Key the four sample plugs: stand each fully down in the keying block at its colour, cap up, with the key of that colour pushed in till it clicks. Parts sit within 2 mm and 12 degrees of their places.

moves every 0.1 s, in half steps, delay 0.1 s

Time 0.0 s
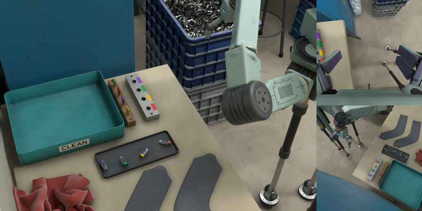C546 R564703532490595530596501527120e561680431

hold
B495500500
B482500500
B469500500
B466500500
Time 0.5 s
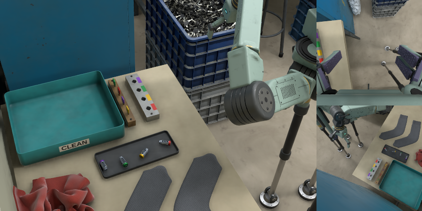C546 R568703533491595530596501527120e563680431

B475500500
hold
hold
hold
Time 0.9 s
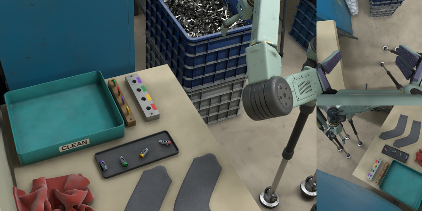C546 R577703536490595530596501528120e574680434

hold
hold
hold
R489502489498498504500
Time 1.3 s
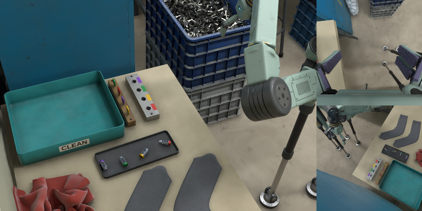C546 R576703535490595530596501527120e573680434

R474506477495498509500
R453512456492494515500
R435516438487492523500
R422518427487490527500
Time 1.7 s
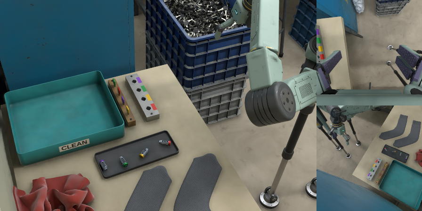C546 R570705529482595526595510530120e575681431

R418518424485490528500
R416520422484490530500e556514454
R416520422484490530500e568502453
R418520422486490531500e563510459
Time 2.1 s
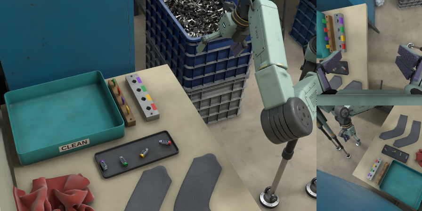C546 R553709513462591515589531534120e584686422

R418520422486490531500
R416520422487492527500
R414520422488492521500
R416518424490492513500
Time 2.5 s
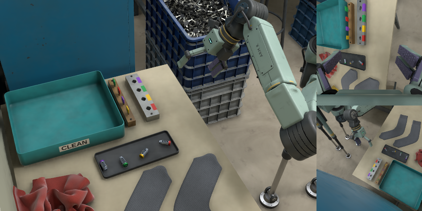C546 R536713497445584504579550535120e595690415

R416518424493492505500
R416516426495494493500
R416516428496494483500
R425514435498494480500
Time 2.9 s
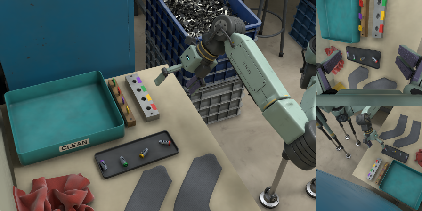C546 R519717482446584497578551537120e599695412

R434512442498496482500
R452508458499496488500e477502511
R469504474499498494500
R485502488
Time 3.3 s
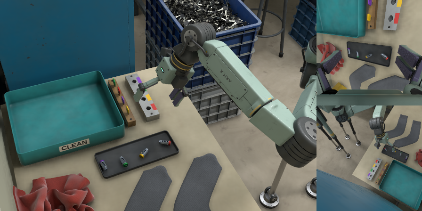C546 R507719471457590496582541539120e594695414

hold
hold
R481508486499498494460
R461516469500498486460
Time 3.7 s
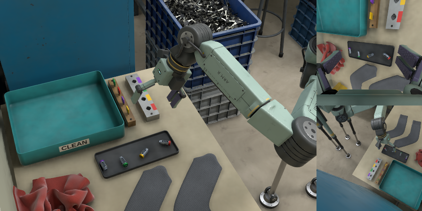C546 R505719470457590495582541539120e593695414

R441528453501496478460
R426534439499496472500
R417538430497496470500
R415538432497496470500
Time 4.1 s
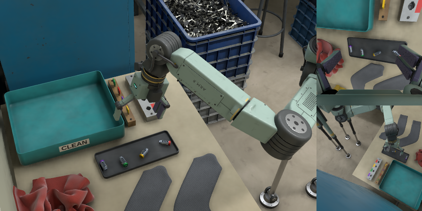C546 R492725460474596494588526540120e585695419

R419538434497496471460
R423536437497496473460
R436534446496496479460
R445536453496496481460
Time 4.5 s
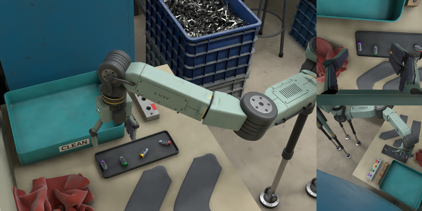C546 R476733446495600494590507543091e568694434

R458538465495498487460
R476538481497498494460
R491532493496500500460
R498516498498500502467
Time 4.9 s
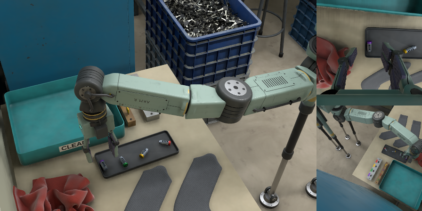C546 R470741441504600493590499544054e556696450

hold
hold
hold
R500518500508498503500
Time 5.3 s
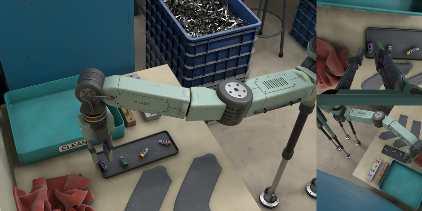C546 R469742440504600492590500544026e556697449

R502532500513498506500
R504534500513498506500
R506518503507500505500
R511508505
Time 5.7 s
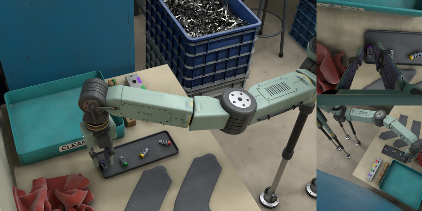C546 R470747440501600499589500545026e558700444

R517502508
R521500510
R521500510
R515500508
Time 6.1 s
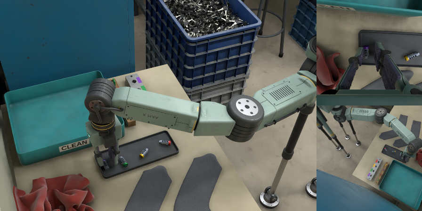C546 R474748442500600500589501545026e562701438

hold
R498500502498500498500
R490502503496500498500
R486504513491500495500
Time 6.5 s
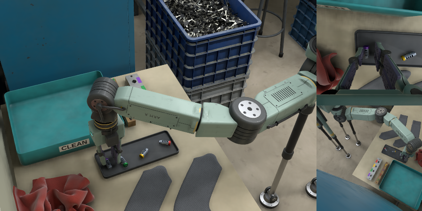C546 R475748443500600499589500545026e564701437

R488508519487500492500
R492510517
R497512506
R500510498498500500500
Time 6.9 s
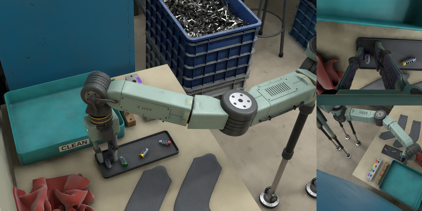C546 R472749446504600493589500545026e559701443

hold
hold
hold
R500502500
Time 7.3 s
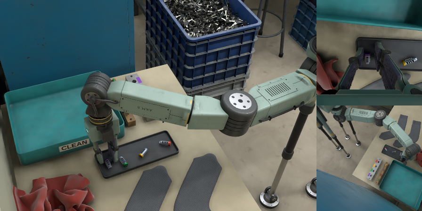C546 R472750446504600492589500545026e559701443

R500502500500500500474
hold
hold
hold
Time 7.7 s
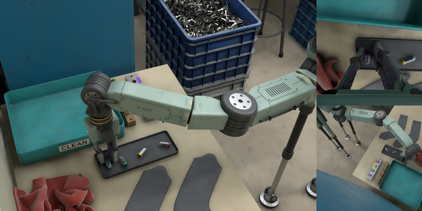C546 R472750446504600492589500545018e559701443

hold
hold
hold
hold
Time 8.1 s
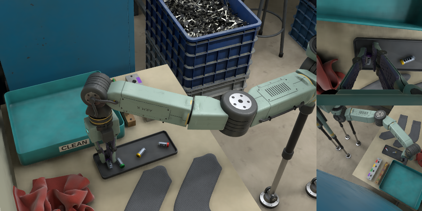C546 R472750446504600492589500545013e559701443

hold
hold
R500484498
R500466500
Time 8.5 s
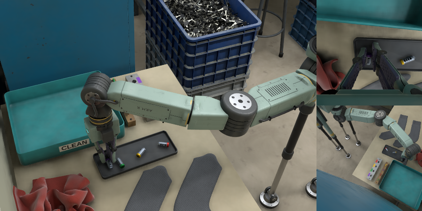C546 R472750446504600492589500545013e559701443

R500444502502500502500
R501432506503500506500
R506426515512502516500
R511426527521506527500e547490441
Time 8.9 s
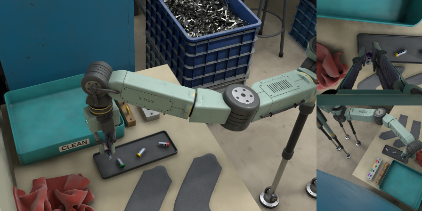C546 R473738447501600494589502545013e560696443

R514436536528508537500
R515450542533508544500
R517466546535508546500
R519476546537510548500
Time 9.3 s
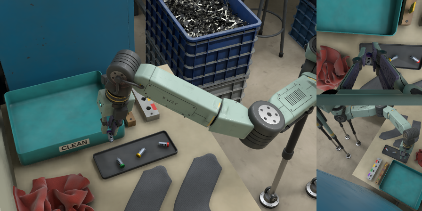C546 R475726454474596513589518542013e572697429

R517490548535510548500
R517498546535508550500
R515504548535508550500
R515506544531508546500
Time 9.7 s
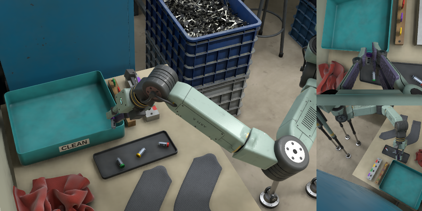C546 R479724464446576535582538543013e587713416

R512504536524506537500
R507502523515504524500
R505502513509502513500
R502502504e504520504
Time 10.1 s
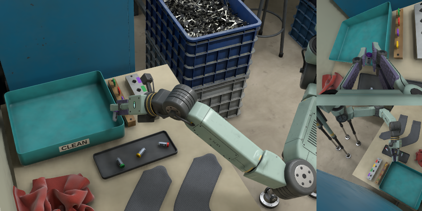C546 R481725470432556547573550547013e597732413

hold
hold
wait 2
R500498502
R501496510502502500500
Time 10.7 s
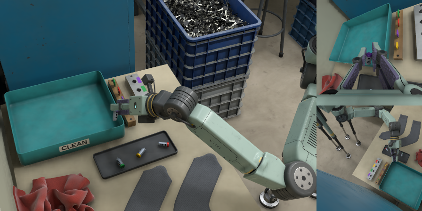C546 R481725471431555548573550547013e598735414

R501490524504506500500e496484498
R503484543506510501500e493470495
R507478561508514499500e489458495
R511474578510516499500e486452496
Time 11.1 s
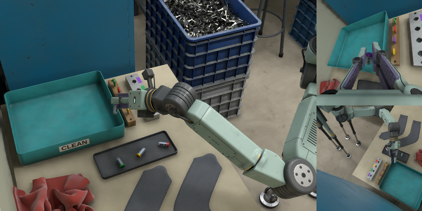C546 R481722477434553553575549545013e597731413

R514466592514518500500e486440496
R521464601518518498500e488432497
R526464604521518496500
R531464600521514496500
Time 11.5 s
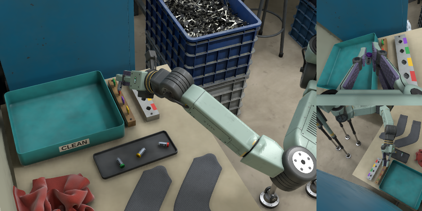C546 R485716496441548566581543541013e594720413

R530468592523508497500
R527472578525502497500
R521478563525496497500e525382489
R515486546525490497500e555256498
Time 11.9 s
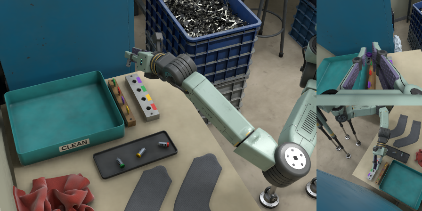C546 R490709514446538575583534543013e590718415

R507494525525482497500e555272514
R495508507527472495500e535358530
R485512488525466497500
R489524477522466501500e511460513
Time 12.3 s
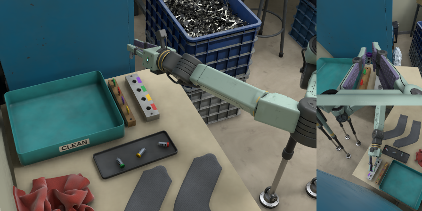C546 R491709519436526573577523559013e598680416

R486532464520464502500e506484505
R485540456518462502500e500508496
R486544448518462502500e497526490
R490544447514464504500e498536486
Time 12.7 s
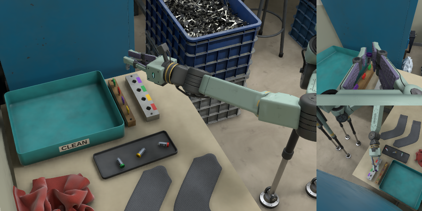C546 R488716512419516557559514580013e600677417

R494542447512468503500e498542486
R498538451510472503500
R499530458507478505500
R500524466506482503500
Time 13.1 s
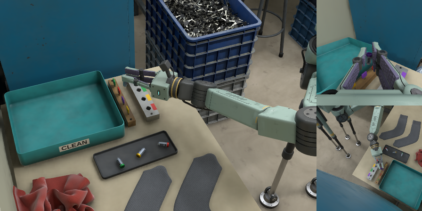C546 R487724501409509539540508591013e599685414

R501518476504488502500
R501508488502494500500
hold
R500500500
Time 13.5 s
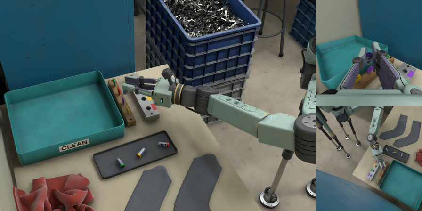C546 R488727497406507533533506594013e600689413

hold
hold
R503500512500492498500
R505502529501484494500
R510502555503470490500e418476551
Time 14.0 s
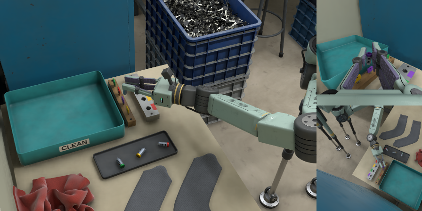C546 R488727497405508531532506595013e599688413

R512506574503456490500e377504572
R518512589503448492500
R518514591502446496500
R517514584504450502500e356536655
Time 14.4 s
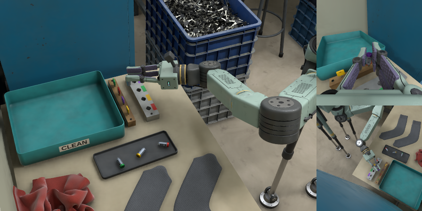C546 R490728511401513506506502600013e577688427

R515514576503454508500e382536656
R512522552501468508500e426530616
R509530531501482506500e458534570
R503524510e483524528
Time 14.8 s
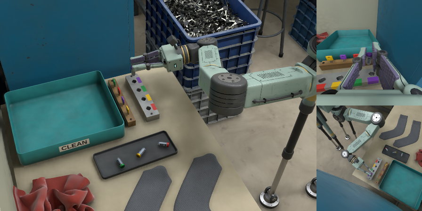C546 R493731526403510476476500597013e553694455

Re495508509
hold
hold
hold
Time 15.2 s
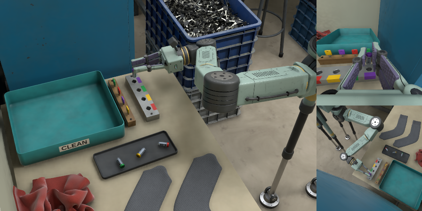C546 R493735527404509473473499596013e551697459

hold
R498510502
R496518502
R498522500
R498518500
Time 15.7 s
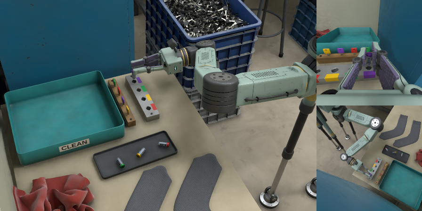C546 R493737527404509473473499596013e550698459

hold
hold
hold
R502506498
R502512498
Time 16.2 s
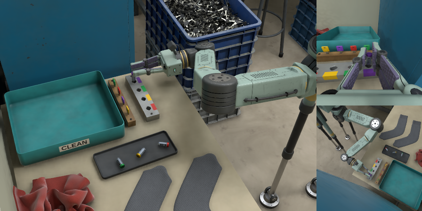C546 R493739527404509473473499596013e550700460

R502518500
R500518500
R500514500
R498518500
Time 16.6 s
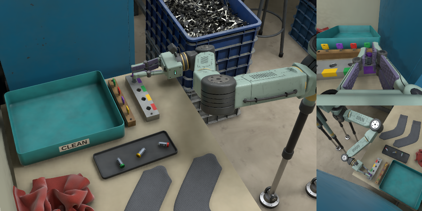C546 R493741527404507473473499596013e550701460

hold
hold
hold
R498506498
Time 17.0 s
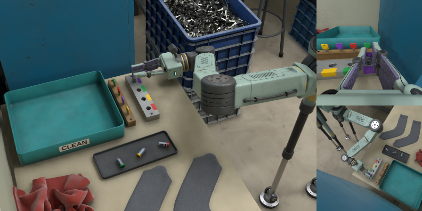C546 R493741527404506473473499596013e549702461

R498498496
hold
hold
R498502500
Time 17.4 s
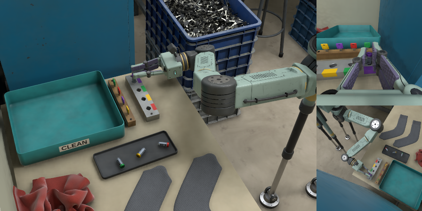C546 R493741527404509473473499596013e550701460

R498506500
R500512500
R500518500
hold
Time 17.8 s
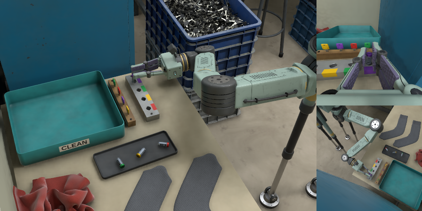C546 R493741527404507473473499596013e550702460

hold
R498518500
hold
R498516500
R496508502
R496498502
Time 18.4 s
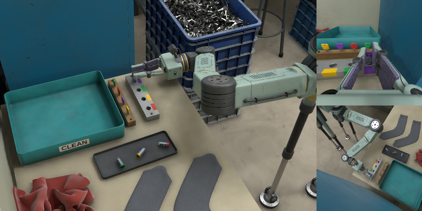C546 R493741527404506473473499596013e550702460

R496498502500500496500
hold
R498502500
R500508500
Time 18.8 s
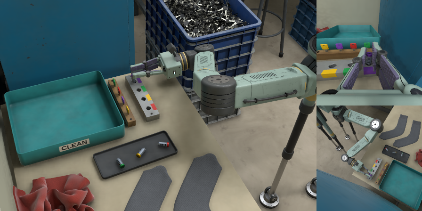C546 R493741527404509473473500596013e550701460

R500514500
R500518500
hold
R498518502
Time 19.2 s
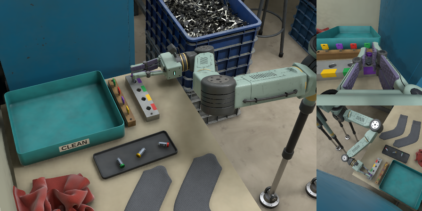C546 R493741527404506473473499596013e549702461

hold
hold
R502508502
R504498502
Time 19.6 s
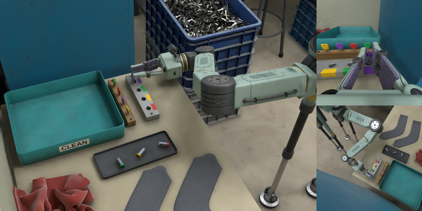C546 R493741527404506473472499596013e549702461

R504496502
hold
R500502500
R500508500
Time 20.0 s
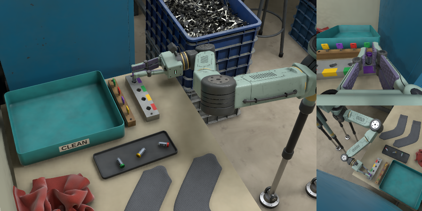C546 R493741527404509473473500596013e550702460

R500514500
R500514500
R500510500
hold
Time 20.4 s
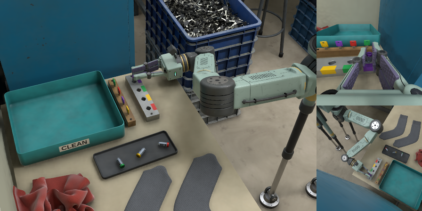C546 R493743527404509473473500596013e549703461

hold
hold
R500500500500500500514
R500500500500500500509
hold
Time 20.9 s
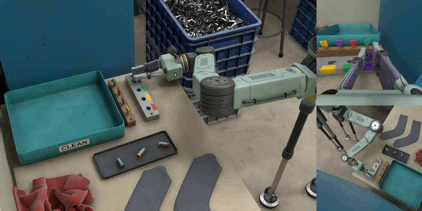C546 R493743527404508473473500596015e549703461

hold
hold
hold
R500494500
R500478500
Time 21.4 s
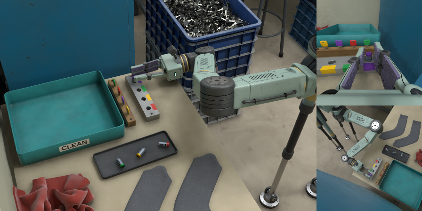C546 R493743527404509473473500596022e549703461

R500462498500500500504
R501450494502500498500e512462485
R501448478509500489500e524462463
R503456454519498476500e541476426
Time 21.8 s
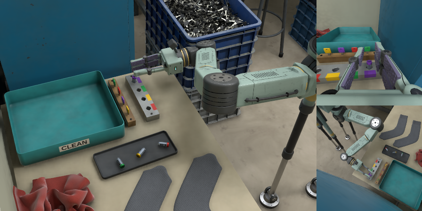C546 R493735527404510473473499596026e551699459

R504470430528496465500e556494400
R506482414535494458500
R507488404537492454500
R505492402537490454500
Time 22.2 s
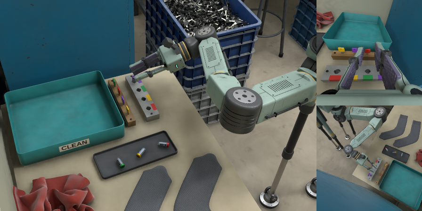C546 R495729512412540475468487594026e561696441

R503492402538488452500
R505494404536486452500
R503494402534484450500
R503496404532484449500
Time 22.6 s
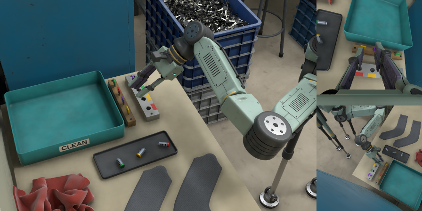C546 R496728491433572483453476585026e576701424

R503496406530482449500
R503498402528478449500e511496493
R503500406524478448500e504474500
R503500404522478446500e501442508
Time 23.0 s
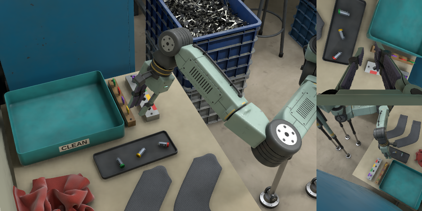C546 R496727472465593495434479573026e581703420

R502506410520480450500e496438514
R501518418515480455500e490452519
R499532439510486467500e486480517
R500546464504490480500e491502507
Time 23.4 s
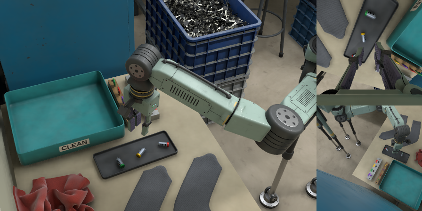C546 R497729454499600506420496560026e581693422

R500554482501496490500e498522498
R501554494e501524494
R498544498500500500500
R500528500
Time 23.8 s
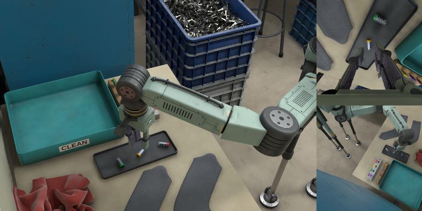C546 R497740450505600507419500558026e579696423

R500514500
hold
R500500500
hold
hold
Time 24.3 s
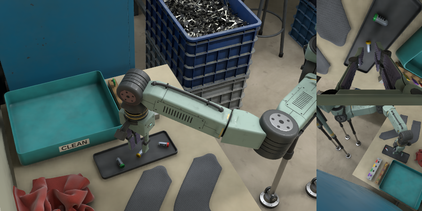C546 R497742450505600507419500558026e579698422

R495510491500496500497
R492520483500494500500
R490530481500494500500
R493532487500496500500
R498526496
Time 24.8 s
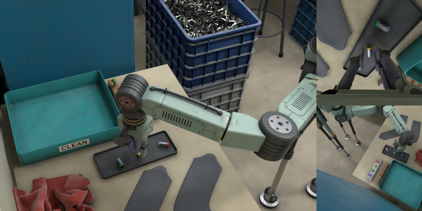C546 R495746448505600508417500556023e579700422

R500518498
R500510500
hold
hold
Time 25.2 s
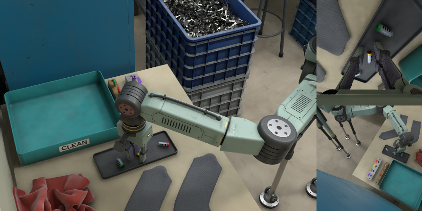C546 R495750447504600508416500555023e579702422

R500502500500500500477
hold
hold
hold
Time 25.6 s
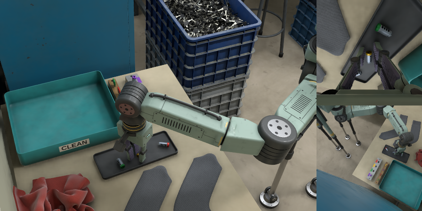C546 R495750447504600507416499555017e579702422

hold
hold
hold
hold
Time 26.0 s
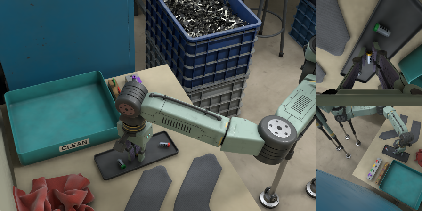C546 R495750447504600507416499555013e579702422

R500486500
R500468500e500478504
R498446504502500502500e499468506
R493434507503504506500e499468506
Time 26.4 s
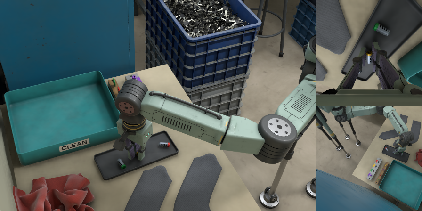C546 R495747447504600508417499555013e579701422

R481430522508510519500e506480499
R467434539512518534500e515490490
R456446553515524546500e522508482
R451460561516528552500
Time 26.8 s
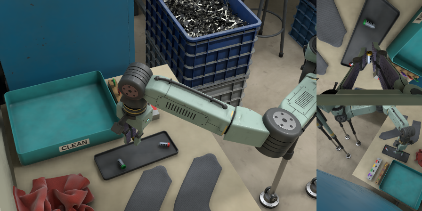C546 R491734451492599512421486560013e581696422

R453478563514530556500
R458488564511530560500
R470496565505532563500e542572469
R485502565501532563500
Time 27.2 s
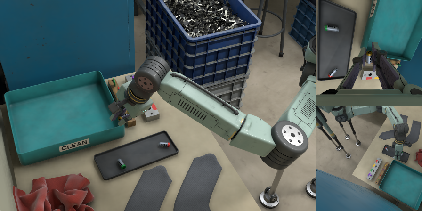C546 R482728464460588526447455572013e585704417

R502504567495534564500
R516506568489536565500e555586478
R530506568483534564500e561580481
R542508569478532566500e562582487
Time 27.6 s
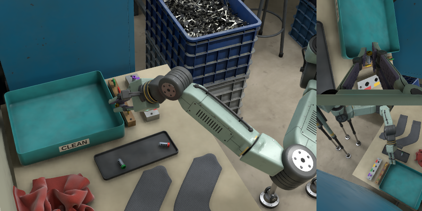C546 R481728478433565536489443582013e595720412

R553508568474528568500e563588495
R557508567470526567500e560594505
R555506567468520565500
R553508564469516563500
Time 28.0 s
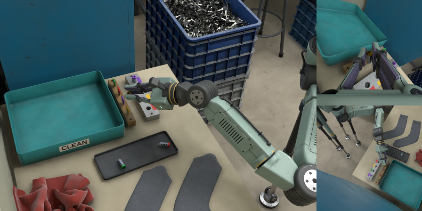C546 R491729491417536542529464589013e607737411

R544510553474510553500
R532516538480506538500
R518530522487502523500
R507542509
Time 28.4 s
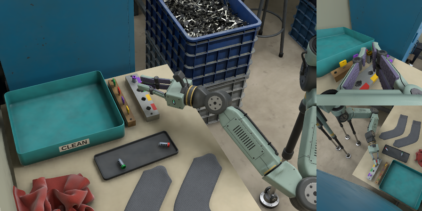C546 R500732503411511544544496590013e616756417

R500540502
R500530500
R500516500e507510507
R500506500
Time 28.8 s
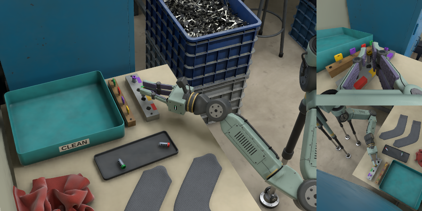C546 R501739504411508544544500590013e620763420

hold
hold
hold
R500504498
R500510498
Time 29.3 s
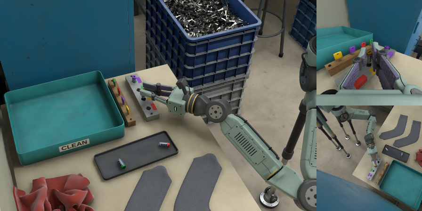C546 R501740504411509544544500590013e621763421

R500516498
R500518500
R500516500
R500512500
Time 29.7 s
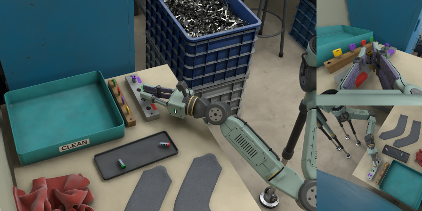C546 R501742504411509544544500590013e622764421

hold
hold
hold
R500500500500500502515
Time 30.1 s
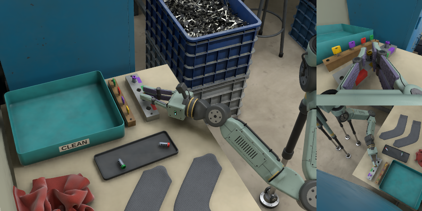C546 R501744504411509544544500590013e623765422

R500500500500500502509
R498500500500500500500
hold
R500492500
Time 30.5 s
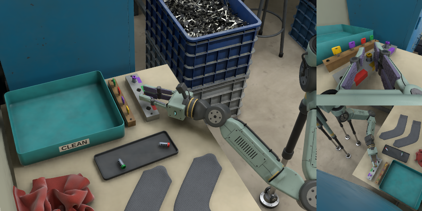C546 R501744504411508544544500590022e623765422

R502478500
R500460498500500498504
R498448496502500496500e476468481
R496446483512498483500e473454475
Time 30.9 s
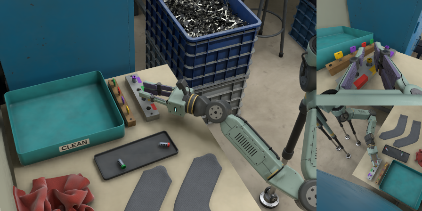C546 R501738503411509544544499590025e621763420

R494456467524496465500e474436467
R489468452534490450500e476420463
R486480444541486440500e480420467
R485488438544480435500e479426473
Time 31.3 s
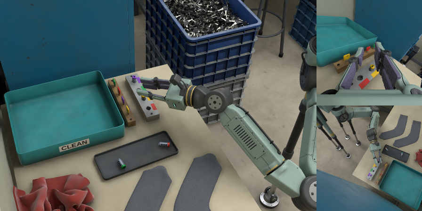C546 R499730496413525543536471589026e615750414

R485494436544474435500e476436481
R485494438542470434500e469436486
R483494438540466434500e463432492
R483496440535462438500e462436496
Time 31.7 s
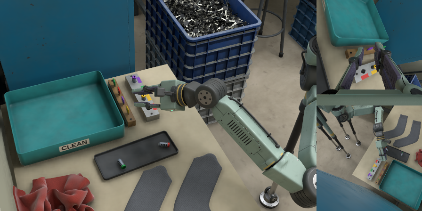C546 R496729483423551540498436577026e610736410

R481496437533456437500e460432499
R483496436531450437500e455428505
R483496436527448439500e457426507
R481496437523444440500
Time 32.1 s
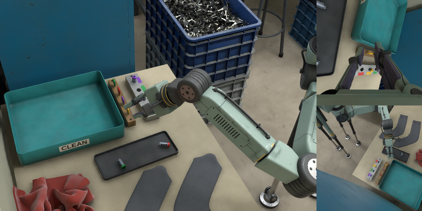C546 R493728470440573532446433551026e602722409

R481496439519442444500
R481496437514438445500
R483498438510438447500e450430531
R481500437508436451500
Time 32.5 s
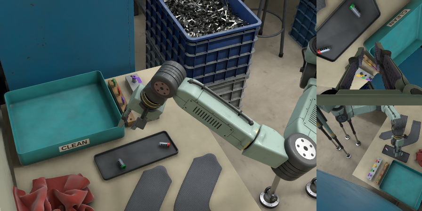C546 R489727457462590523410459512026e592708413

R481500439501434452500
R483506442497434455500
R484516448494440461500
R487532458493452471500e457484537
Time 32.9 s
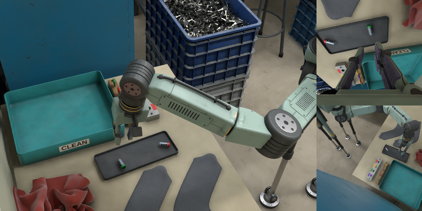C546 R486727445486598513406490468026e580697422

R491548475494472483500e474502519
R495556487495486493500e492518501
R498556496e501528492
R500546498e505522491
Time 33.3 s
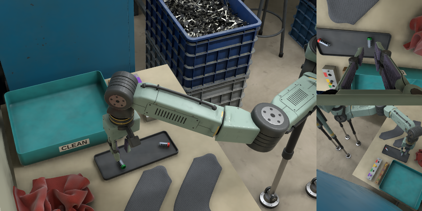C546 R484737440495600508413500450026e574697427

R500530500
R500514500500500500500
R500508500
hold
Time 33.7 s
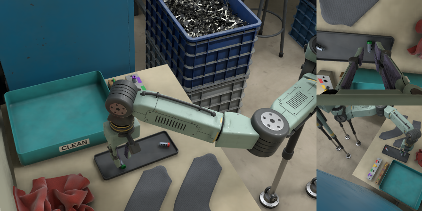C546 R484742440495600508413500450026e575700426

hold
hold
R500510498493498495495
R500522498487498492500
R500530500489498493500
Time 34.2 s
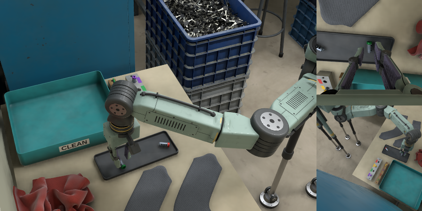C546 R484743440496600506413500450026e574700426

R500528500494498497500
R500522500
R500514500
R500508500
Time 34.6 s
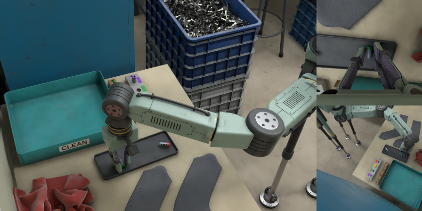C546 R484749440499600500414500449021e573702427

hold
hold
R500500500500500500479
hold
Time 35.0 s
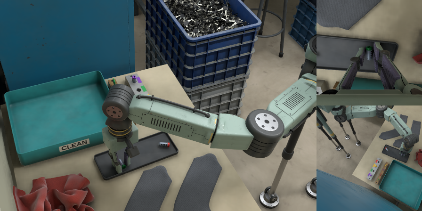C546 R484750440499600500414500449021e573702427

hold
hold
hold
hold
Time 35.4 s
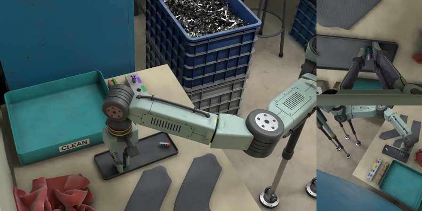C546 R484750440499600500414500449013e573703427

hold
hold
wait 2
R495496509
R490494519
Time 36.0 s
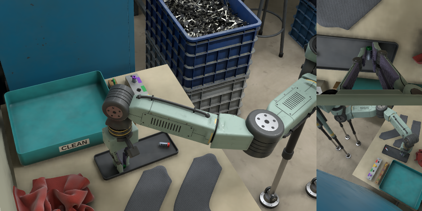C546 R484750440499600500414500449013e573703427

R488498521
R490502515
R495504509
R498502504500500500514
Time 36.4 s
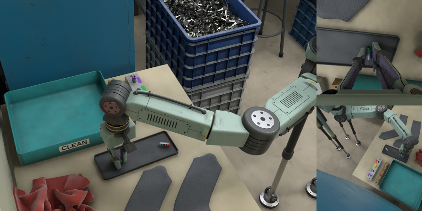C546 R482749443499600500414500449013e570702429

R500500500500500500511
hold
hold
hold
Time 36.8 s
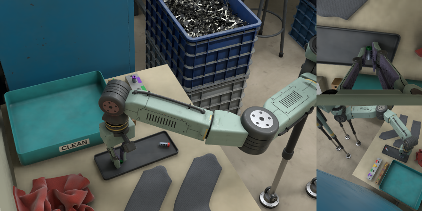C546 R482750444500600500414500449013e570703429

hold
hold
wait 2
R502494496502500500500
R505490493506500503500
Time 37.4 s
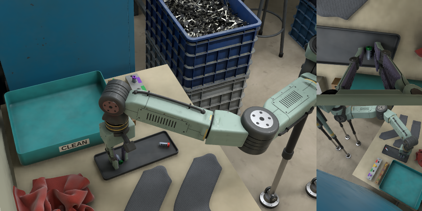C546 R482750444499600500414500449024e570703429

R508492485509500505500e518498482
R510498483511500507500
R508500487507500505500
R502500496504500502500
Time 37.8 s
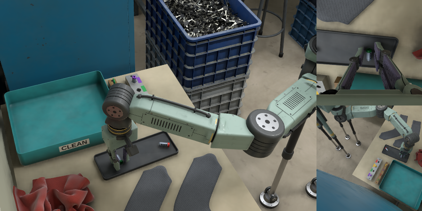C546 R483748441496600506414500449024e574703426

hold
R500500500
hold
R500508500
R502512502
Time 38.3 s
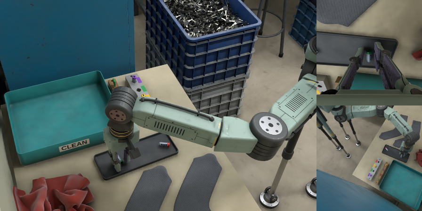C546 R484748441495600508414500449024e575703425

R502510502
hold
R500502500
R500502500500498500476
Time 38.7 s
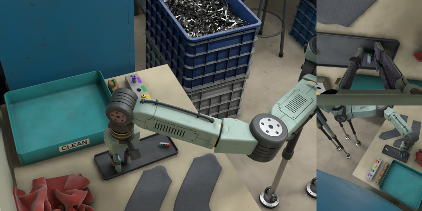C546 R484750441495600507414500449024e575704425

hold
hold
hold
hold
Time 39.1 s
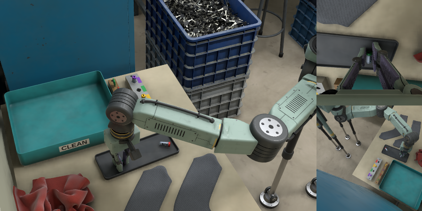C546 R484750441495600507415500448014e575704425

hold
hold
hold
hold
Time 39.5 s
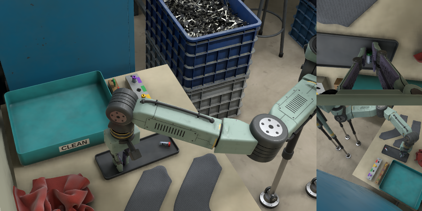C546 R484750441495600507415500448013e575704425

hold
R500486500
R500470500
R498448502502502502500
R495436507502506504500e497466508
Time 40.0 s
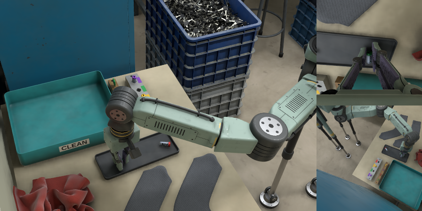C546 R484747441495600507415500448013e575703425

R487432527502516516500e508468499
R476436548505528529500
R468446565505538541500
R461458574504544549500
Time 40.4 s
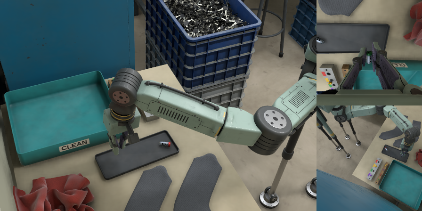C546 R481734446485598510410491458013e576698425

R461474580500546554500e525536475
R465484579496546556500e523540476
R473494579490548555500e529548475
R481502576486548555500e529554477
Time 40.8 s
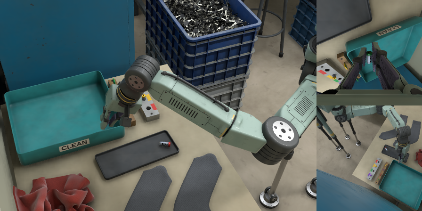C546 R473727462456588519410457488013e580703421

R493506576479548556500
R506506573473548557500
R520504571465546556500
R528504568459544556500e538536480
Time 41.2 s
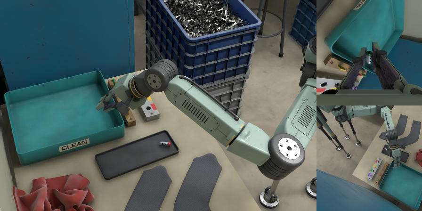C546 R471728477433569527436427524013e586714416

R539504565456542553500
R545504562452540553500
R549506562447538554500
R547506562445534554500
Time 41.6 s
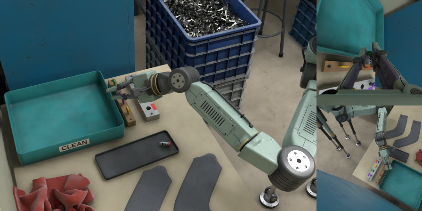C546 R479729491418548531479425562013e594721413

R547506564443528556500
R547504562441524556500
R545504562442520554500
R544506557444516552500
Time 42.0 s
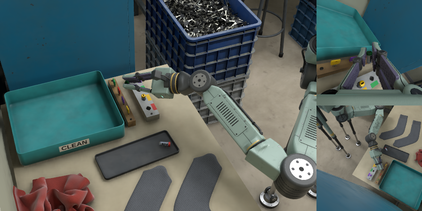C546 R489730504410527534519456588013e598728412

R535510546455510543500
R524516535468506533500
R514528520482502518500
R505540507
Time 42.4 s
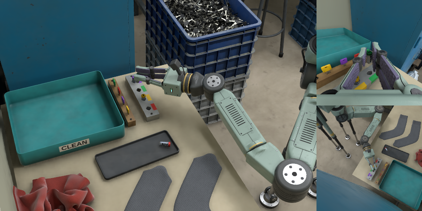C546 R496732514407510535535496594013e597736414

R500540500498500502500
R498530500
R500514500
hold
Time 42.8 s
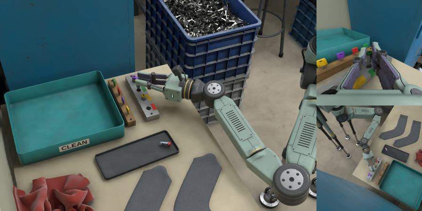C546 R497739515407508535535500594013e599742416

hold
hold
hold
R500506500
R500512500
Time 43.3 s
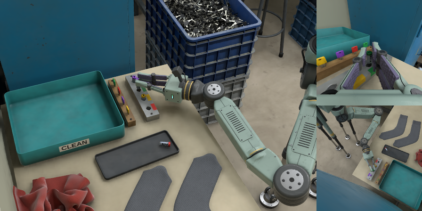C546 R497739515407508535535500594013e600742416

R500516498
R500516500
R500516500
R500512500
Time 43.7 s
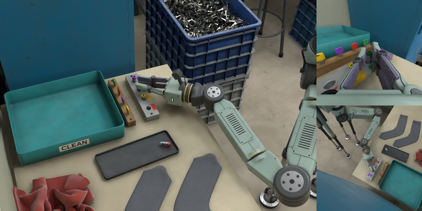C546 R497743515407508535535500594013e601745416

R500508500
hold
hold
hold
R500500500500500500515
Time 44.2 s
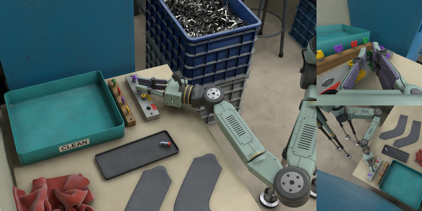C546 R497744515407508535535500594013e601746416

R500500500500500500509
hold
hold
R500492500
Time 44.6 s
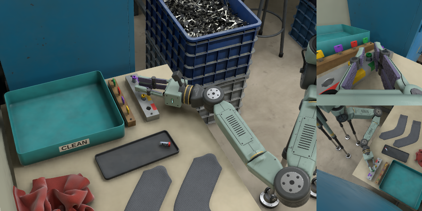C546 R497744515407508535535500594022e601746416

R500478500
R500460500502500498504e489474493
R500448498504500496500e485462492
R505448489514498487500e491454489
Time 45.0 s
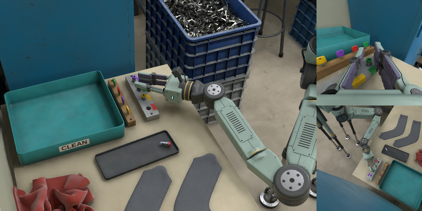C546 R497738515407509535535499594026e600743416

R509456477529494471500e502450482
R514468465545490457500
R517480458554486448500
R517490454559480444500
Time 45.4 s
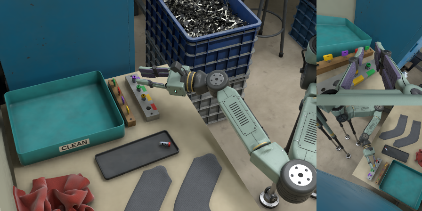C546 R499730509408522534526469591026e600733412

R517494456559474444500
R515496453559470442500
R515496455557466444500
R515496453555460444500
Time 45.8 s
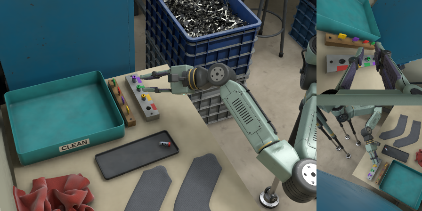C546 R503729500415544531490430571026e604729410

R517498456553458446500
R515498453548454447500
R515498455546450447500
R515496455544444447500
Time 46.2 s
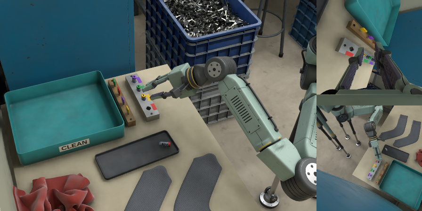C546 R506728490427563526445423532026e603727410

R515498455540442450500e482468502
R513498455536440452500e482464502
R513498453534436452500e484458502
R513498455530432453500
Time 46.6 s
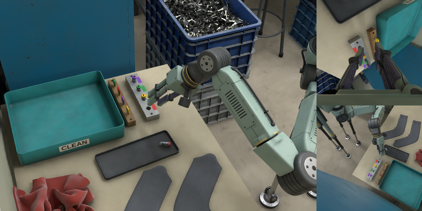C546 R510727481443580520418446482026e599722410

R515498455525430457500
R515500455523426456500
R513500455519426458500
R513498453515424459500e500424502
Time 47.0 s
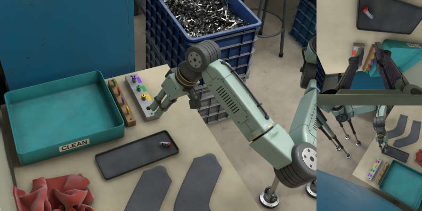C546 R513727472463592512427479434026e596714411

R515500453511422461500e510408501
R515506455506426466500e516406504
R512518463501436472500e505440507
R507532471500450480500e499470506
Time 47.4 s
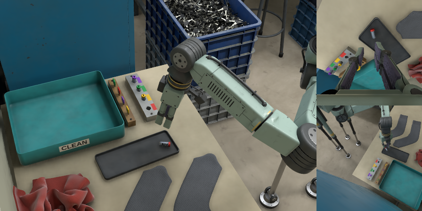C546 R516728462483599504469499405026e597699412

R504546484499470488500e498506500
R503554492499484494500
R502552498
R500540500
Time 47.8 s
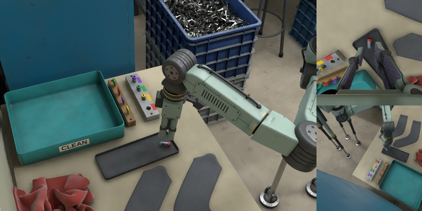C546 R517737459491600501489500401026e597697412

R500528500
R500516500
hold
hold
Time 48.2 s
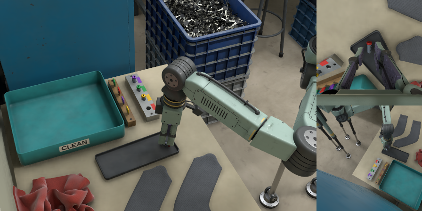C546 R517743459491600501489500401026e597700412

hold
R502512500499498492495
R502524500498498484500
R500530500500498486500
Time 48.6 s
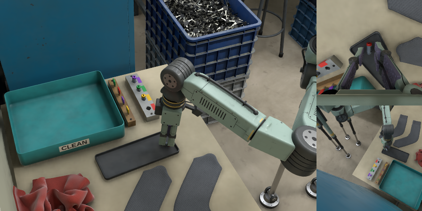C546 R517744459495600500489500401024e596701412

R502528500
R502522500500500498500
R500514500
hold
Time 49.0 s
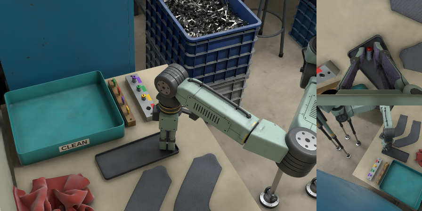C546 R517749459500600501490500401021e594703413

hold
R500500500500500500479
hold
hold
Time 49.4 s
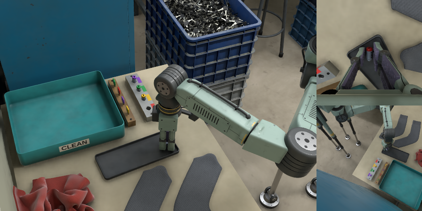C546 R517750459500600500489500401017e594703413

hold
hold
hold
hold
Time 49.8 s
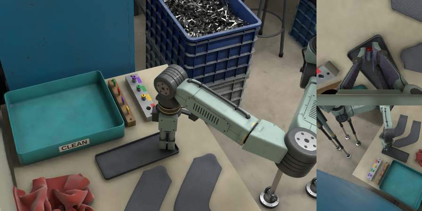C546 R517750459500600500489500401013e593703413

hold
R494498499e496490504
R488496501
R486498502
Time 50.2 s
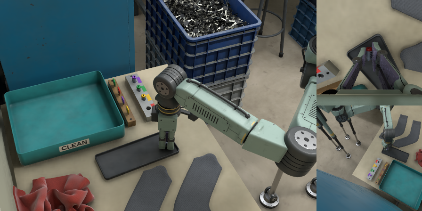C546 R516750459500600500489500401013e593703413

R488502503
R492502501
R496500500500500500514
R500500500500500500508
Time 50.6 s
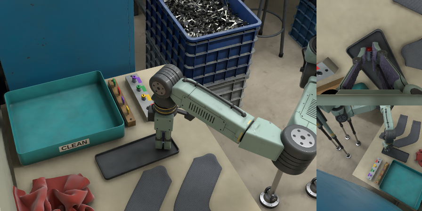C546 R514750460500600500489500401013e591702414

R500500500
hold
hold
R504494500500500504500
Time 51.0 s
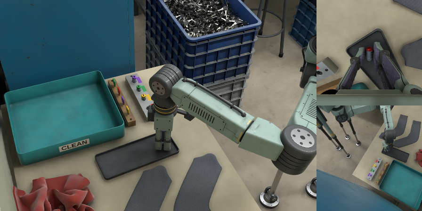C546 R514750460500600500489500401021e591702414

R508490499499500506500
R512492497501500510500
R514498500502500514500
R512500499
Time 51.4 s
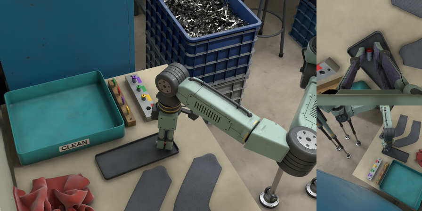C546 R516748459494600501490500401021e594702413

hold
hold
hold
R500508500500500500503
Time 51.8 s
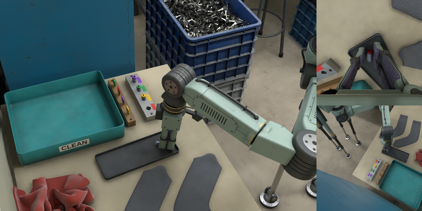C546 R517748459491600501489500401021e597703411

R498512500
R498510498
R500504500
hold
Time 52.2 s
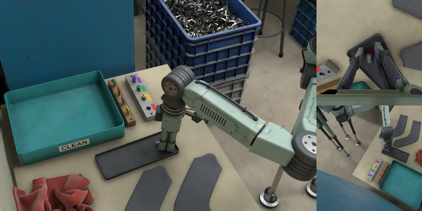C546 R517750459491600501489500401024e597704411

R500502500500500500476
hold
hold
hold
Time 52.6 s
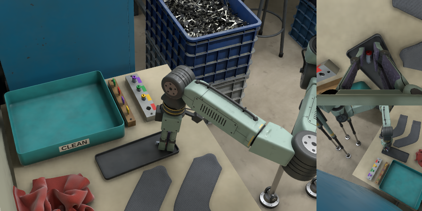C546 R517750459491600501490500401017e597704411

hold
hold
hold
hold
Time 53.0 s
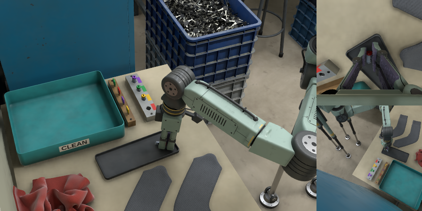C546 R517750459491600501489500401013e597704411

hold
hold
R500486500
R500470500
R500448502500502502500e502470502
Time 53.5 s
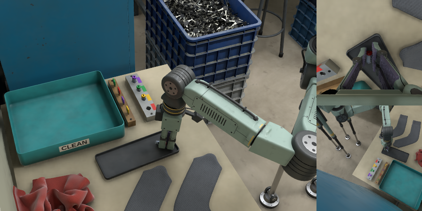C546 R517748459491600501489500401013e597704411

R500436504502506504500e504468502
R497430512504522515500e512480497
R494436519505538525500e523498491
R493448529504552535500
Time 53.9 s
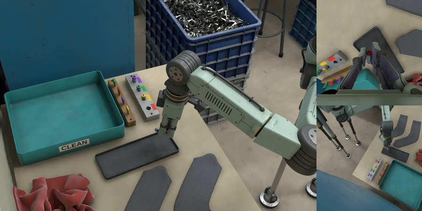C546 R516735461484599504479501402013e598699411

R490460533503560541500
R488474535501562544500
R488484535497562548500e536564484
R490494535490560551500
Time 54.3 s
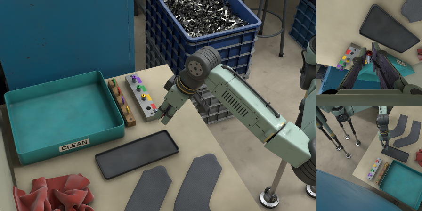C546 R514728468461591517442490419013e604706408

R490502533486558553500
R490504531480558552500e535570496
R490504531474560553500e536564498
R491502529466558552500e532556500
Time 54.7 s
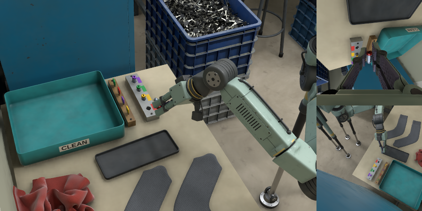C546 R512728475439574528424456452013e612720406

R491504525462554552500e532554502
R491504525453554555500e530548503
R492504521449552555500e530540503
R494504521447548554500e530534503
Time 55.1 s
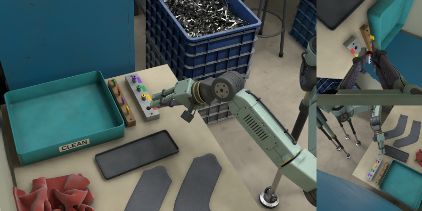C546 R510728480426558535438422499013e618730407

R494504521443546556500e528526503
R494502521441542556500
R494502521441538556500
R492504521439536557500
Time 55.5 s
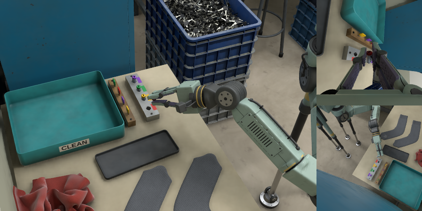C546 R509729484418543539479415548013e623736407

R492504521439532557500
R492504521437528559500
R494504521437524559500
R494504521435520559500
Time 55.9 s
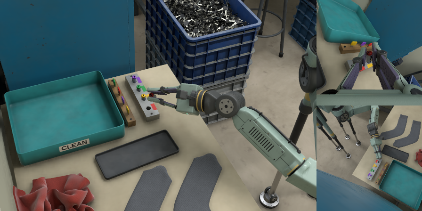C546 R507730489413526542523445580013e627738407

R494504519439516555500
R494508515451510545500
R495516511464506532500
R497530506480504518500
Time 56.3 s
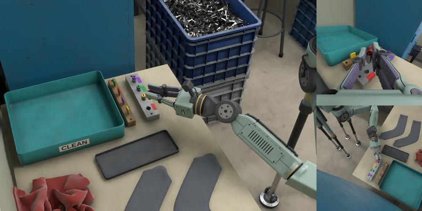C546 R506731493411511544543492590013e628741408

R498542502493502507500
R500540500
R500528500500500500500
R500514500
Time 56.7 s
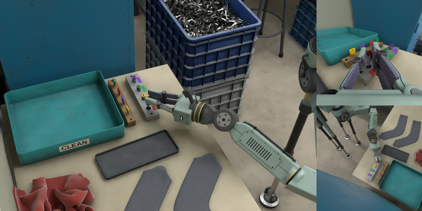C546 R505739493411508545545500589013e630748411

hold
hold
hold
R500506498
R500512498
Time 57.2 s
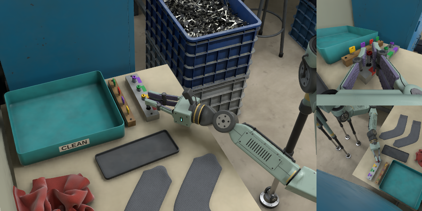C546 R505740493411509545545500589013e631748411

R500516498
R500516500e507520509
R500512500e507518509
R500512500e503510506
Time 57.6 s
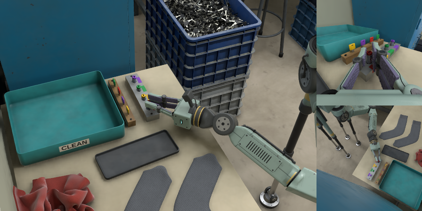C546 R505742493411508545545500589013e632751412

Re502504502
hold
hold
hold
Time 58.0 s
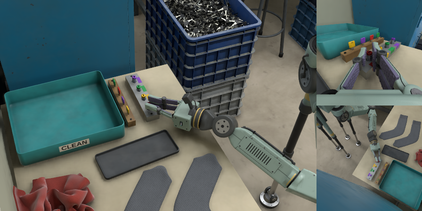C546 R505744493411509545545500589013e632752413

R500500500500500500514
R500500500500500500509
hold
hold
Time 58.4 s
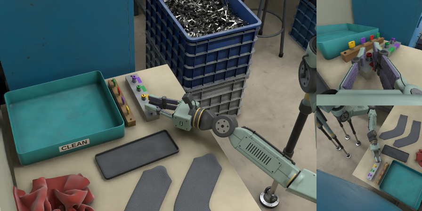C546 R505744493411509545545500589020e632752413

hold
hold
R500492500
R500474500
R500462500
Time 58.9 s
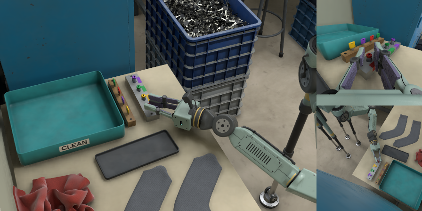C546 R505743493411509544545500589022e632752413

R500458500500498498500
R494466497499496490508
R486478496500492480500
R481488494500484468500
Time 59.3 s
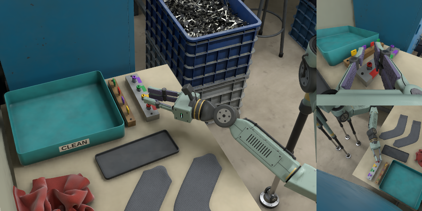C546 R505735492411513543543498590026e629745410

R475494491499476458500
R471494491497470453500
R469494492497466453500
R467494492495462455500
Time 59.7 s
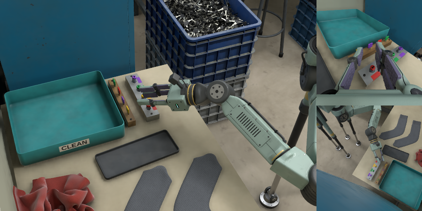C546 R499734491412540527525488596030e614728407

R467494492495460459500
R467494492492456463500
R467496492492454467500
R468496494491456471500
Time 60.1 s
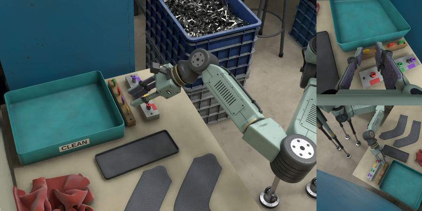C546 R492733489423564501492489599030e592710413

R473498493491460477500
R480502496490468485500
R486512496493478491500
R492526497496488496500
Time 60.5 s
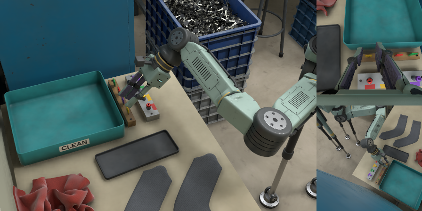C546 R488733488436574478466498594030e576699425

R496542498
R500542500
R500532500
R500518500
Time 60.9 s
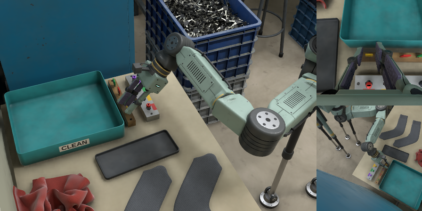C546 R487740488438574476463500593030e573701427

hold
hold
hold
R500500500500500500470
hold
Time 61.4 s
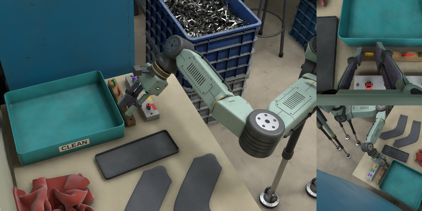C546 R487742488438574476463500593030e573702427

hold
hold
hold
hold
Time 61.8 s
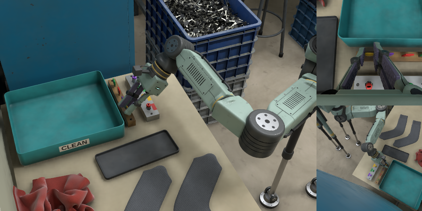C546 R487742488438574476463500593020e573702427

hold
hold
R500498500
R500490500
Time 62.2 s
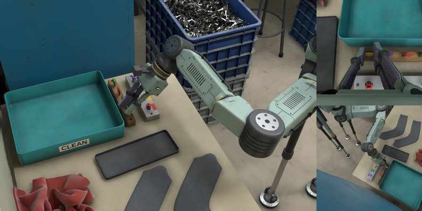C546 R487742488438574476463500593019e573702427

R500480500
R500464500
R502452502
R507450509
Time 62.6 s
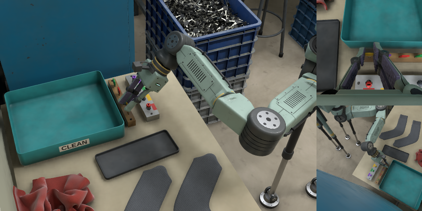C546 R487737488438574476463499593019e573700427

R514460522
R525476541e486474520
R536488554
R541498561
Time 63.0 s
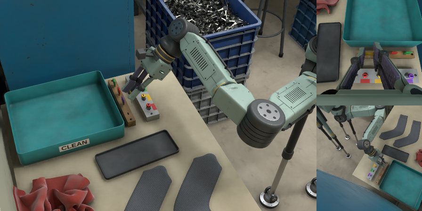C546 R491730494438574476463499593019e572696429

R538502557
R527508541
R515512524
hold
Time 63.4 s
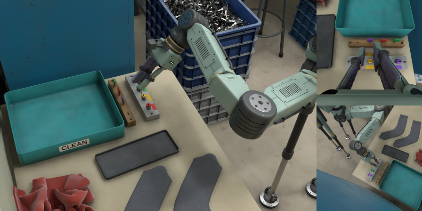C546 R497730504438574475463500593019e567694434

hold
R500500500
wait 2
R502504502
R506508503
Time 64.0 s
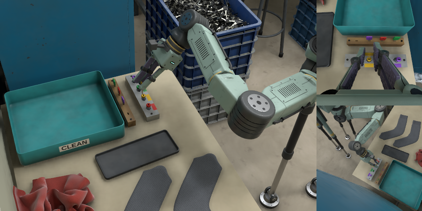C546 R498731505438574476463500593019e567694435

R506510503
R504510502
R502510500
R500508500
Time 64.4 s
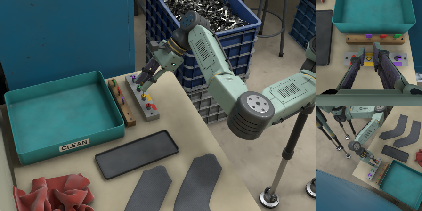C546 R499733505438574476463499593019e566695435

hold
R500502500
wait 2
R500506500
R500512500
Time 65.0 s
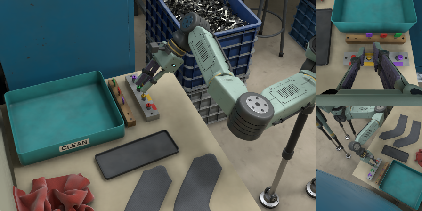C546 R499734505438574476463500593019e566695435

R500518500
R500520502
R500522502
R500522500
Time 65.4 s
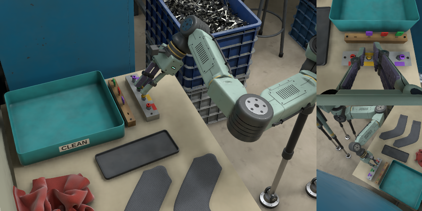C546 R499737505437574476463499593019e566697435

R500522500
R500516500
R500510500
hold
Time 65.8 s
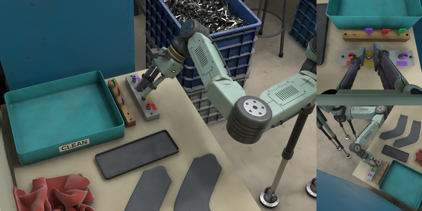C546 R499740505437574475463500593019e566698435

hold
R500508500500500498514
R500508500500500498511
hold
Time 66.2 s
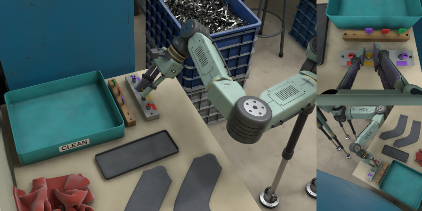C546 R499740505437574475463500593021e566699435

hold
hold
hold
R500490500
R500476500
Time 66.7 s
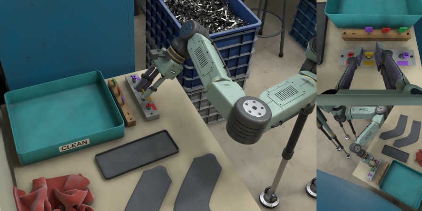C546 R499741505438574476463500593030e566699435

R494464497
R485460494
R465468486
R442484477e500492502
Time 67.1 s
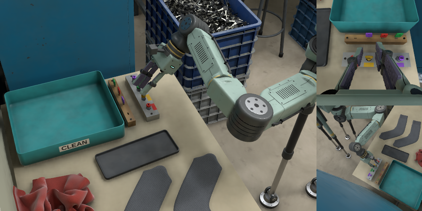C546 R498735505438574476463500593030e566696435

R433500472e498498504
R438512475
R456524483
R477538491
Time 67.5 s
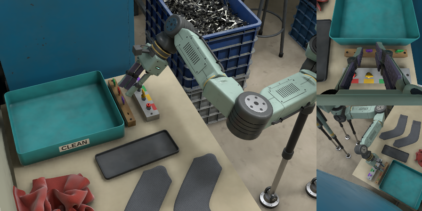C546 R486733500438575475463500593030e566696435

R494542497
R500534498
R500520500
hold
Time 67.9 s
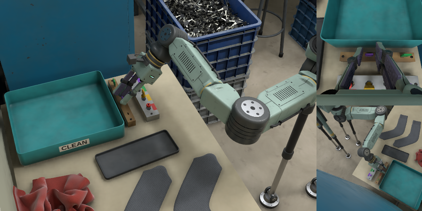C546 R483741499438574475463500593030e565700435

hold
hold
R500500498500500500470
hold
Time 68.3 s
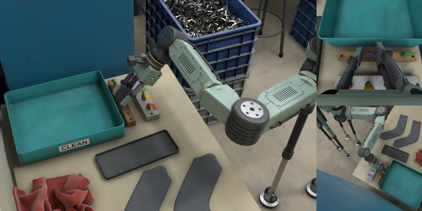C546 R483742499438574476463500593030e565701435

R500500500
hold
hold
hold
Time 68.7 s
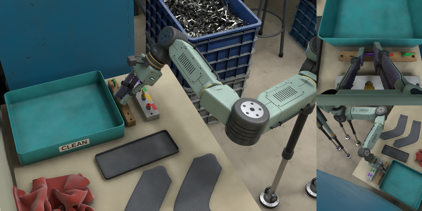C546 R483742499438574476463500593019e565701435

hold
R500490500
R500478500
R500460500
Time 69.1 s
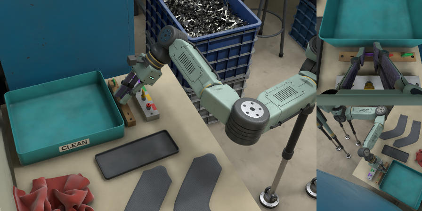C546 R483741499438574476463500593019e565700435

R500446502
R500446514
R503458530
R504476557e473478541
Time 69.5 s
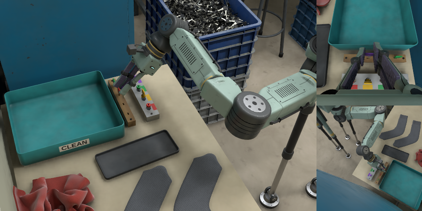C546 R483731500438574476463500593019e565696436

R505490579e463480558
R515498594
R525502595
R532506576
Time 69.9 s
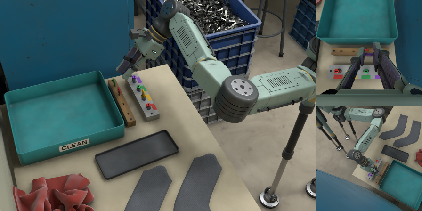C546 R485729517438574475463500593019e558692447

R528510554
R517510524
R505504509
hold
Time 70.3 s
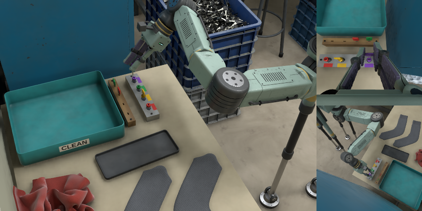C546 R490730526438574475463500593019e554692455

hold
R504504500
R506508501
R504510500
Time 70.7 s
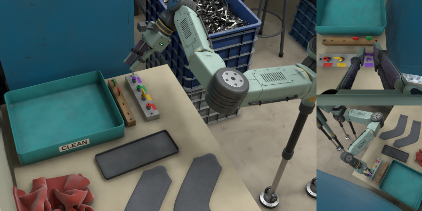C546 R490731526438574476463500593019e554693455

R502510502
R502510502
R502508500
R500506500
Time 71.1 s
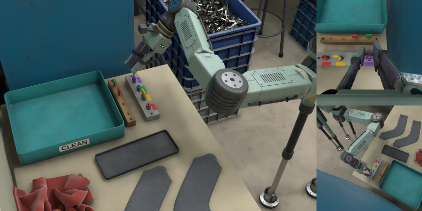C546 R490733527438574476463500593019e553694455

hold
hold
hold
R500502500
R498506500
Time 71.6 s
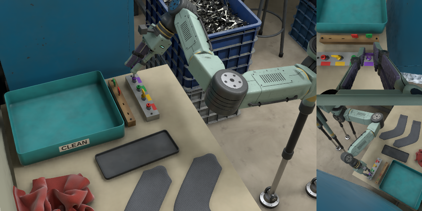C546 R490733527438574476463500593019e553694455

R498510500
R500514500
R502516500
R500520500
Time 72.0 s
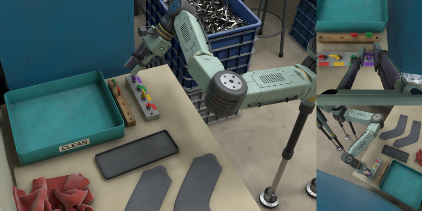C546 R490735527438574476463500593019e553695455

R500522500
R500524500
R500520500
R498516500e500500498
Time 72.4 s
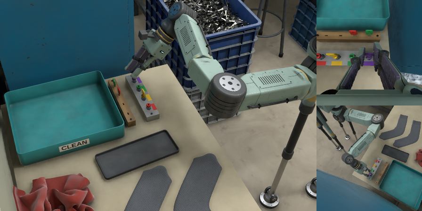C546 R490739527437574475463500593019e553697455

R498510500
hold
hold
R500506500500500498514
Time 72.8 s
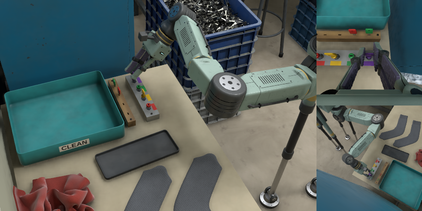C546 R490740527437574475463500593019e553696455

R500506500500500498511
hold
hold
R500496500
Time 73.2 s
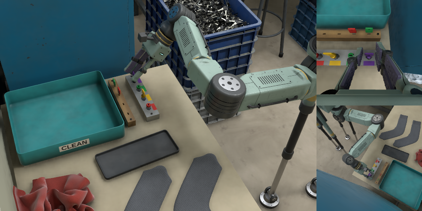C546 R490741527438575475463500593030e553697455

R500484500
R498470500
R489462495
R475464489
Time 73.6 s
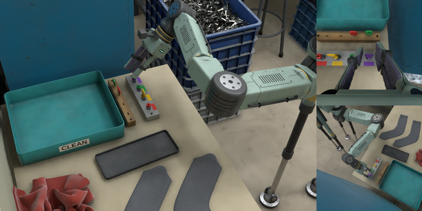C546 R490736526438575476463500593030e553696455

R452476480
R435494472
R433508472
R448520478
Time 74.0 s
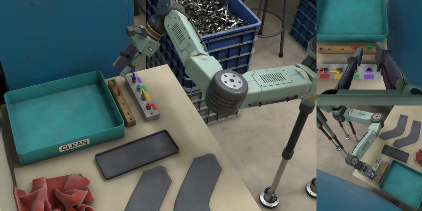C546 R480733522439575475463500593030e553694455

R471532489
R488542497e498516498
R498538500
R500524500
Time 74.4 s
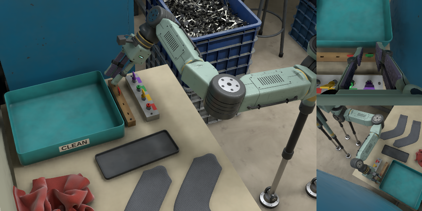C546 R474740520438575475463500593030e553698455

R502514500
hold
hold
hold
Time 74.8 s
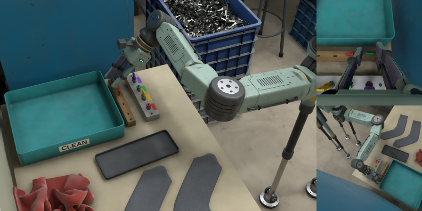C546 R474742520438575475463500593030e553699454

R500498500500500500470
hold
hold
hold
hold
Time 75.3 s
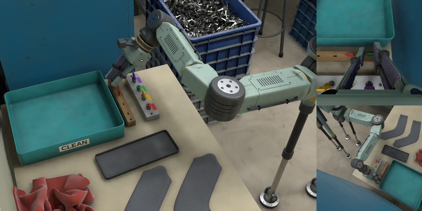C546 R474742520438575475463500593020e553699454

hold
hold
hold
R500496500
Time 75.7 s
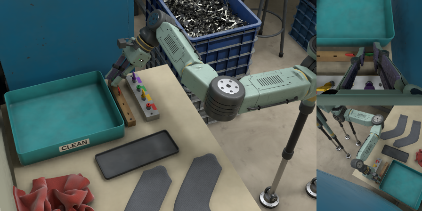C546 R474742520438575475463500593019e553699454

R500488500
R500472500
R500456500
R506450499
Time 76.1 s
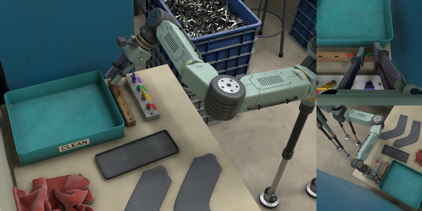C546 R474739520438575475463500593019e553698454

R517454496
R535470492
R556484486e520484470
R570496484e524486463
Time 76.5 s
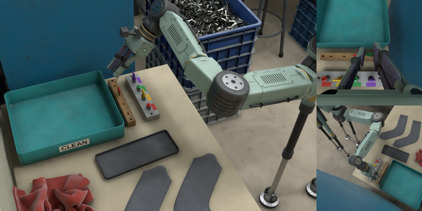C546 R478730519438575476463500593019e554694453

R573500482
R556504486
R535510492
R519512496
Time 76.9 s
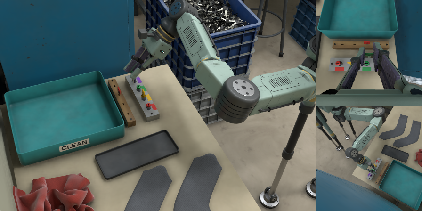C546 R491730516438574476463500593019e559692446

hold
hold
hold
R502504502
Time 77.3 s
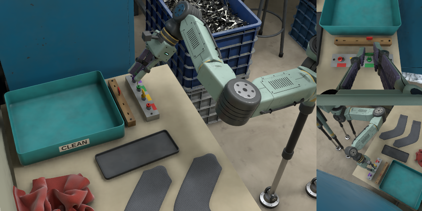C546 R494731515438575475463500593019e560693445

R506508503
R506512503
R504512500
R500510500
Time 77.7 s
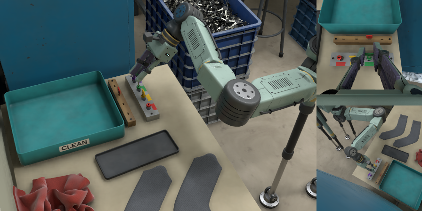C546 R495733516438575475463500593019e559693445

R500508500
R500506500
hold
hold
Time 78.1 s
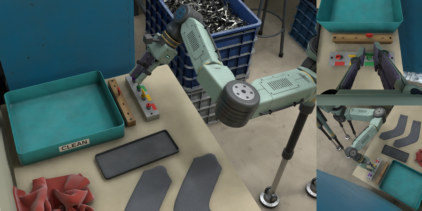C546 R495734516438575475463500593019e559694445

hold
R500508500
R500516500
R500524500
R500526500
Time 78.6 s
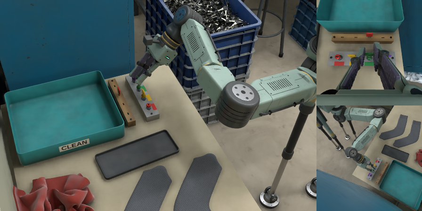C546 R495736516438575475463500593019e559695444

R500526500
R500522500
R500514500
hold
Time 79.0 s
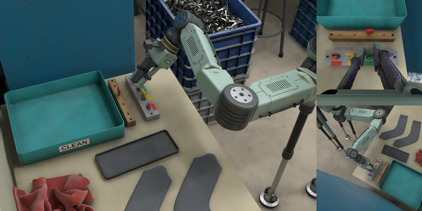C546 R495740516438574475463500593019e559697444

hold
R500510500
R500512500
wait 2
R498512500500500498514
R498512500500500498511
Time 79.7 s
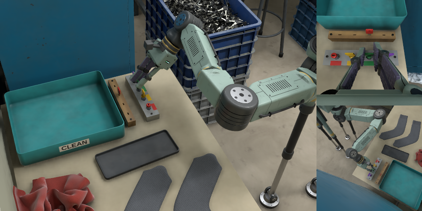C546 R495740516437574475463500593019e559697444

R498512500
hold
hold
hold
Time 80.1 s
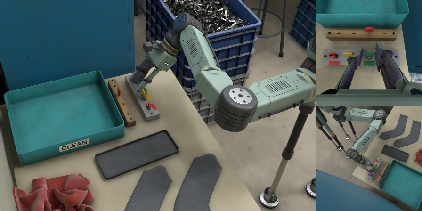C546 R495741516438574475463500593030e559698444

R500492500
R500476500
R496462498
R491456495
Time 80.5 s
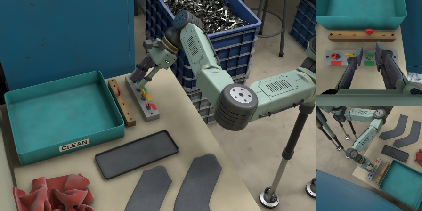C546 R494738516438574475463500593030e559697444

R471466489
R444480479e502490500
R431498474e500498500
R436510475
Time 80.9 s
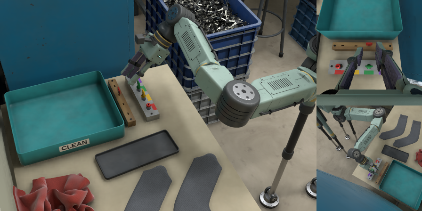C546 R486732513438575475463500593030e559694445

R456524483
R477540491
R492544497
R500536500
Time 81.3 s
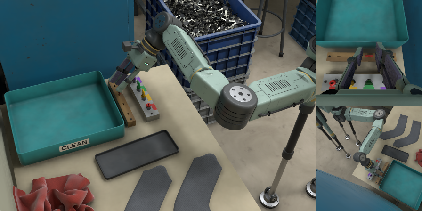C546 R479738510438575475463500593030e558697445

R500520500
R502508500
hold
hold
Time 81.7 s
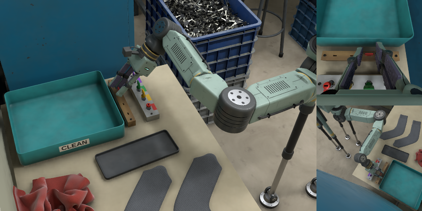C546 R479742510438574475463500593030e558699444

hold
R500500500500500500470
hold
hold
hold
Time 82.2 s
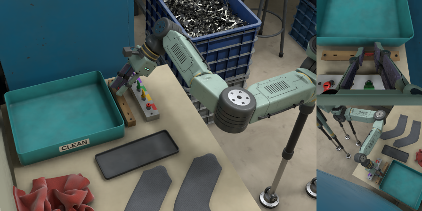C546 R479742509438574475463500593020e558699444

hold
hold
hold
hold
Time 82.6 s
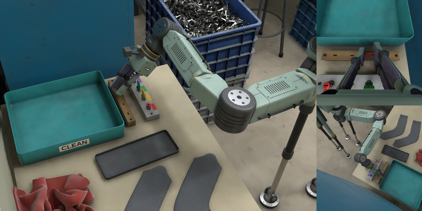C546 R479742509438574475463500593019e558699444

R500494500
R500486500
R500470500
R500454500
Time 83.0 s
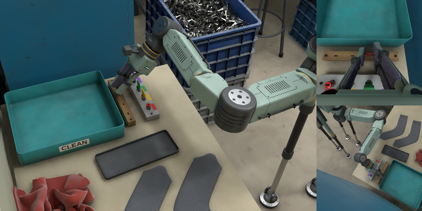C546 R479740510438574475463500593019e558699444

R507448495
R516454484
R532472467e528480467
R548486451
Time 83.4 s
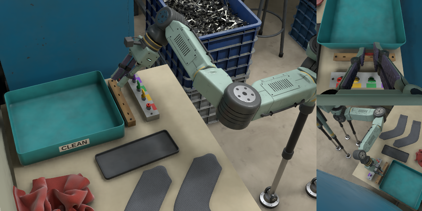C546 R481730507438574476463500593019e560695443

R565496445
R581500447
R579506457
R563512475
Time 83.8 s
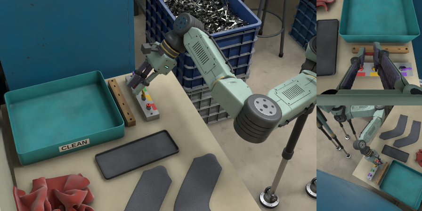C546 R495729497437574476464499593019e570694431

R542514489
hold
R504502498
hold
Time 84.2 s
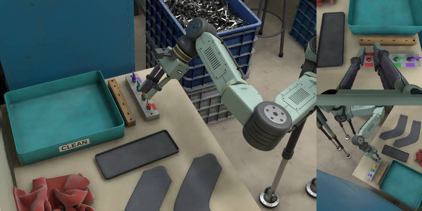C546 R503731494438574475463500593019e575695426

hold
R502504500
R506508501
R506510501
R504510500
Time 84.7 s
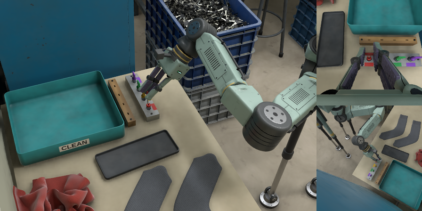C546 R503732494438574475463500593019e575695426

R500508500
R500508500
hold
hold
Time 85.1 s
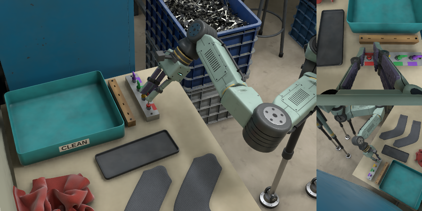C546 R503734494438574475463500593019e575696426

hold
R500506500
R500512500
R500518500
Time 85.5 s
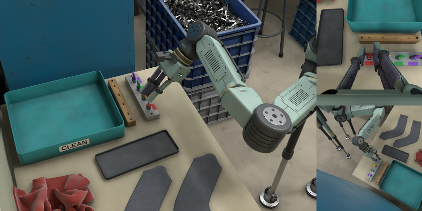C546 R504735494438574475463500593019e575696426

R500520500e500504500
R500522500e500504500
R500524500e500506498
R498520500
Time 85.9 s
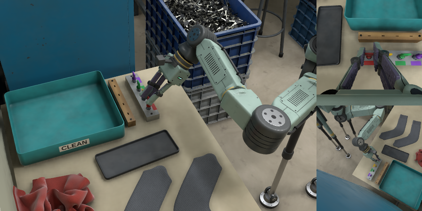C546 R504738495438574475463500593019e575697426

R498516500
hold
hold
R500508500500500498514
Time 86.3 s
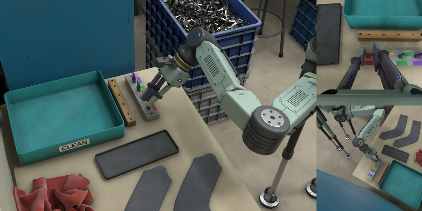C546 R503740495438574475463500593019e575698426

R500508500500500498511
hold
R500498500
R500496500
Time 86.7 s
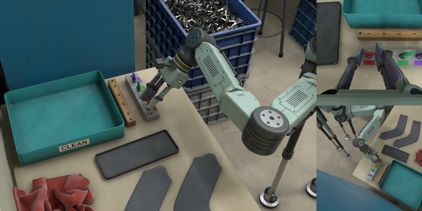C546 R503741495438575475463500593030e575699426

R500488498
R502474500
R510452503
R519436508
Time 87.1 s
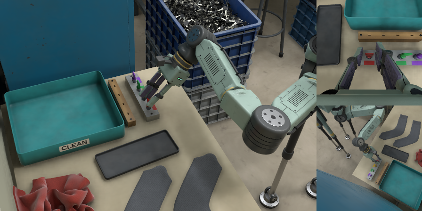C546 R504737495438575475463500593030e575698426

R535432514
R546442517e514446504
R542456517e519434506
R529474511e513454506
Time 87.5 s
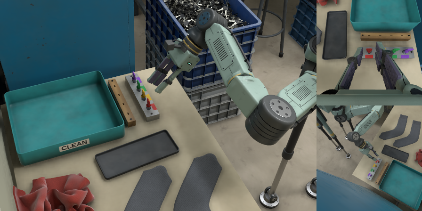C546 R511724497438574476463500593030e576690427

R513488506e506480503
R504498502
R500500500
hold
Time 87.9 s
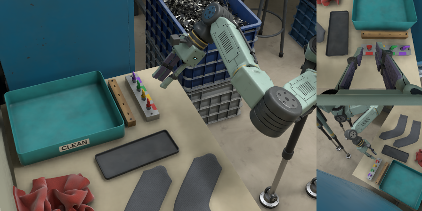C546 R514722499438575475463500593030e578683428

hold
hold
hold
hold
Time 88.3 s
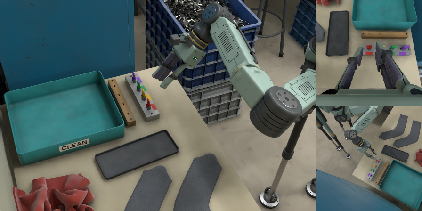C546 R514722499438575475463500593030e578683428

hold
hold
hold
hold
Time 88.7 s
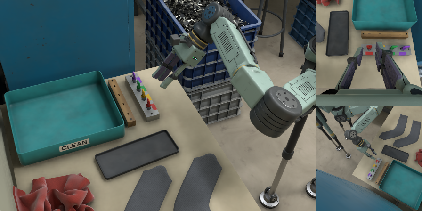C546 R514722499438575475463500593030e578683428

done
